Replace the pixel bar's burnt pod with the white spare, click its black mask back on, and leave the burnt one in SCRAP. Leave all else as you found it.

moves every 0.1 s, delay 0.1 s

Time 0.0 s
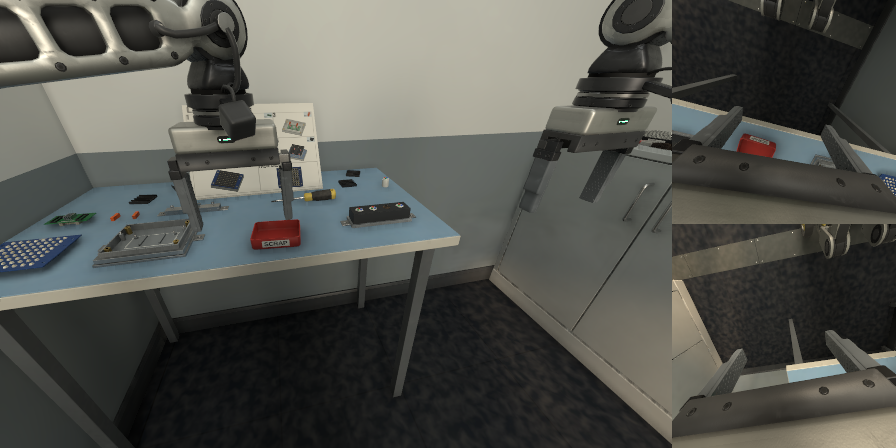C529 R583539334500600500404500472110e613500270 L468543328500600500404500472110e422500274 E484529

hold
B504500495
B513500484
B526499468
R501501501 L501501502 B539498453
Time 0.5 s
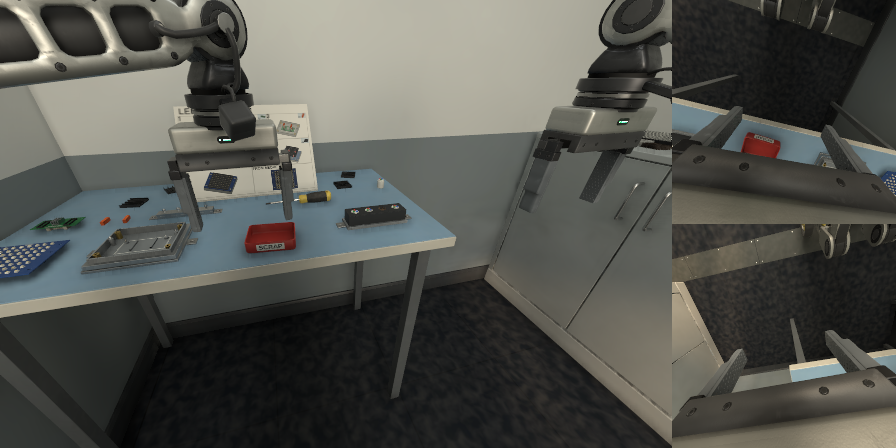C529 R583539334500600500404500472110e613500270 L468543328500600500404500472110e422500274 E484529

B548498441
R501501500 B553497434
B556497432
L501500500 B555497433
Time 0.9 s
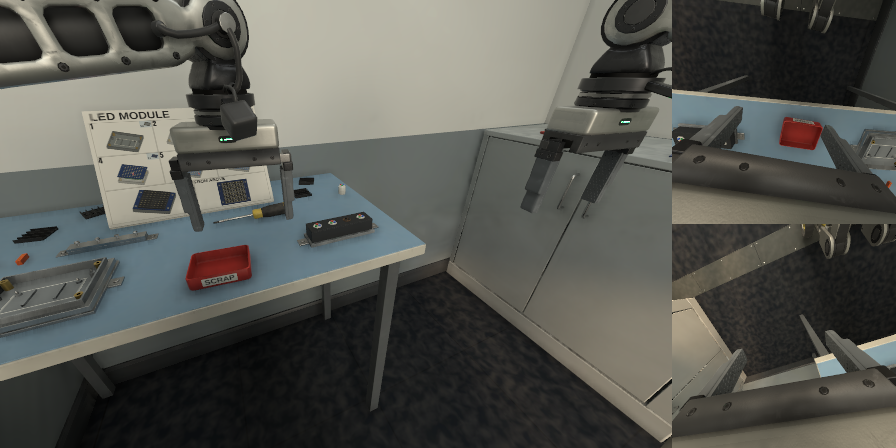C529 R583539334500600500404500472110e613500270 L468543328500600500404500472110e422500274 E484529

B550497438
B542497447
B532498460
R499499500 B520499476
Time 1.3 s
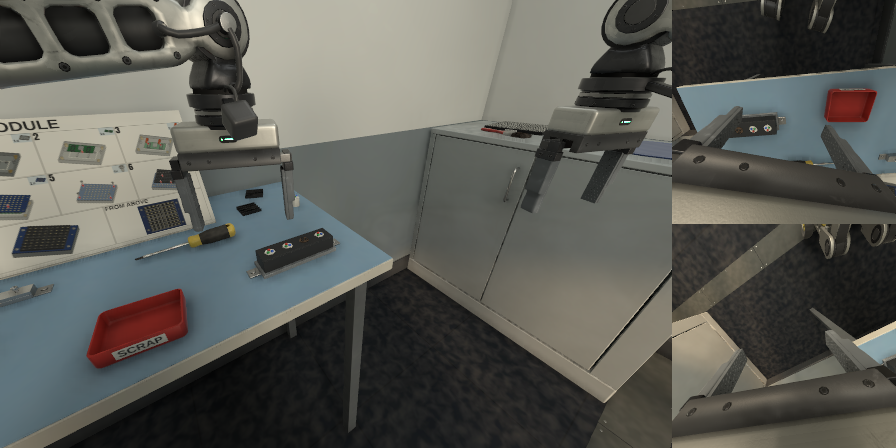C530 R583539333500600500404500472110e613500270 L468543328500600500404500472110e422500274 E484529

L499499499 B508500492
R499499500 L498499498 B508500504
B520500514
B536501521
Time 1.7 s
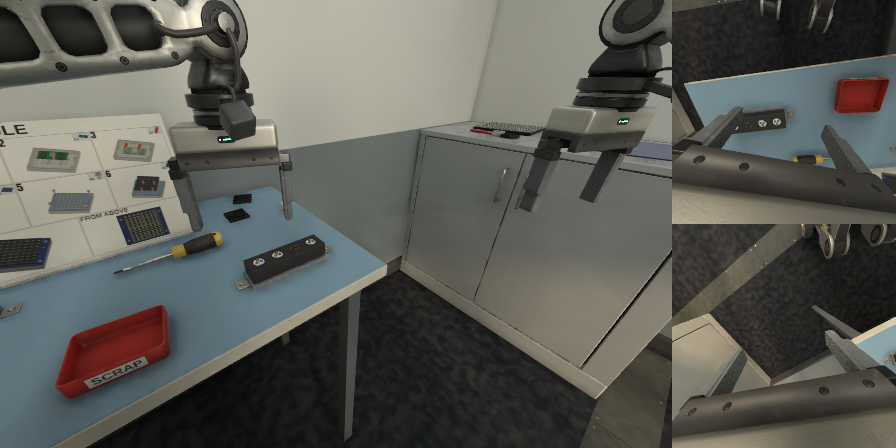C529 R582539334500600501404500472110e612500271 L468542328499600500404500472110e421500274 E484529

B548502527
B556502532
R499500500 B560502535
B560502535
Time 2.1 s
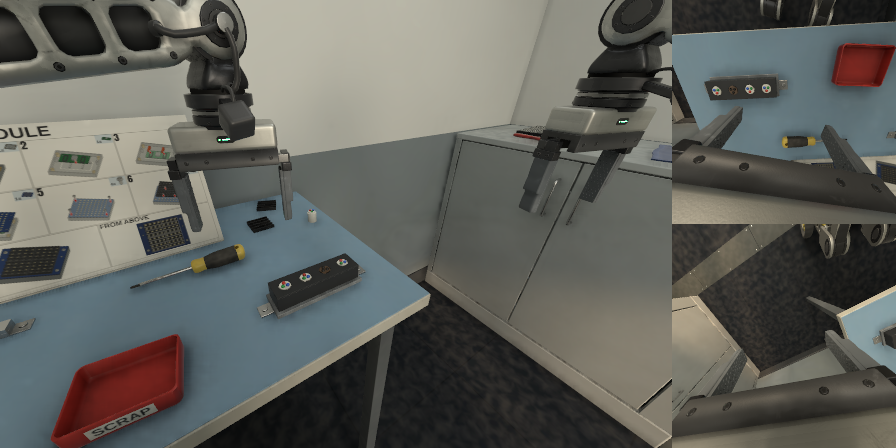C529 R582539334500600500404500472110e613500270 L468543327500600500404500472110e421500274 E484529

B556501532
B548501528
B537501522
B524501515
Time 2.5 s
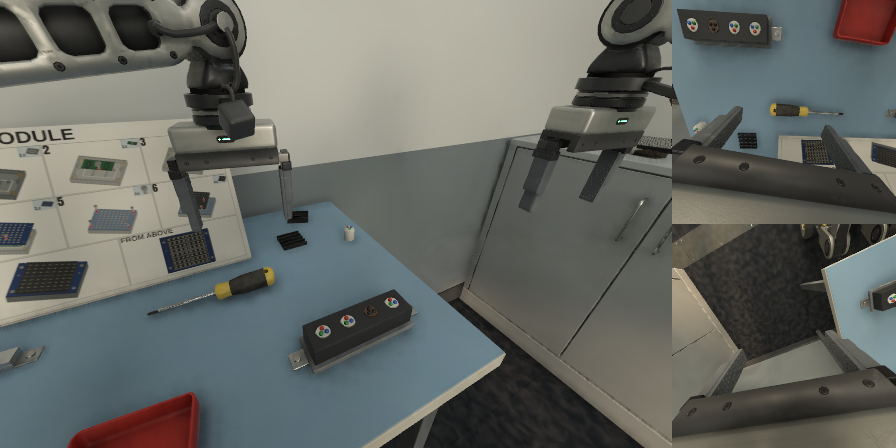C530 R582539334500600500404500472110e613500270 L468543327500600500404500472110e422500273 E484529

L501499499 B510500506
hold
hold
hold
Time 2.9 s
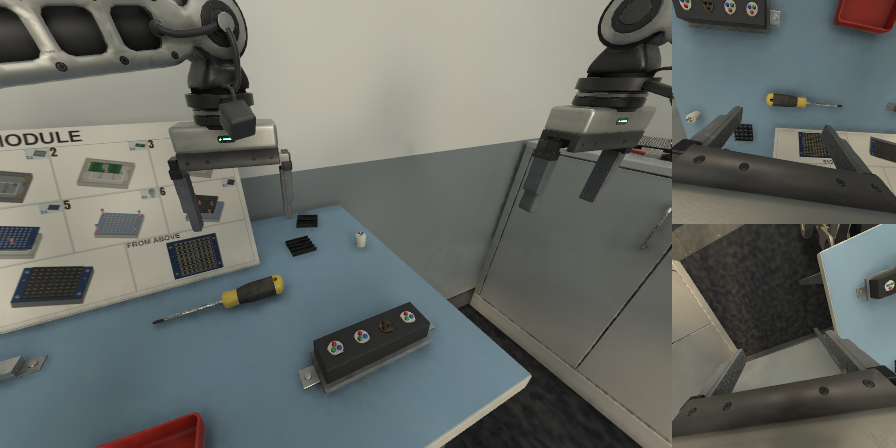C529 R582539334500600500404500472110e612500270 L468543328500600500404500472110e422500274 E484529

hold
hold
E501501
E506516
E517543
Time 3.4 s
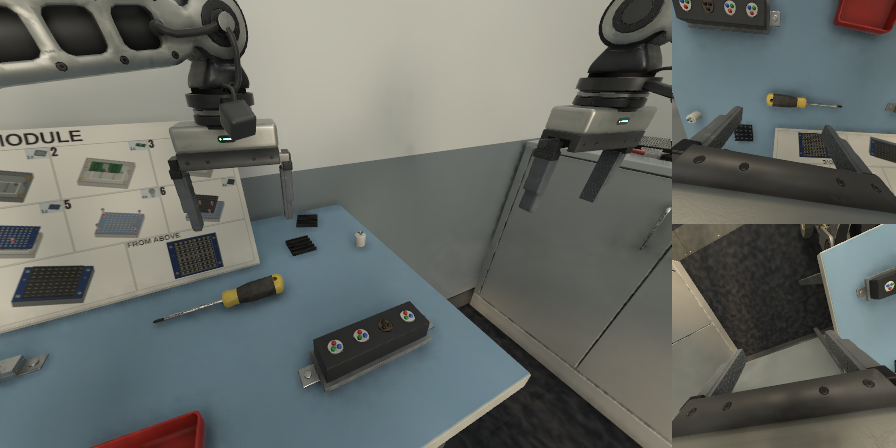C530 R583539333500600500404500473110e613500270 L469542328500600500404500473110e422500274 E484530

E528571
E534584
E530575
E519549
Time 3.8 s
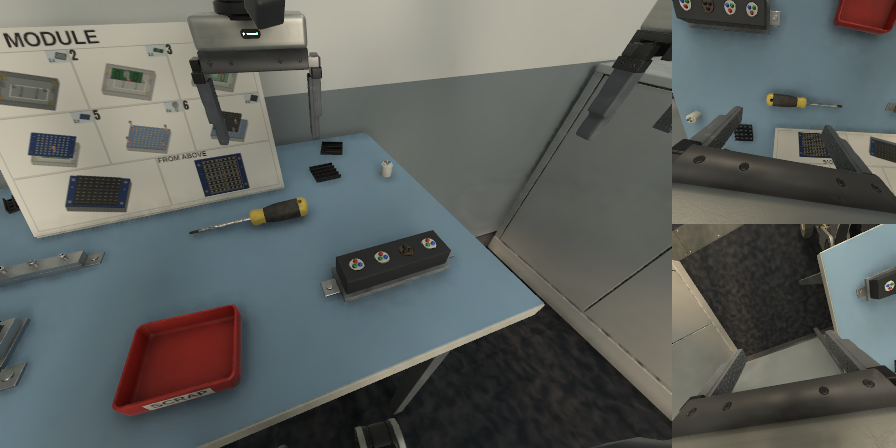C548 R596532325500600500401500485110e617493258 L482535334500600500401500485110e429493287 E491548

hold
hold
hold
hold
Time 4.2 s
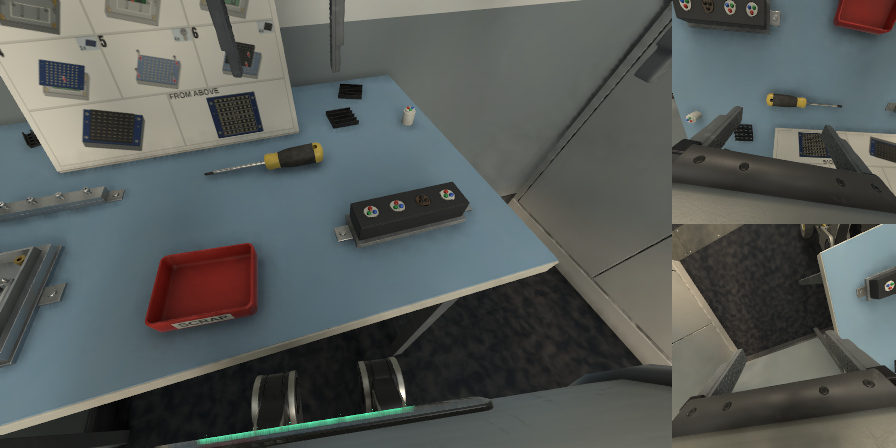C553 R599530324500600500401500488110e618491256 L485534336500600500401500488110e430491290 E493553

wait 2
R501502489500496499500 L505503496500494500497
R502505477500491499493e510512483 L511505493500487500494
R504507467500486499500e511513473 L514506491500484500500
R505508462500483498489e509511466 L514507490500483500497
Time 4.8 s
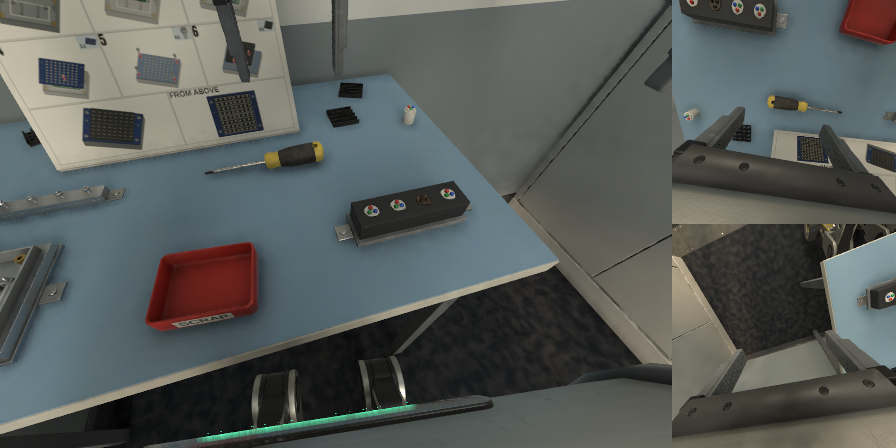C553 R599531317501600500402501479103e622495249 L488535334500600500403500476104e432491290 E493553

R504509460500483498500e506507461 L514507490500483500500
R504510460499483498495e500499455 L514507490500483500497
R505511458500483498500e491491448 L515507490500483500500
R507512455501483499493e488497443 L515507490500483500497
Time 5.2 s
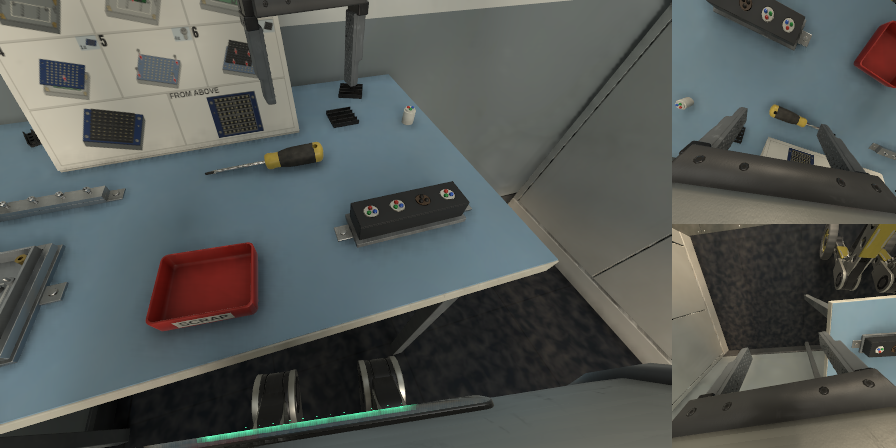C553 R601536300504600501411504455094e622495229 L494539330500600500413500451098e435490290 E493553

R509514455502483500500e489509443 L515507490500482500500
R509516457503483501493 L515507490500482500496
R508517461504483501500 L515507490500482499500
R507519467505483502493 L515507489500482499497
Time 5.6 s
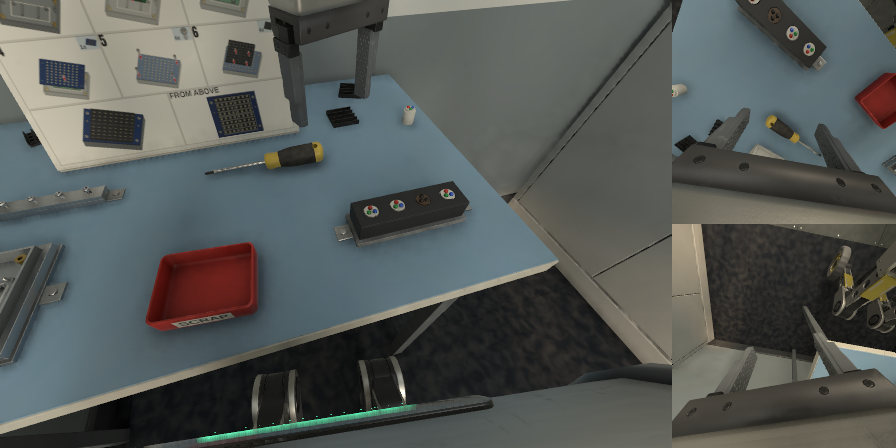C553 R605542280503600507426507433080e616503204 L501542325499600500429500430091e438488290 E493553

R504519478506484503500e488532467 L515508490500482500500
R501517490506484503494e497536483 L515508490500482500497
R496514505504483501500e507527500 L515507490500482500500
R490511517503482500495 L515507490500482500497
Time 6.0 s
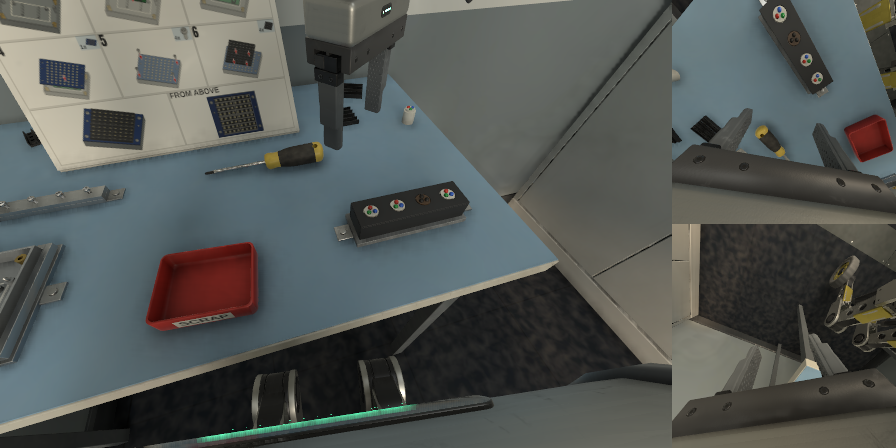C553 R606550273496599516444511418067e614516196 L507545321500600500451500413085e443487289 E493553

R486508527501482499500 L515508490500482500500
R483505534500483498496 L515507490500482500497
R481502539499483497500 L515507490500482500500
R479500541498483497496 L515507490500482500496
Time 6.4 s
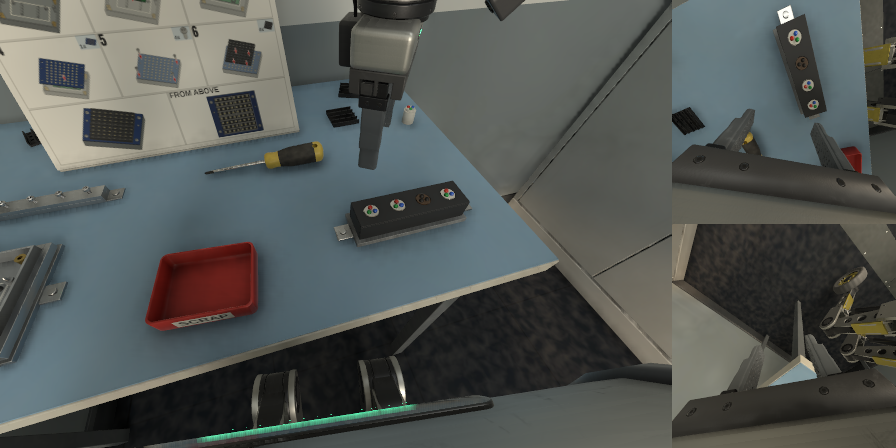C553 R599553285494599516469513406058e623516213 L514548316500600500477500403079e449486289 E493553

R478500541497483497500 L515508490500482499500
R478499542497483496497 L514507490500482499497e514495495
R477498542497483496500 L514507490500482500500
R477497542496484497496 L515507490500483500500
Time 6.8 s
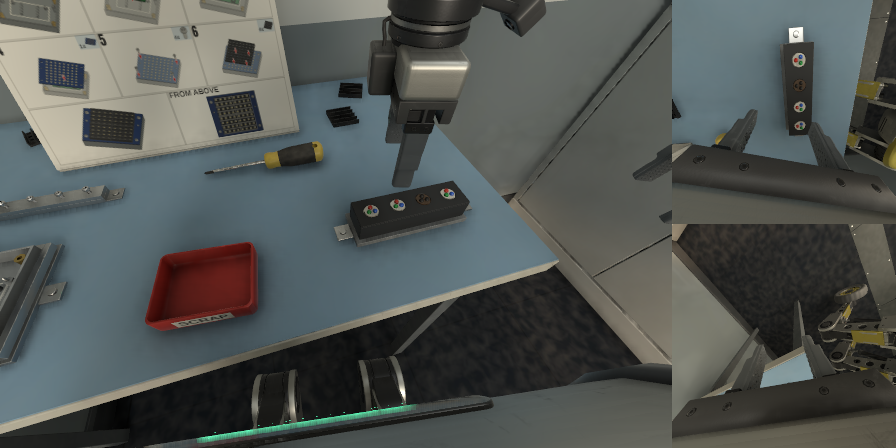C553 R590553304496599509495509401051e629521245 L520551312500600501504501400072e455484287 E493553

R479497540496485497500 L513506491500485500500
R480497537496485497500e482518561 L510505493500489500500
R482497532497487497500e482502546 L506503496500492500500
R485498526498490498500e486493532 L503501498500496499497
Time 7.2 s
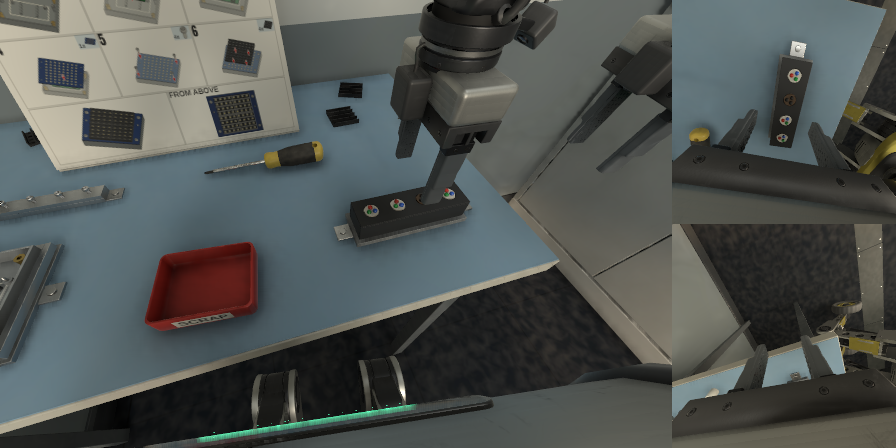C553 R581552321498600502518502402047e622529272 L526554308500600501524501403072e459483285 E493553

R490498518499493499500e491493519 L501500499500499499497
R495499509e495496509
R499500502500499500500
hold
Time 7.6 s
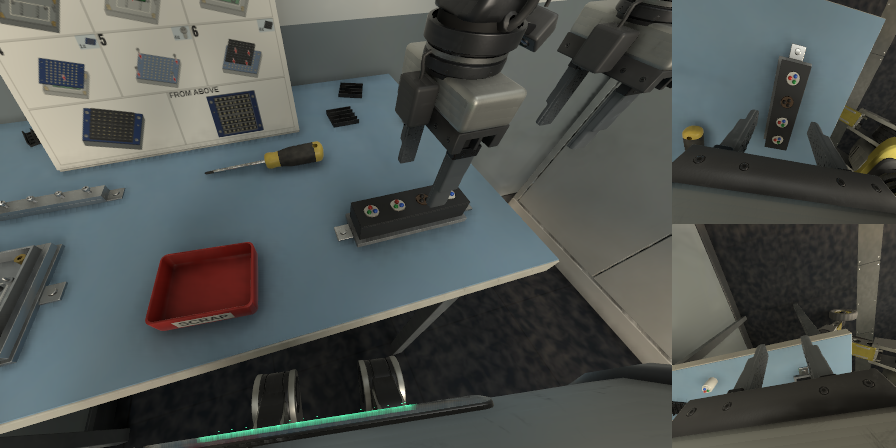C553 R577551327500600500526500403047e619527277 L526554308500600501527501404069e459483285 E493553

hold
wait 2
L499510500499500500497
L499520500499500501492
L499528500
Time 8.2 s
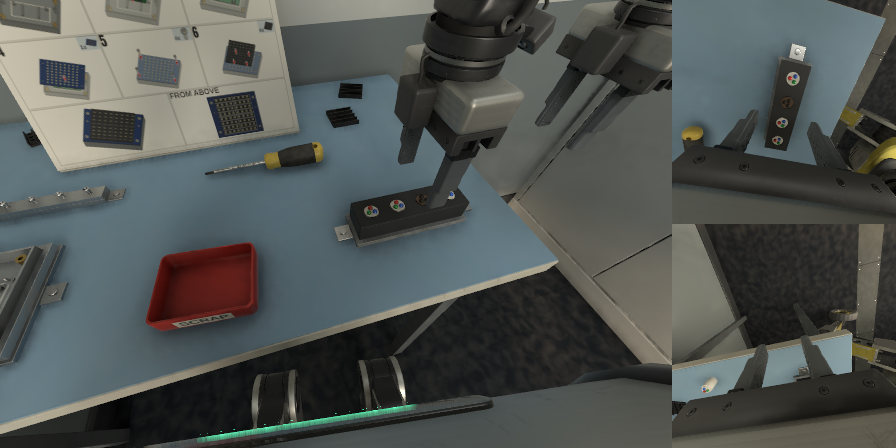C553 R578551327500600500526500404047e619527277 L526557308500600500527500404061e460485287 E493553

L499530499500499500497
L499526499
L500518500
L500509500
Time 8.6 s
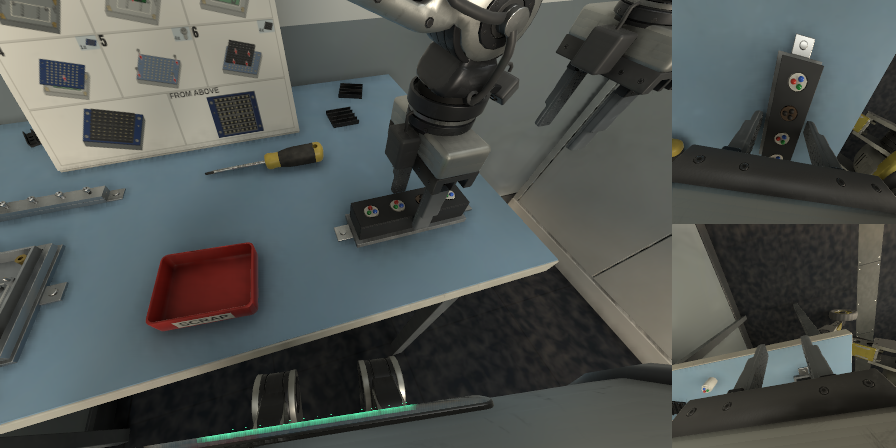C553 R578551327500600500526500404047e619527277 L525569308500600499527500404058e461489289 E493553

L500503500
hold
L500500500501500500460
L500499500500500500460
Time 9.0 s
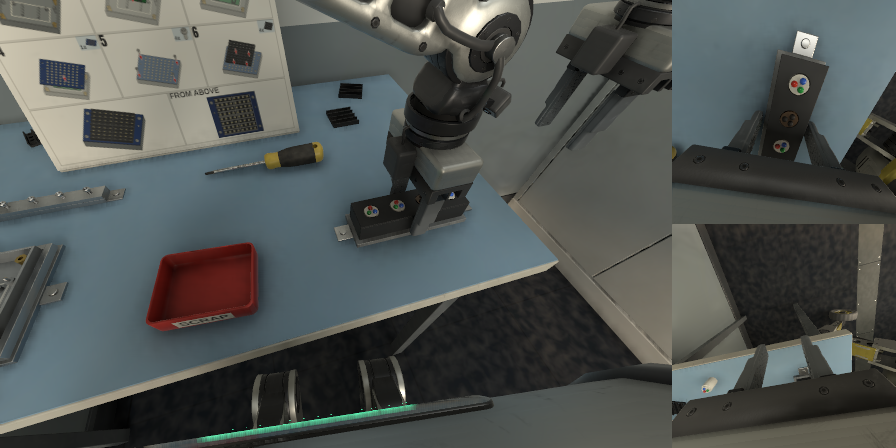C553 R578551327500600500526500404047e619527277 L525570308500600500527500404058e461489289 E493553

L500499500500500500460
L499499501500500500490
L499499501500500500490
L499499501500500500490
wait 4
L500497501
L500494500
L500490500
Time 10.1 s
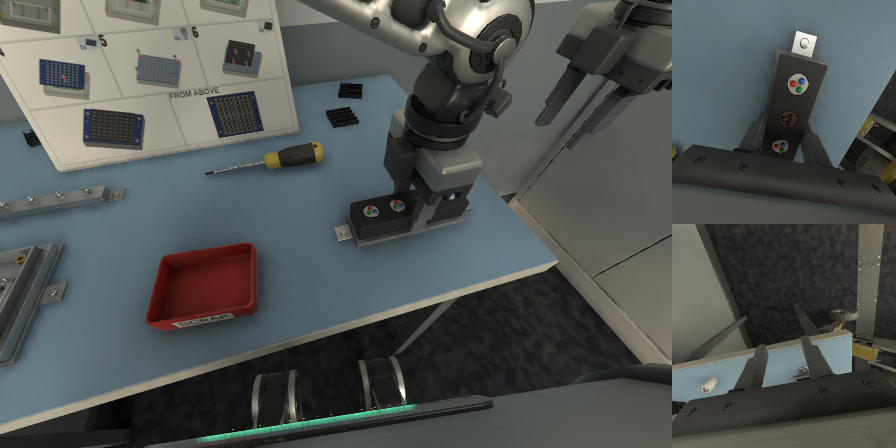C553 R578551327500600500526500404047e619527277 L525570307500600500527500404043e461489289 E493553

L500485500
L499480500
L500483500
L500483500
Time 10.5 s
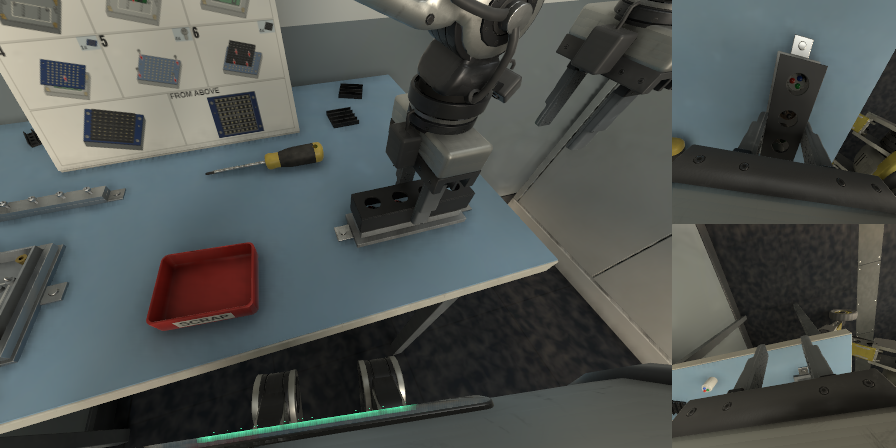C553 R578551327500600500526500404047e619527277 L525564308500600500527500404043e460487288 E493553

L500484500
L500489500
L500494500
hold
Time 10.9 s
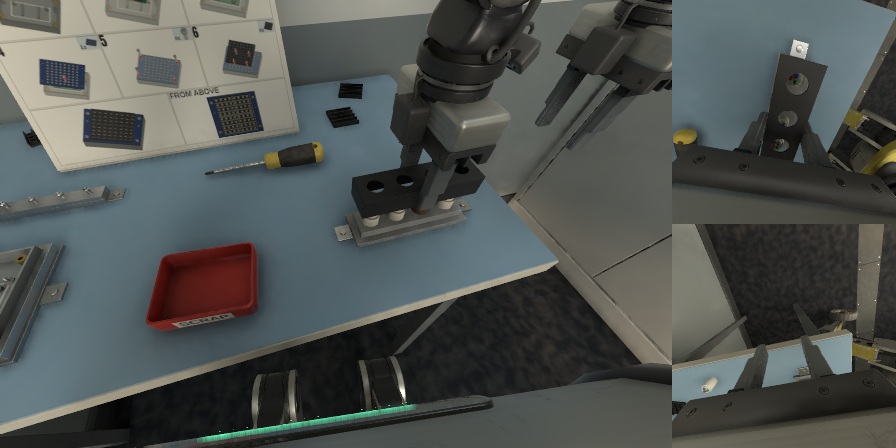C553 R578551327500600500526500404047e619527277 L525558308500600500527500404043e459485287 E493553

hold
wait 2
L500500499
hold
hold
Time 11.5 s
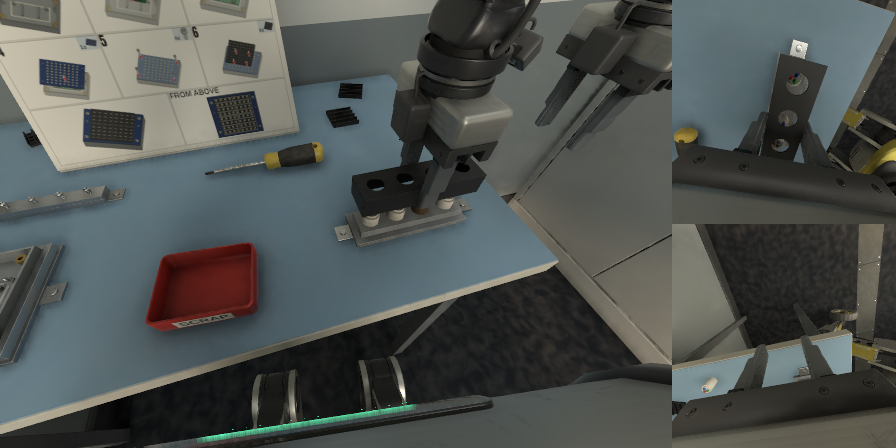C553 R578551327500600500526500404047e619527277 L526558307500600500527500404043e459485287 E493553

L500500500
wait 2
R488500496e499496502 L489499501e491495498
R475501491e497492506 L475498503e479492498
R463501486e493490510 L462496505e466491498
R455502483500500500497e489491516 L453496507e459492497
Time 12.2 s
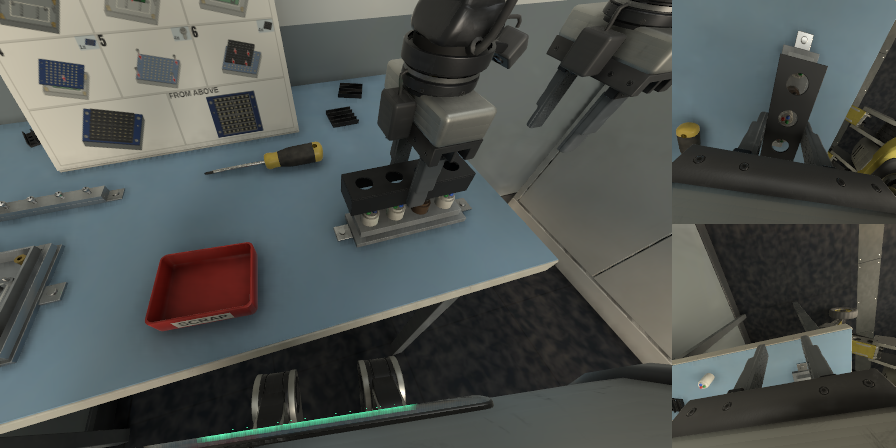C553 R570551324500600500526500404047e618524280 L518557308500600500527500404043e450482286 E493553

R451502481e485488520 L449496507
R449502480e482488523 L448495507
R449502480e476490527 L447495507
R450504481e471493529 L447496507
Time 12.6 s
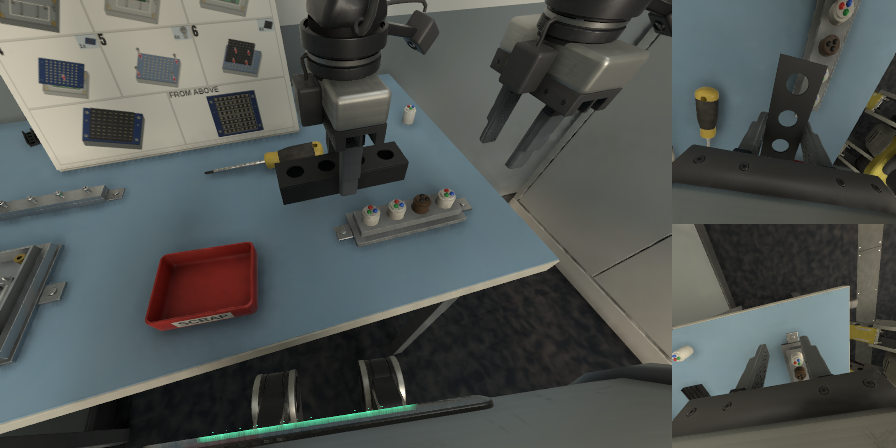C553 R549552316500600500527500404044e609519290 L496555311500600500527500404043e430480283 E493553

R455510483e473498526 L447496507
R463517486e476502521 L447495507
R479523491 L448495507
R493526497500499501497 L448496508
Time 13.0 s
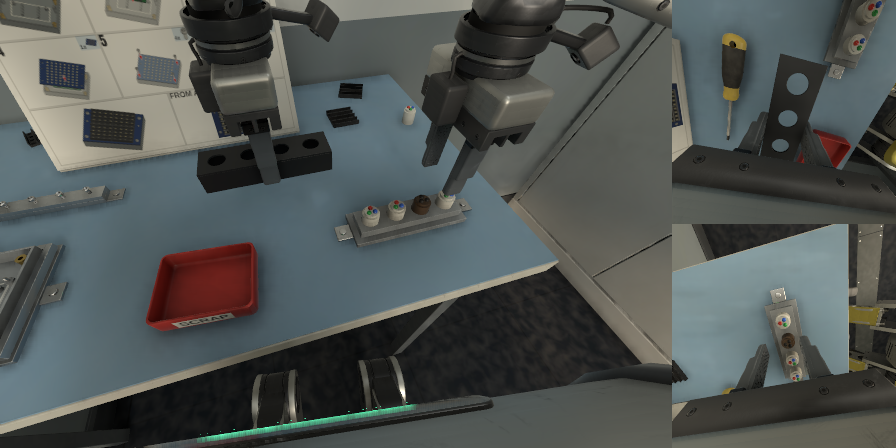C553 R531558309501600500527500404044e600520299 L473553314500600500527500404043e411482276 E493553

R499524500500499501497 L448496507
R500519500 L447495507
R500511500 L447495507e472509479
L448495507e476509479
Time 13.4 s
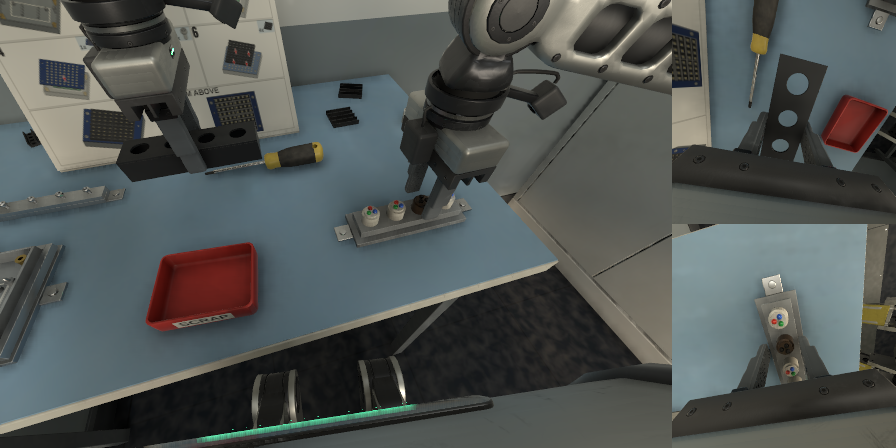C553 R530567309500600500527500404041e600524299 L449551318500600500527499404043e397487267 E493553

L450496507e479510481
L454496507e482511485
L464497505e485513490
L476498503e489513495
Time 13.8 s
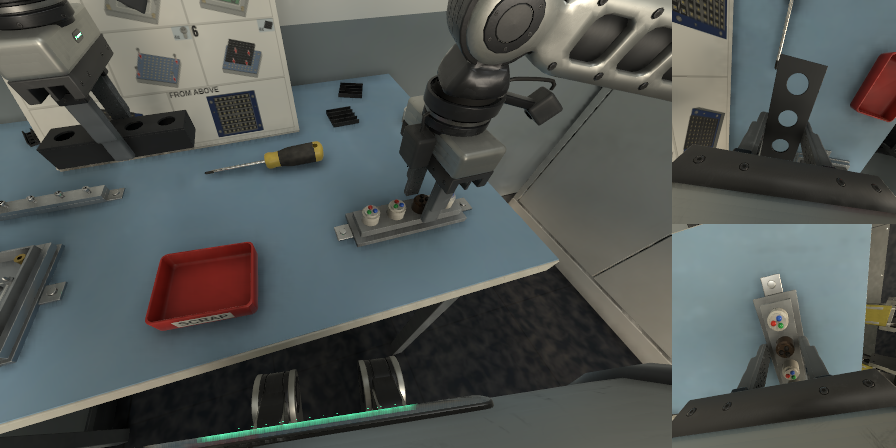C553 R530567309500600500527500404041e600524299 L428549321500600500527499404043e388492260 E493553

L488499502e494508498
hold
hold
R500500500500500500460
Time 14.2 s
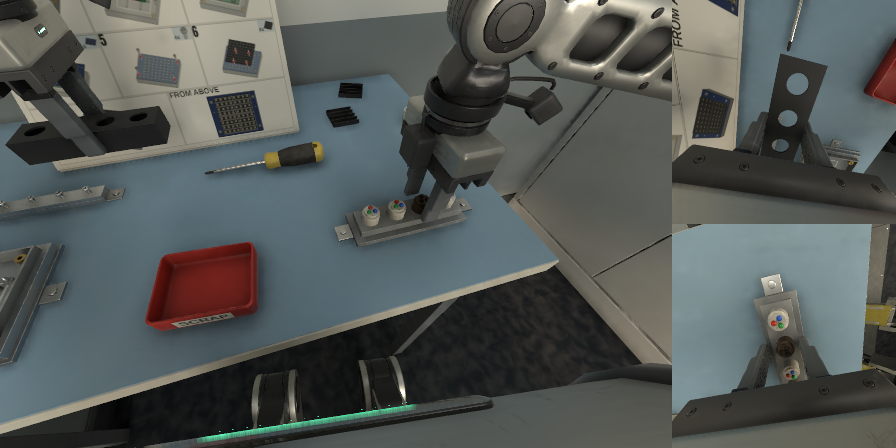C553 R530567309500600500527500404041e600524299 L424549321500600499527500404043e387494260 E493553

hold
hold
hold
hold
hold
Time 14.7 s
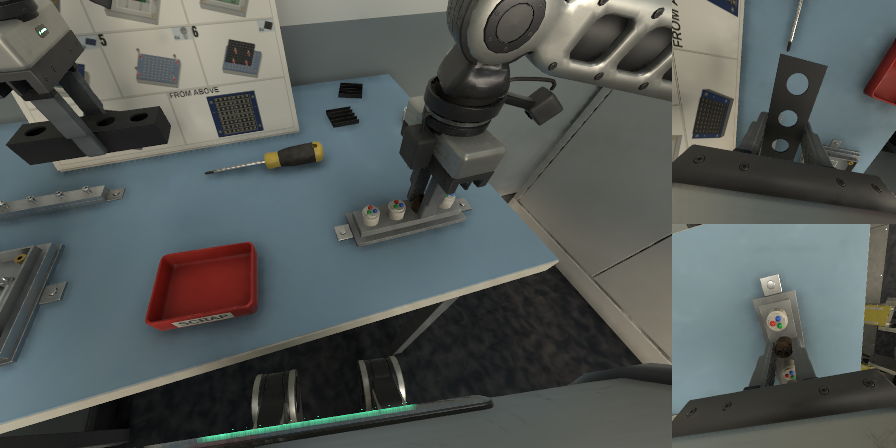C553 R530567309500600500527500404022e600524299 L424549321500600500527500404043e387494260 E493553

R500491501
R499481500
R496471499
R491467497
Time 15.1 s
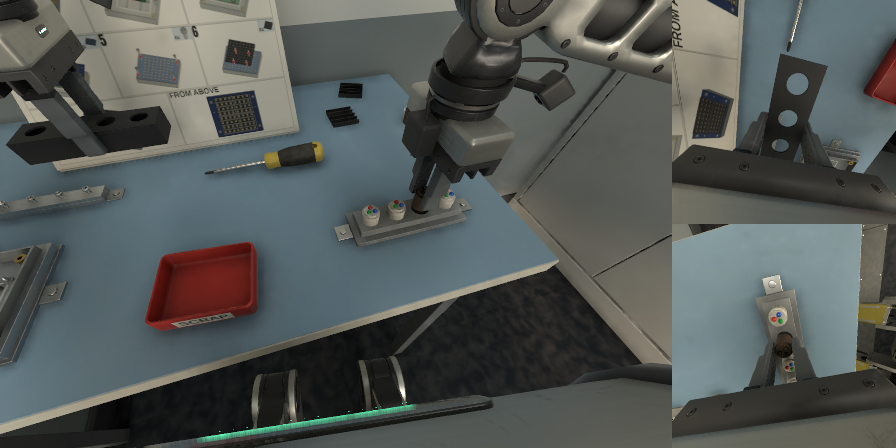C553 R529560309500600500527500404022e599521300 L424549321500600499527500404043e387494260 E493553

R477474491e477481513
R462486484e463482519
R454496481
R452502481
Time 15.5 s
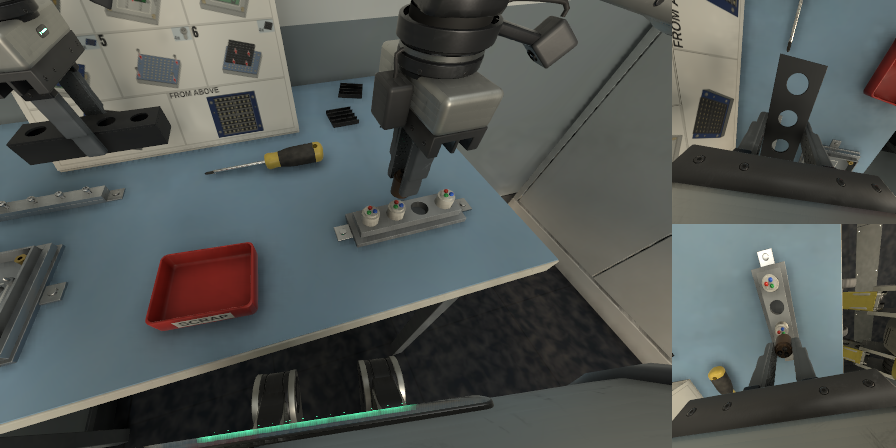C553 R515553303500600500527500404022e585514307 L424549321500600500527500404043e387494260 E493553

R452504481
R452504480
R452504481
R452504481
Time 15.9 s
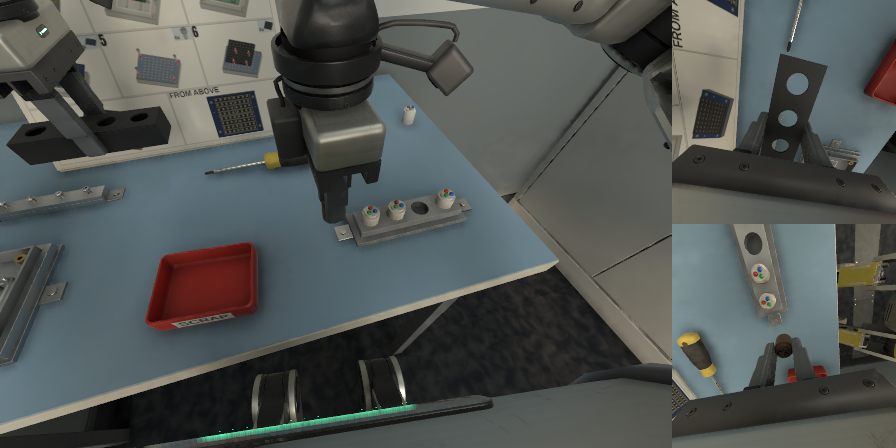C553 R494554294500600500527500404022e562511313 L424549321500600499527500404043e387494260 E493553

R452504481e449494499
R453504481e451493495
R454504481
R458503483
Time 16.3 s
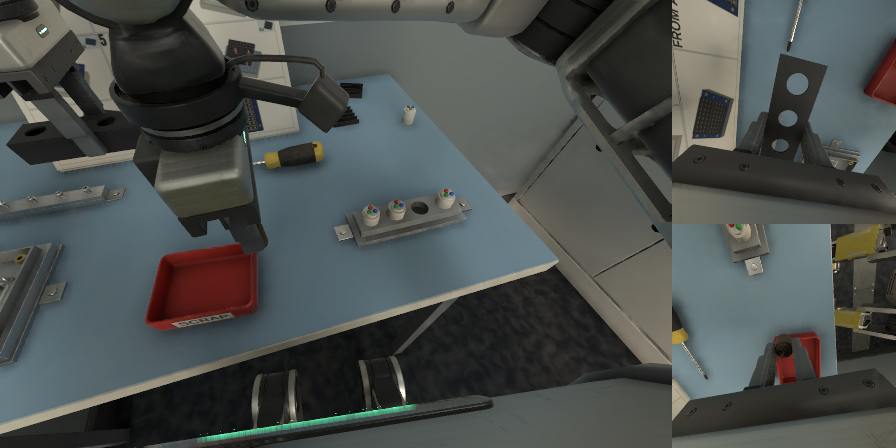C553 R473556286501600500527500404022e540509311 L424549321500600499527500404043e387494260 E493553

R468502487
R479502492
R489501496
hold
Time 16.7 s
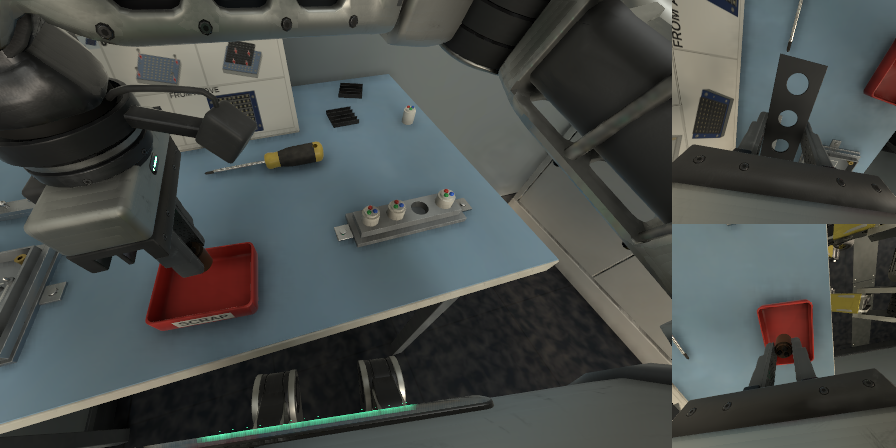C553 R462557282500600500527500404022e529509308 L424549321500600500527500404043e387494260 E493553

hold
hold
hold
R501507499
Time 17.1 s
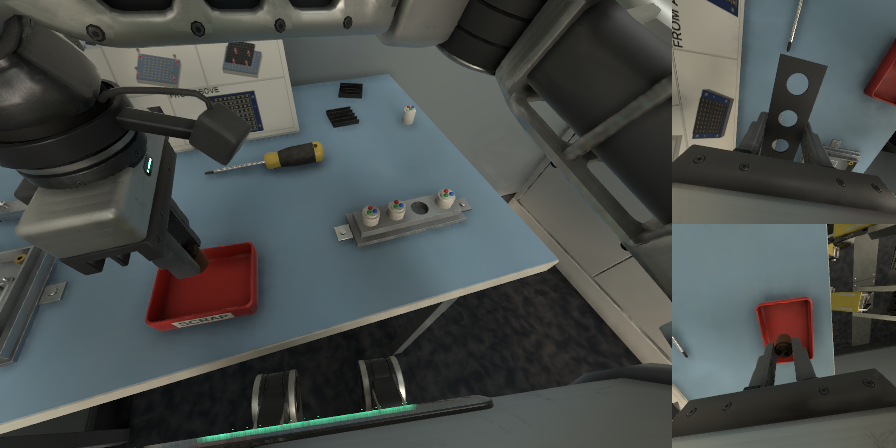C553 R462557282500600500527500404022e529509308 L424549321500600500527500404043e387494260 E493553

R501514498
R501520497
R501522497
R500519499
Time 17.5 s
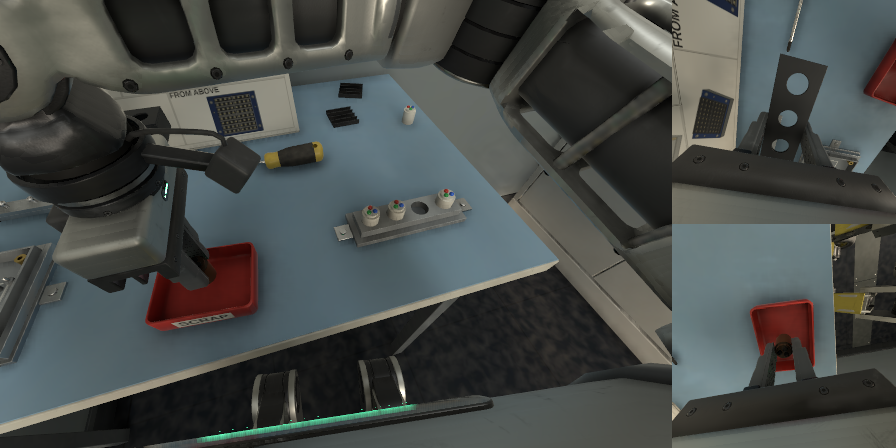C553 R463565281500600500527500404022e529513309 L424549321500600500527500404043e387494260 E493553

R500513500500500500510
R500507500
hold
hold
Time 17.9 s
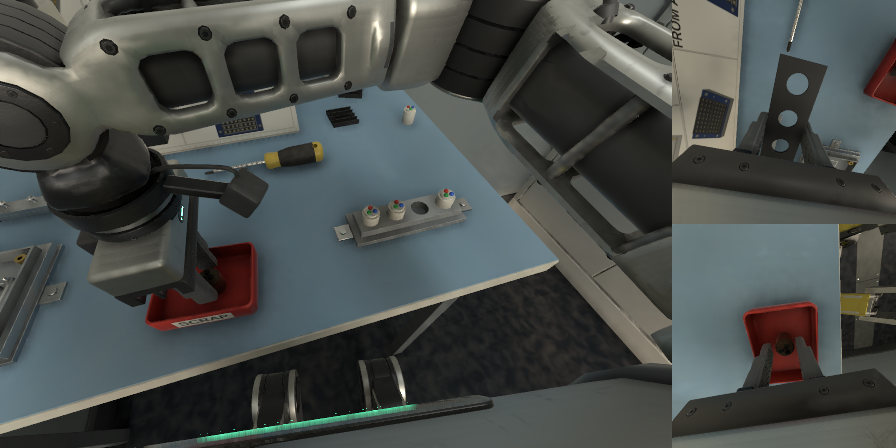C553 R463569281500600500527500404032e529515309 L424549321500600500527500404043e387494260 E493553

hold
hold
R500487500
R501474502e503485498
R507467509e511482500
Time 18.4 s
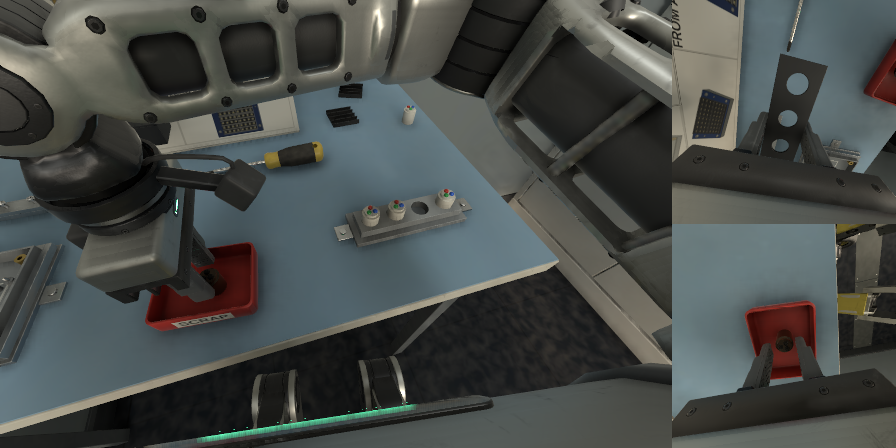C553 R463563281500600500527500404032e530512308 L424549321500600499527500404043e387494260 E493553

R515467519500500500503e520485503
R525479531e530493507
R532494539500500500503
R535501542
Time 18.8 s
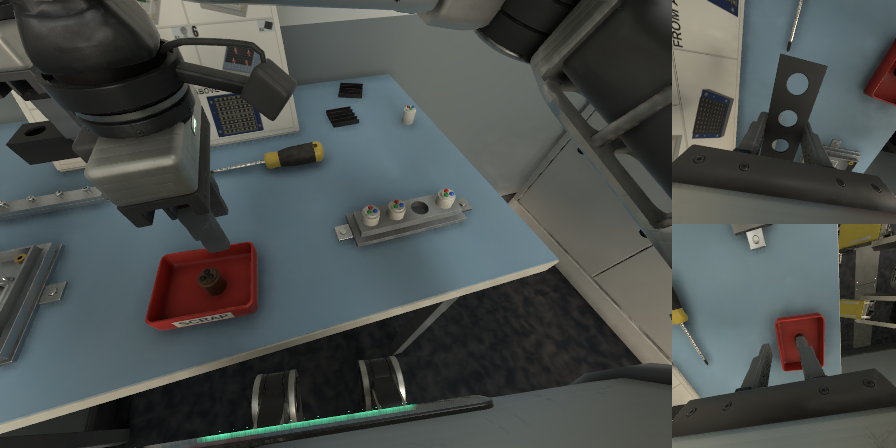C553 R473554293499600500527500404038e542509311 L424549321500600500527500404043e387494260 E493553

R535502543
R534502543500500499500
R534502543500500499505
R534502543
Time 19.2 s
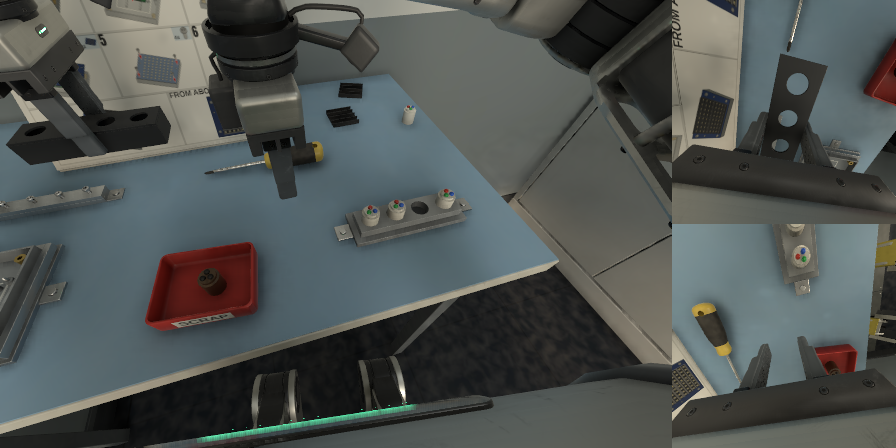C553 R488555312500600500527500404043e559513313 L424549321500600500527500404043e387494260 E493553

R534502543
R535502543e528502496
R535502543500500500505
R534501543
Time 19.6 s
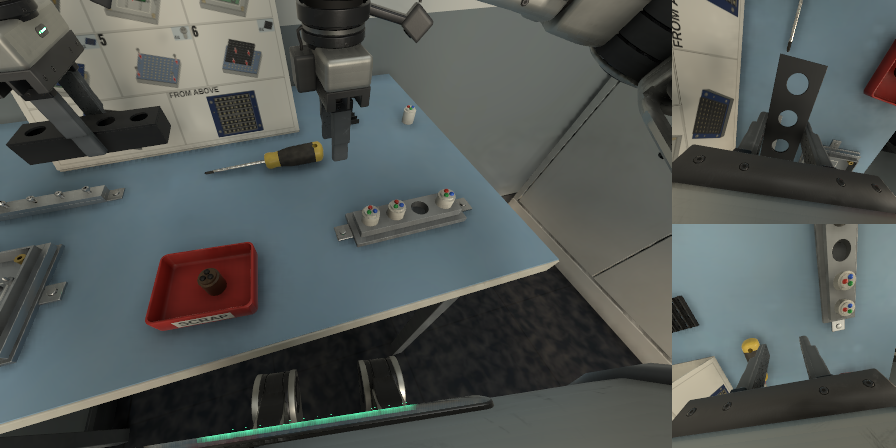C553 R504555331500600500527500404048e572515312 L424549321500600500527500404043e387494260 E493553

R534502543
R534502543
R534502543501500499505
R534501543
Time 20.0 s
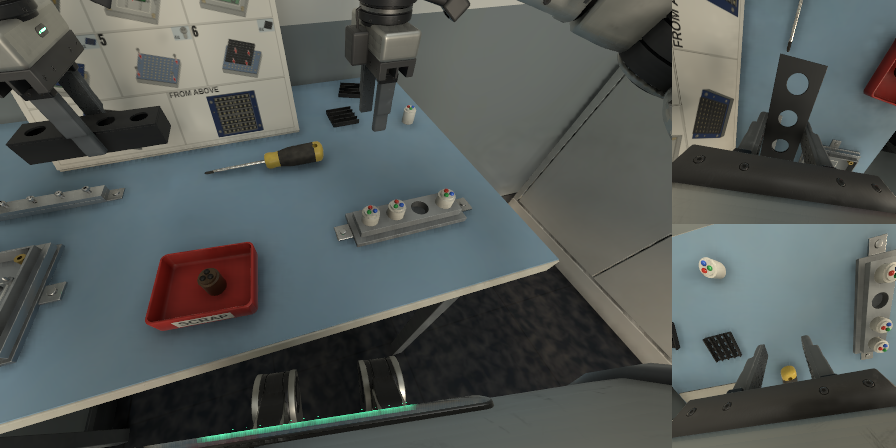C553 R519556350500600500527500404053e577517310 L424549321500600500527500404043e387494260 E493553

R534501543
R533502541
R530502538500500500503e490495502
R523501530e489496502
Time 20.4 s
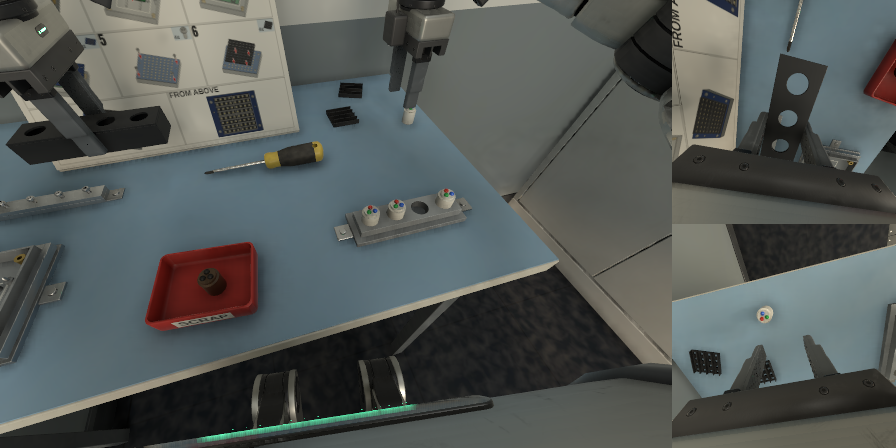C553 R534557368500600499527499404056e575516311 L424549321500600500527500404043e387493260 E493553

R515500521e490499502
R507501510e495499501
hold
R499499501
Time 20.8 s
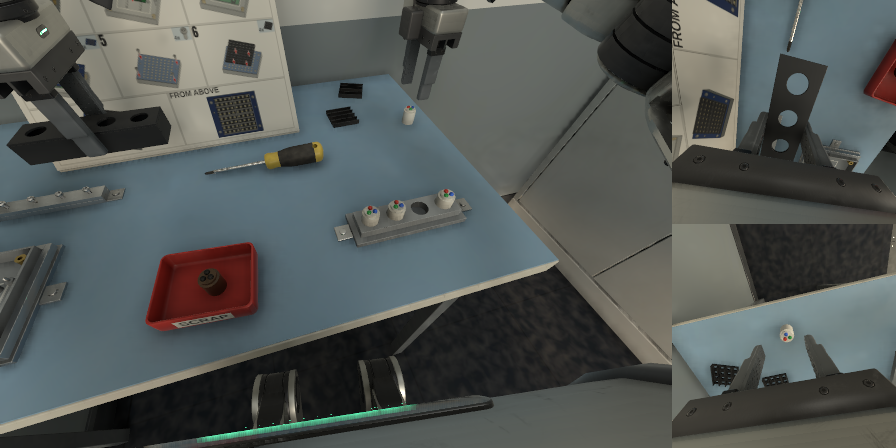C553 R538558373500600499527499404056e572516312 L424549321500600499527500404043e387494260 E493553

hold
hold
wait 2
R500507498500500500496
R500514496500500500491
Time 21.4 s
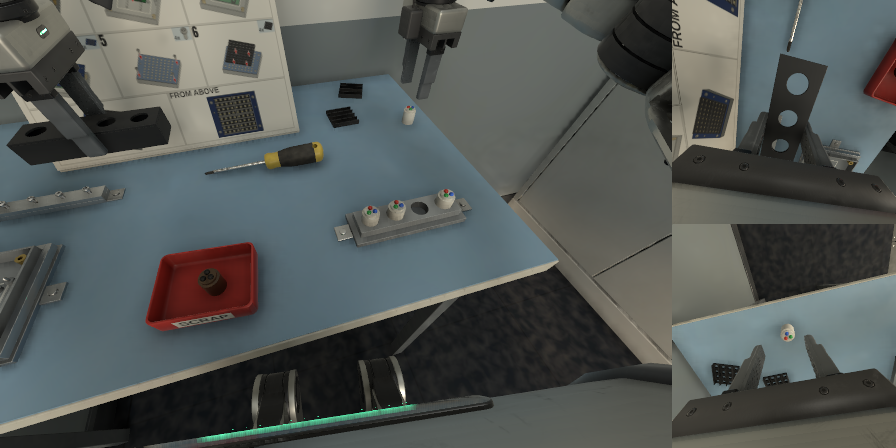C553 R538558374500600500527500404056e572516312 L424549321500600499527500404043e387494260 E493553

R501521496
R500523497500500500497
R500520499
R500514500
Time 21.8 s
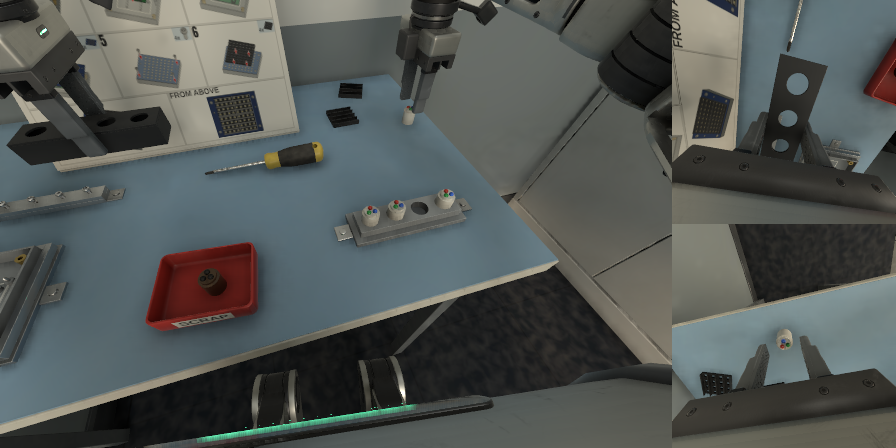C553 R538567372500600500527500404044e575521311 L424549321500600499527500404043e387494260 E493553

R500507500
hold
hold
R500500500500500500460
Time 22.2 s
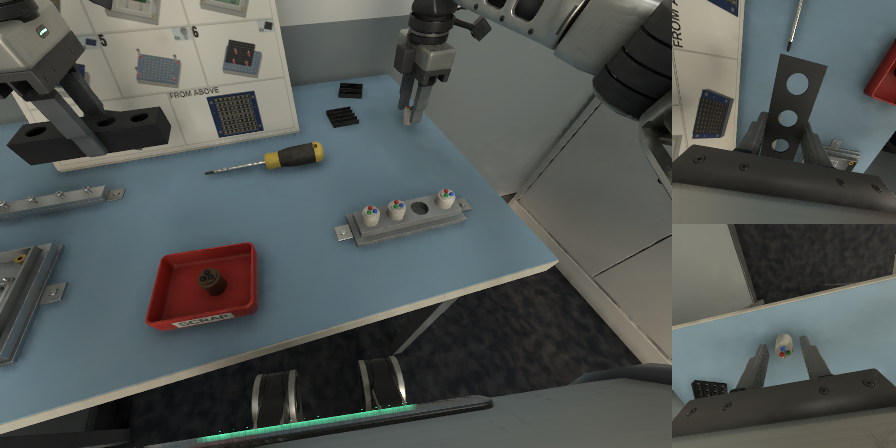C553 R538569372500600500527500404044e576522311 L424549321500600500527500404043e387494260 E493553

R500500500500500500460
R500500500500500500477
hold
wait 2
R500488500
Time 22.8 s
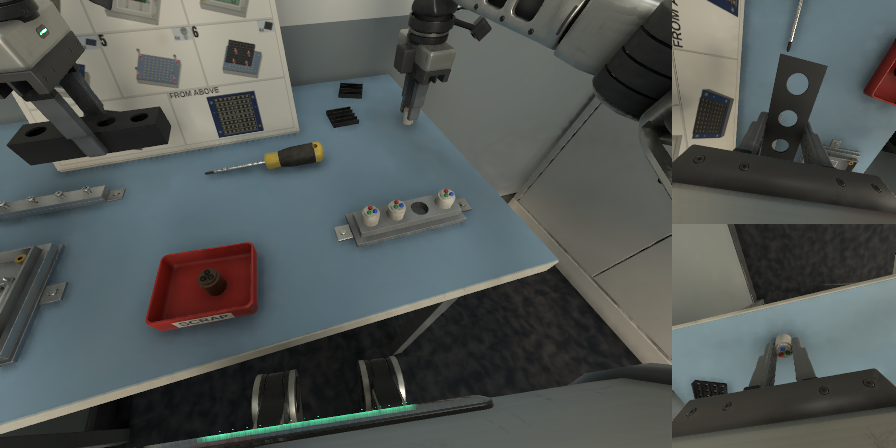C553 R538569372500600500527500404022e576522311 L424549321500600500527500404043e387494260 E493553

R500476499
R498465493
R498461485
R497472469e521486491
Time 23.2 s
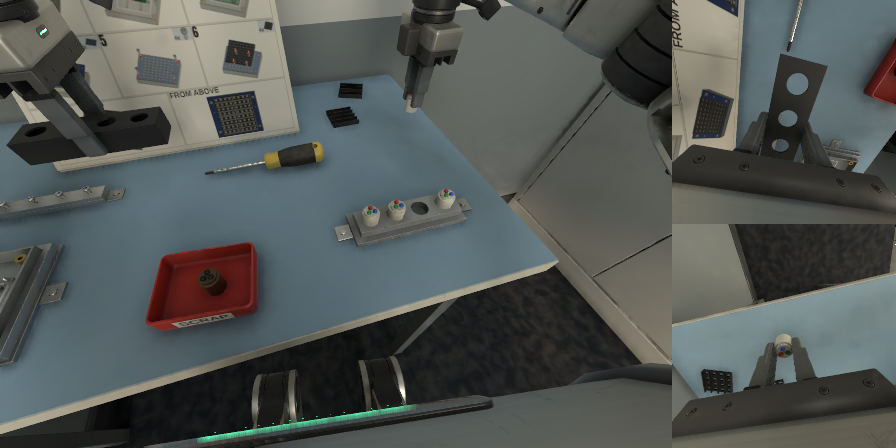C553 R537558370500600500527500404022e577516310 L424549321500600499527499404043e387494260 E493553

R495488456
R495499449
R494503448
R494505448
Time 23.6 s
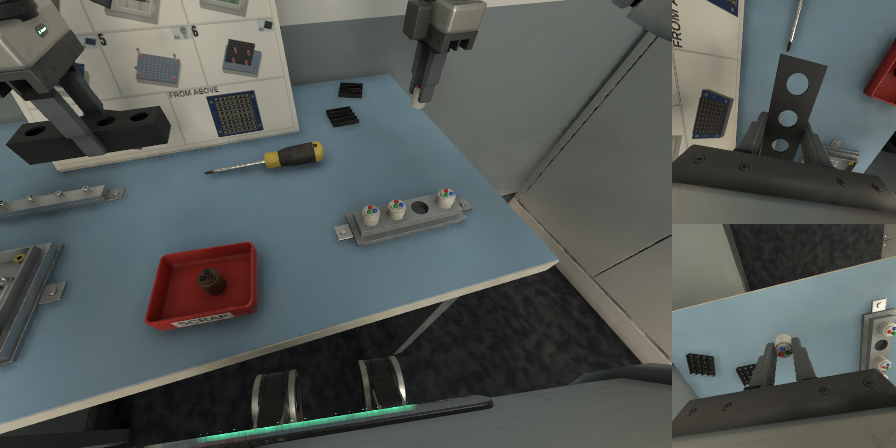C553 R535553351500600501527501404022e590516305 L424549321500600499527499404043e387494260 E493553

R494505448e520503489
R493505448e518500489
R493505448
R494505450
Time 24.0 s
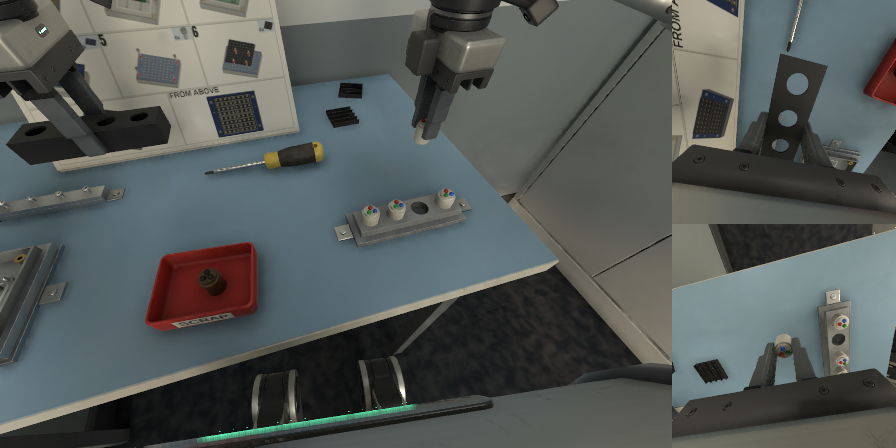C553 R532555329500600501527500404022e597516300 L424549321500600499527500404043e387494260 E493553

R494505454
R495504465
R497503476
R498501488
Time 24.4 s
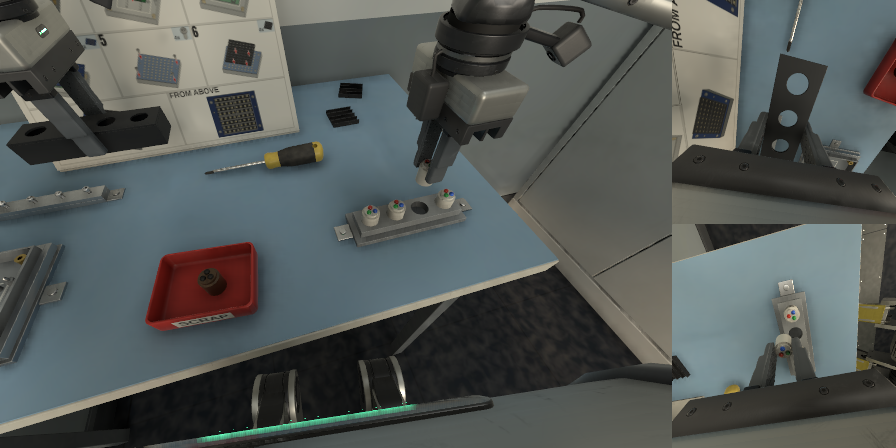C553 R530556311500600500527500404022e599517299 L424549321500600499527500404043e387494260 E493553

R499500496
hold
hold
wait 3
R500507500
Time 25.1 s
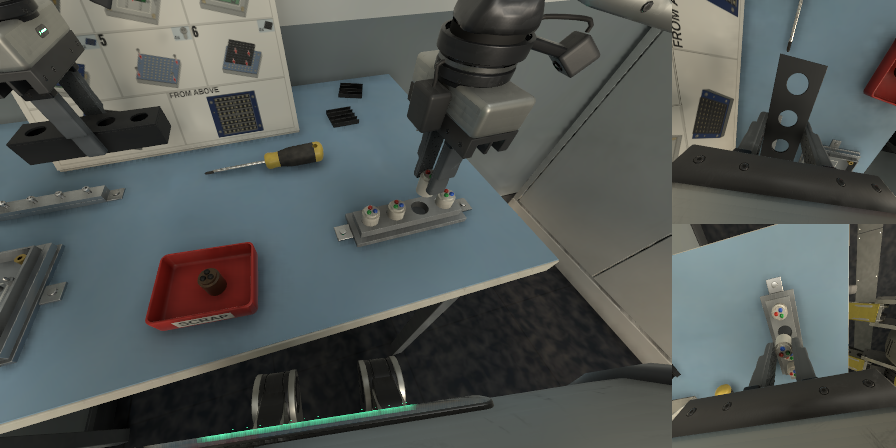C553 R530556309500600500527499404022e599517299 L424549321500600500527500404043e387494260 E493553

R500514499
R500516499
R501514500
R501511500
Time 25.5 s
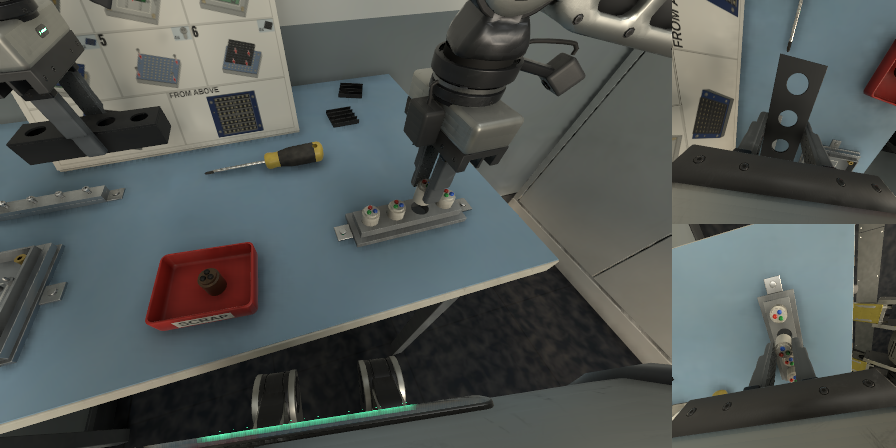C553 R530562309500600500527499404022e600520299 L424549321500600500527500404043e387494260 E493553

R500509500
R499509500e502499499
R500508500e502500499
R500510500500500500500
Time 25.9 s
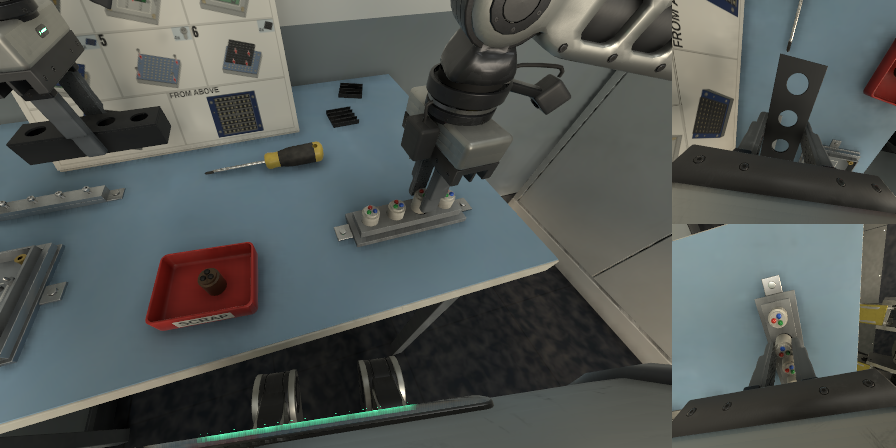C553 R530565309500600500527500404022e601520299 L424549321500600500527500404043e387494260 E493553

R499507501
R499502501
hold
hold
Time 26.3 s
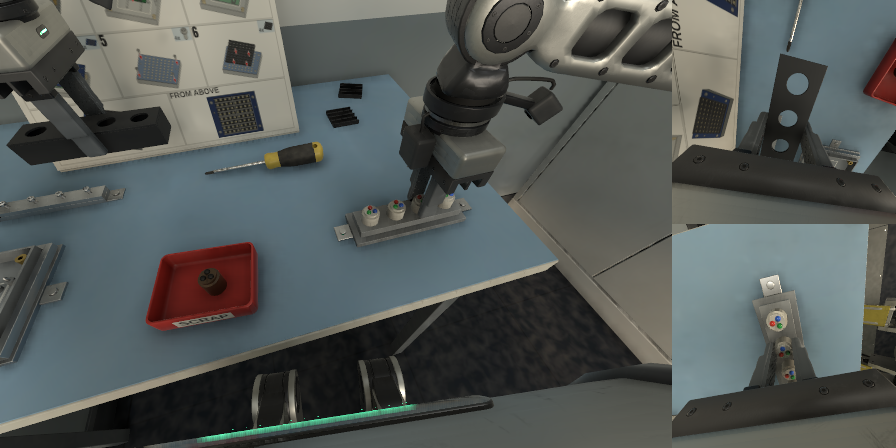C553 R530567309500600500527500404022e601521299 L424549321500600500527500404043e387494260 E493553

R499501501500500500516
hold
hold
hold
R500494499 L506500499
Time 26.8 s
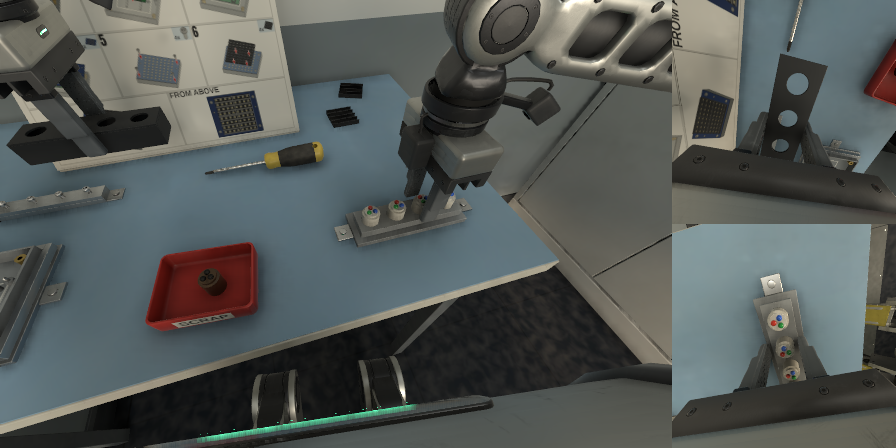C553 R530568309500600500527499404038e600521299 L424549321500600499527500404043e387494260 E493553

R500484500 L517501498
R504472502 L530502496501500501500
R510464504500500500503 L541503495
R522468508 L548503493501500500500
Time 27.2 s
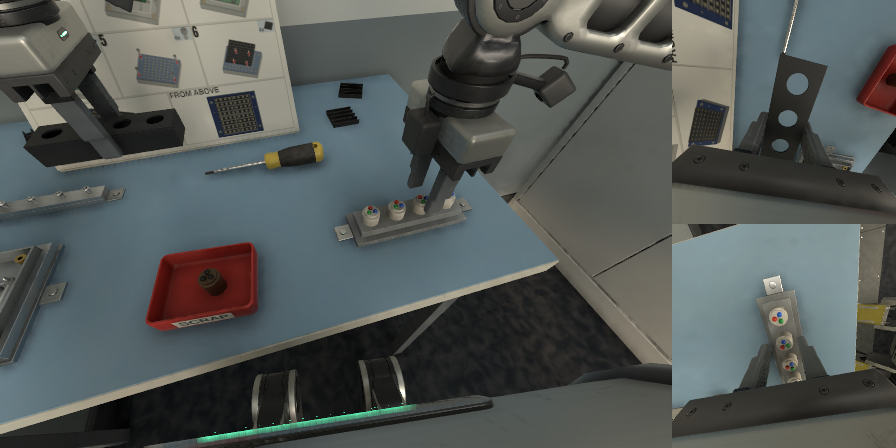C553 R531559309500600500527500404039e601517298 L433550320499600500527501404043e391491264 E493553

R535483513 L550503493e523487518
R545495517 L551503493501500500500e527486518
R548499519 L551503493e530487519
R547499519500500500503 L551504493501500500500
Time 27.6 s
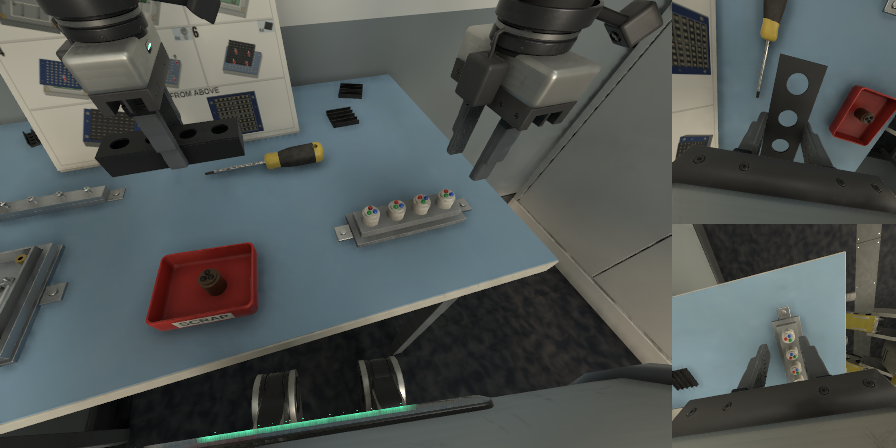C553 R547552315500600500527500404041e612518287 L455551317498600502527502404043e402485272 E493553

R547500518 L551504493
R546500518 L551504493501500500500
R543500517 L551503493
R536500514 L551503493501500500500e543493514
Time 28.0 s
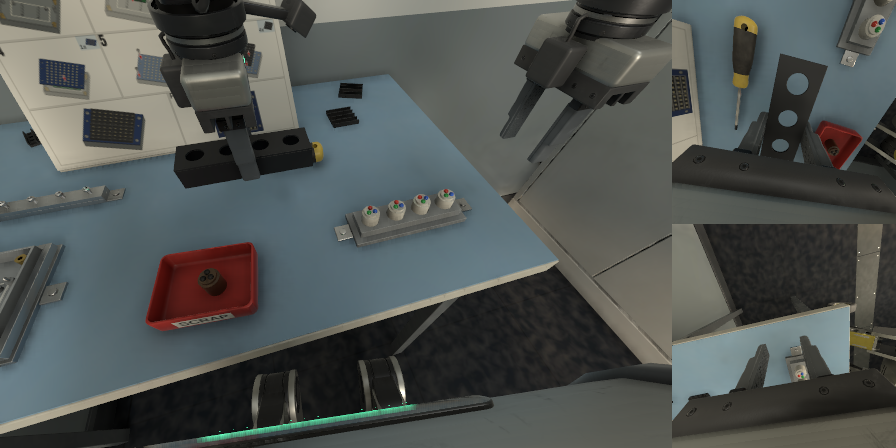C553 R567552323500600499527500404044e619521278 L478553314498600503527504404043e419482281 E493553

R527500510 L551504493e545494511
R516500506 L551503493501501500500
L550503493501501500500
L550503493501500500500
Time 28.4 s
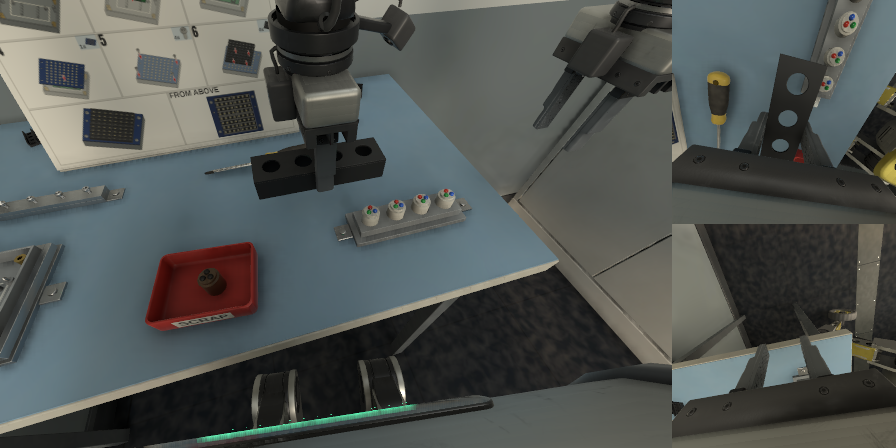C553 R578552327500600499527500404044e620522275 L500554311497600504527505404043e439481285 E493553

L551504493501500500500
R500500500 L547507493501500500500
L539513494501500500500
L526518497
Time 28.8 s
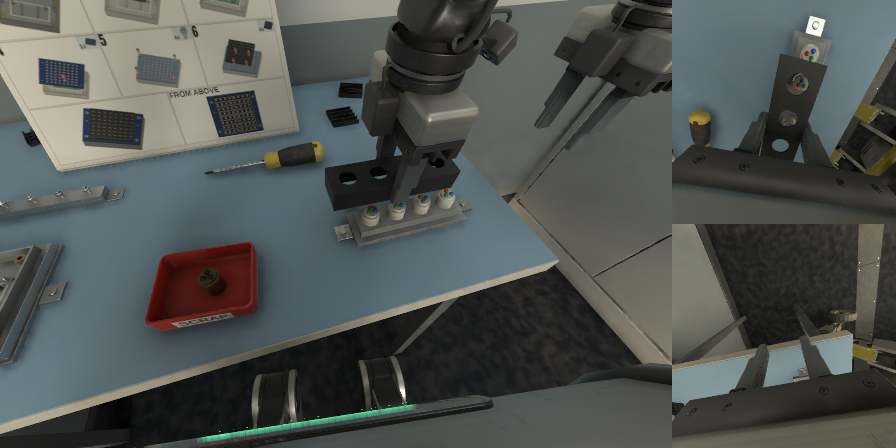C553 R578552327500600500527500404044e620522275 L521557307496600505527506404043e458485287 E493553

L511520499
L502517500
L500513500
L500509501e503500499
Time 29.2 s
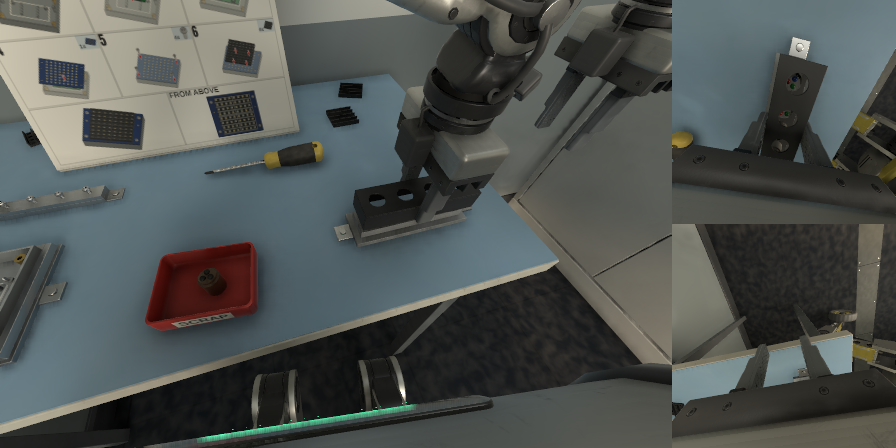C553 R578552327500600500527500404044e620522275 L526565307496600506527507404043e462488288 E493553

L499505500e502499499
L498502501
L497501502
L496501502499500499500
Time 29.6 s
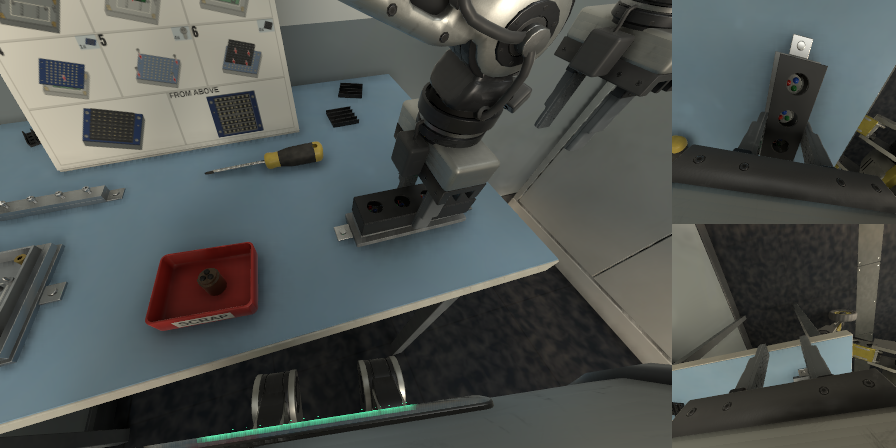C553 R578552327500600500527500404044e620522275 L526567307496600506527507404043e462488288 E493553

L497503501497500498500
L498504501496500498500
L499505501496500499500
hold
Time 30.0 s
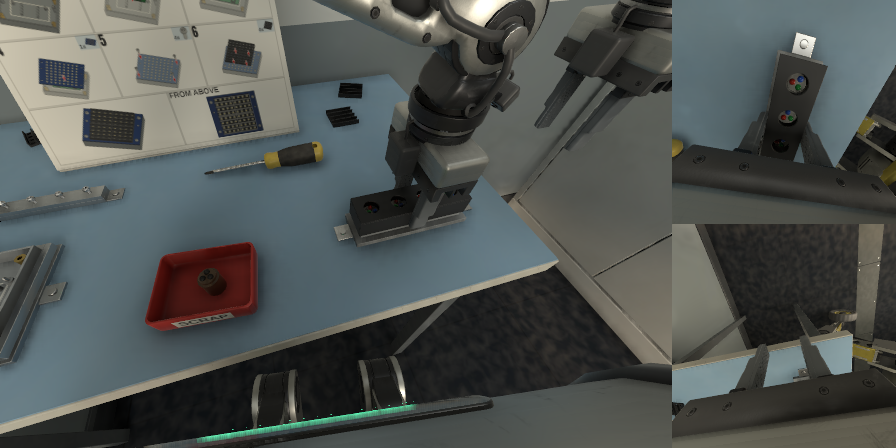C553 R578552327500600500527500404044e620522275 L525568308500600501527501404043e459490290 E493553

L499502500499500500500
hold
hold
hold
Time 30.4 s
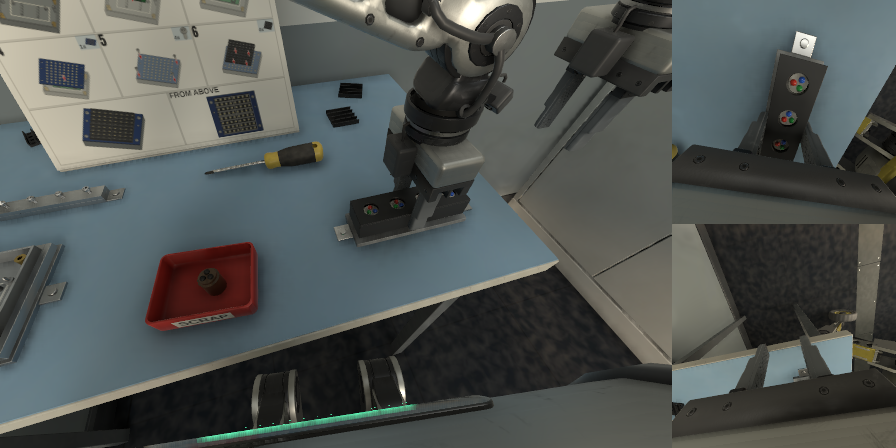C553 R578552327500600500527500404044e620522275 L525569308500600500527500404043e459491290 E493553

L500505500
L500510500
L500512500
L500516500
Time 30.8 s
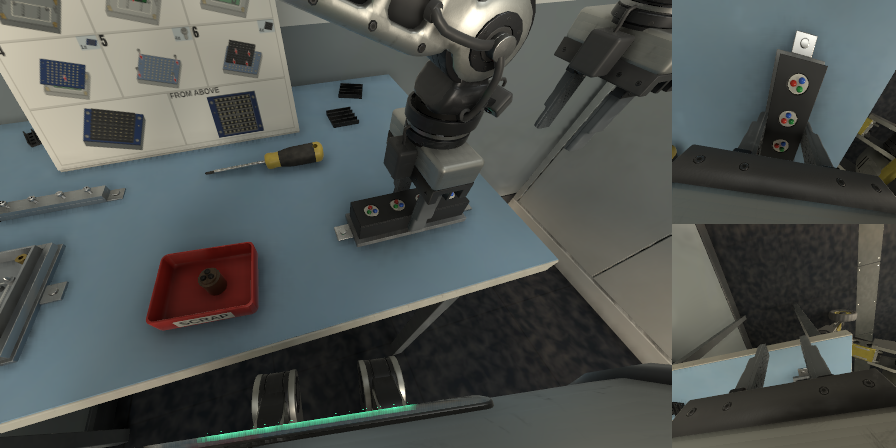C553 R578552327500600500527500404044e621522275 L526570308500600500527500404043e460492291 E493553

L500517500
L500515500
L499507500
L499500500
L500498500
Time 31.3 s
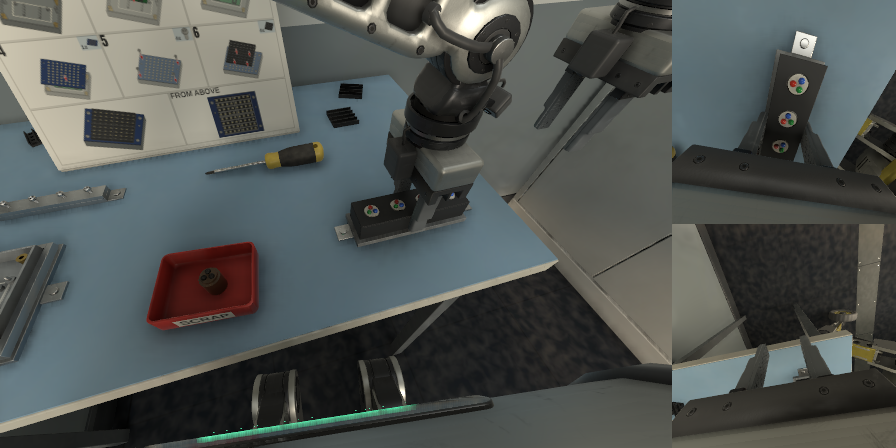C553 R578552327500600500527500404044e620522275 L526570308500600500527500404043e459491290 E493553

hold
hold
hold
L500498500500500500518
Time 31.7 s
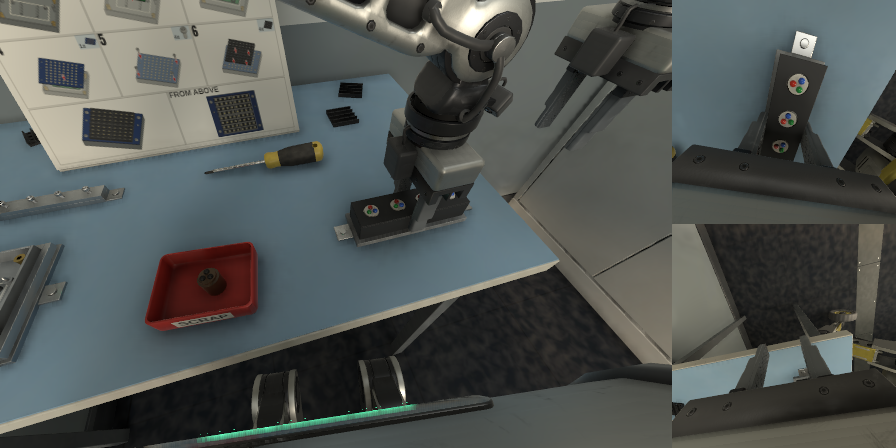C553 R578552327500600500527500404044e620522275 L526570307500600500527500404043e460491290 E493553

hold
hold
hold
L500498500499500501503
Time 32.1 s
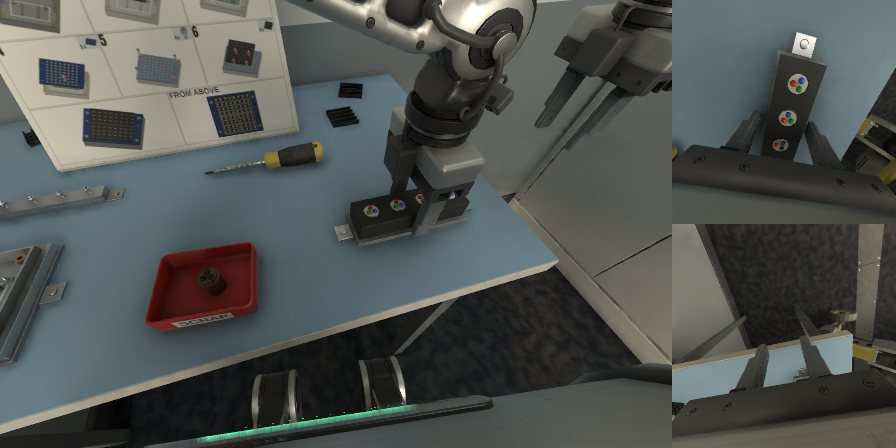C553 R578552327500600500527500404044e620522275 L526569308500600500527500404061e459491290 E493553

L500488500
L499476499500500500505
L495463496
L489457491
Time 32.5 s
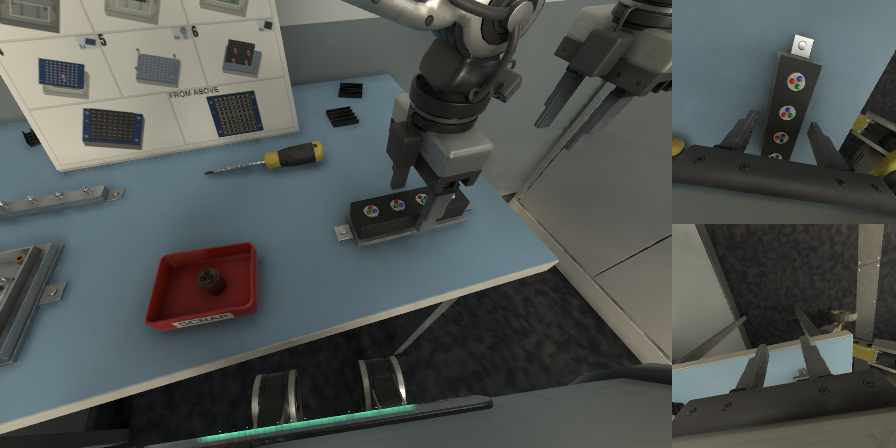C553 R578552327500600500527500404044e620522275 L525562307500600500528500404069e457487288 E493553

L478465480
L467478470e465476485
L463488466e462478484
L464493468e463484485
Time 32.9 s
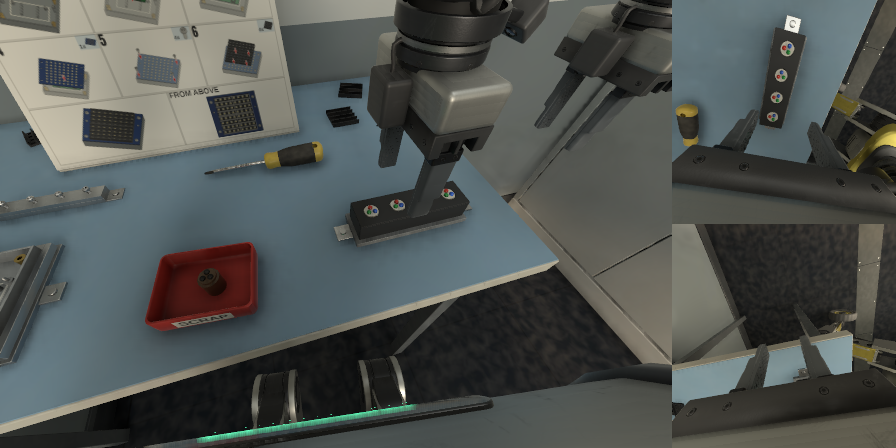C553 R578552327500600500527500404044e620522275 L514549297500600500527500404069e443477282 E493553

L472496475
L481497483
L490499491
hold
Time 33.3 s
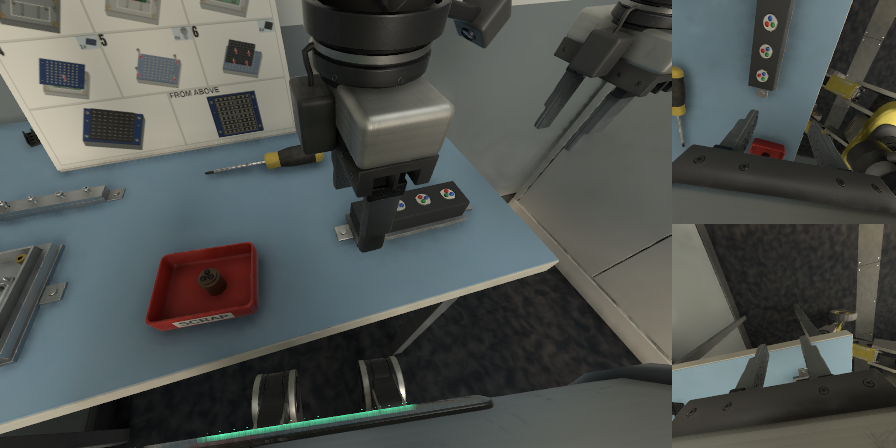C553 R578552327500600500527500404044e620522275 L503547288500600500528500404069e434474278 E493553

hold
hold
hold
hold
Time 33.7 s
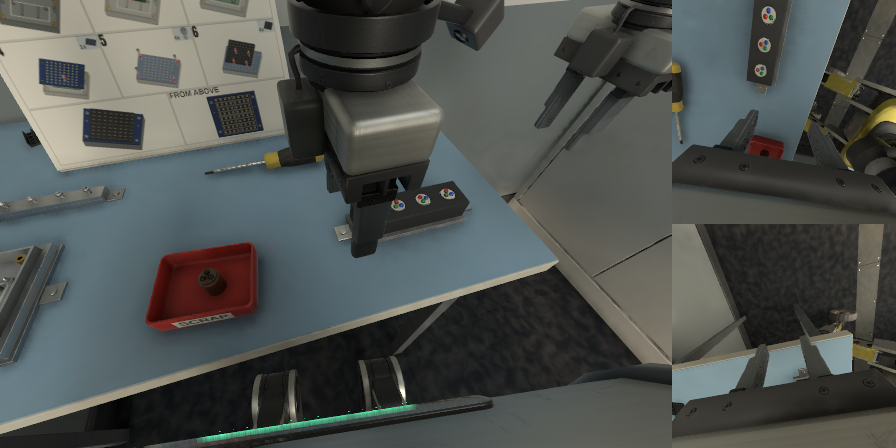C553 R578552327500600500527500404044e620522275 L503547287500600500528500404069e434474278 E493553

hold
hold
hold
hold
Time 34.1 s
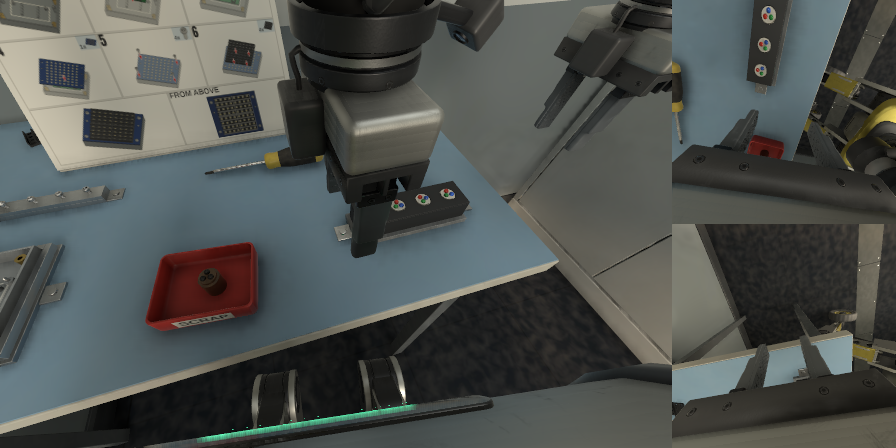C553 R578552327500600500527500404044e620522275 L503547288500600500528500404069e434474278 E493553

hold
hold
hold
hold
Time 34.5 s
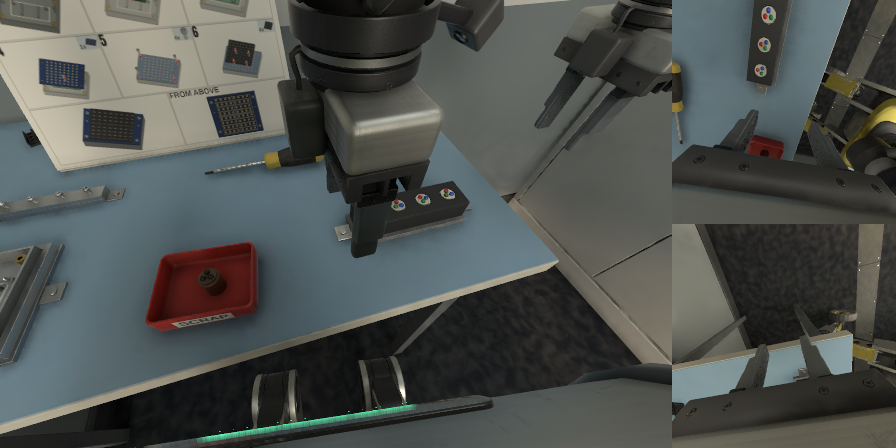C553 R578552327500600500527500404044e620522275 L503547288500600500528500404069e434474278 E493553

done
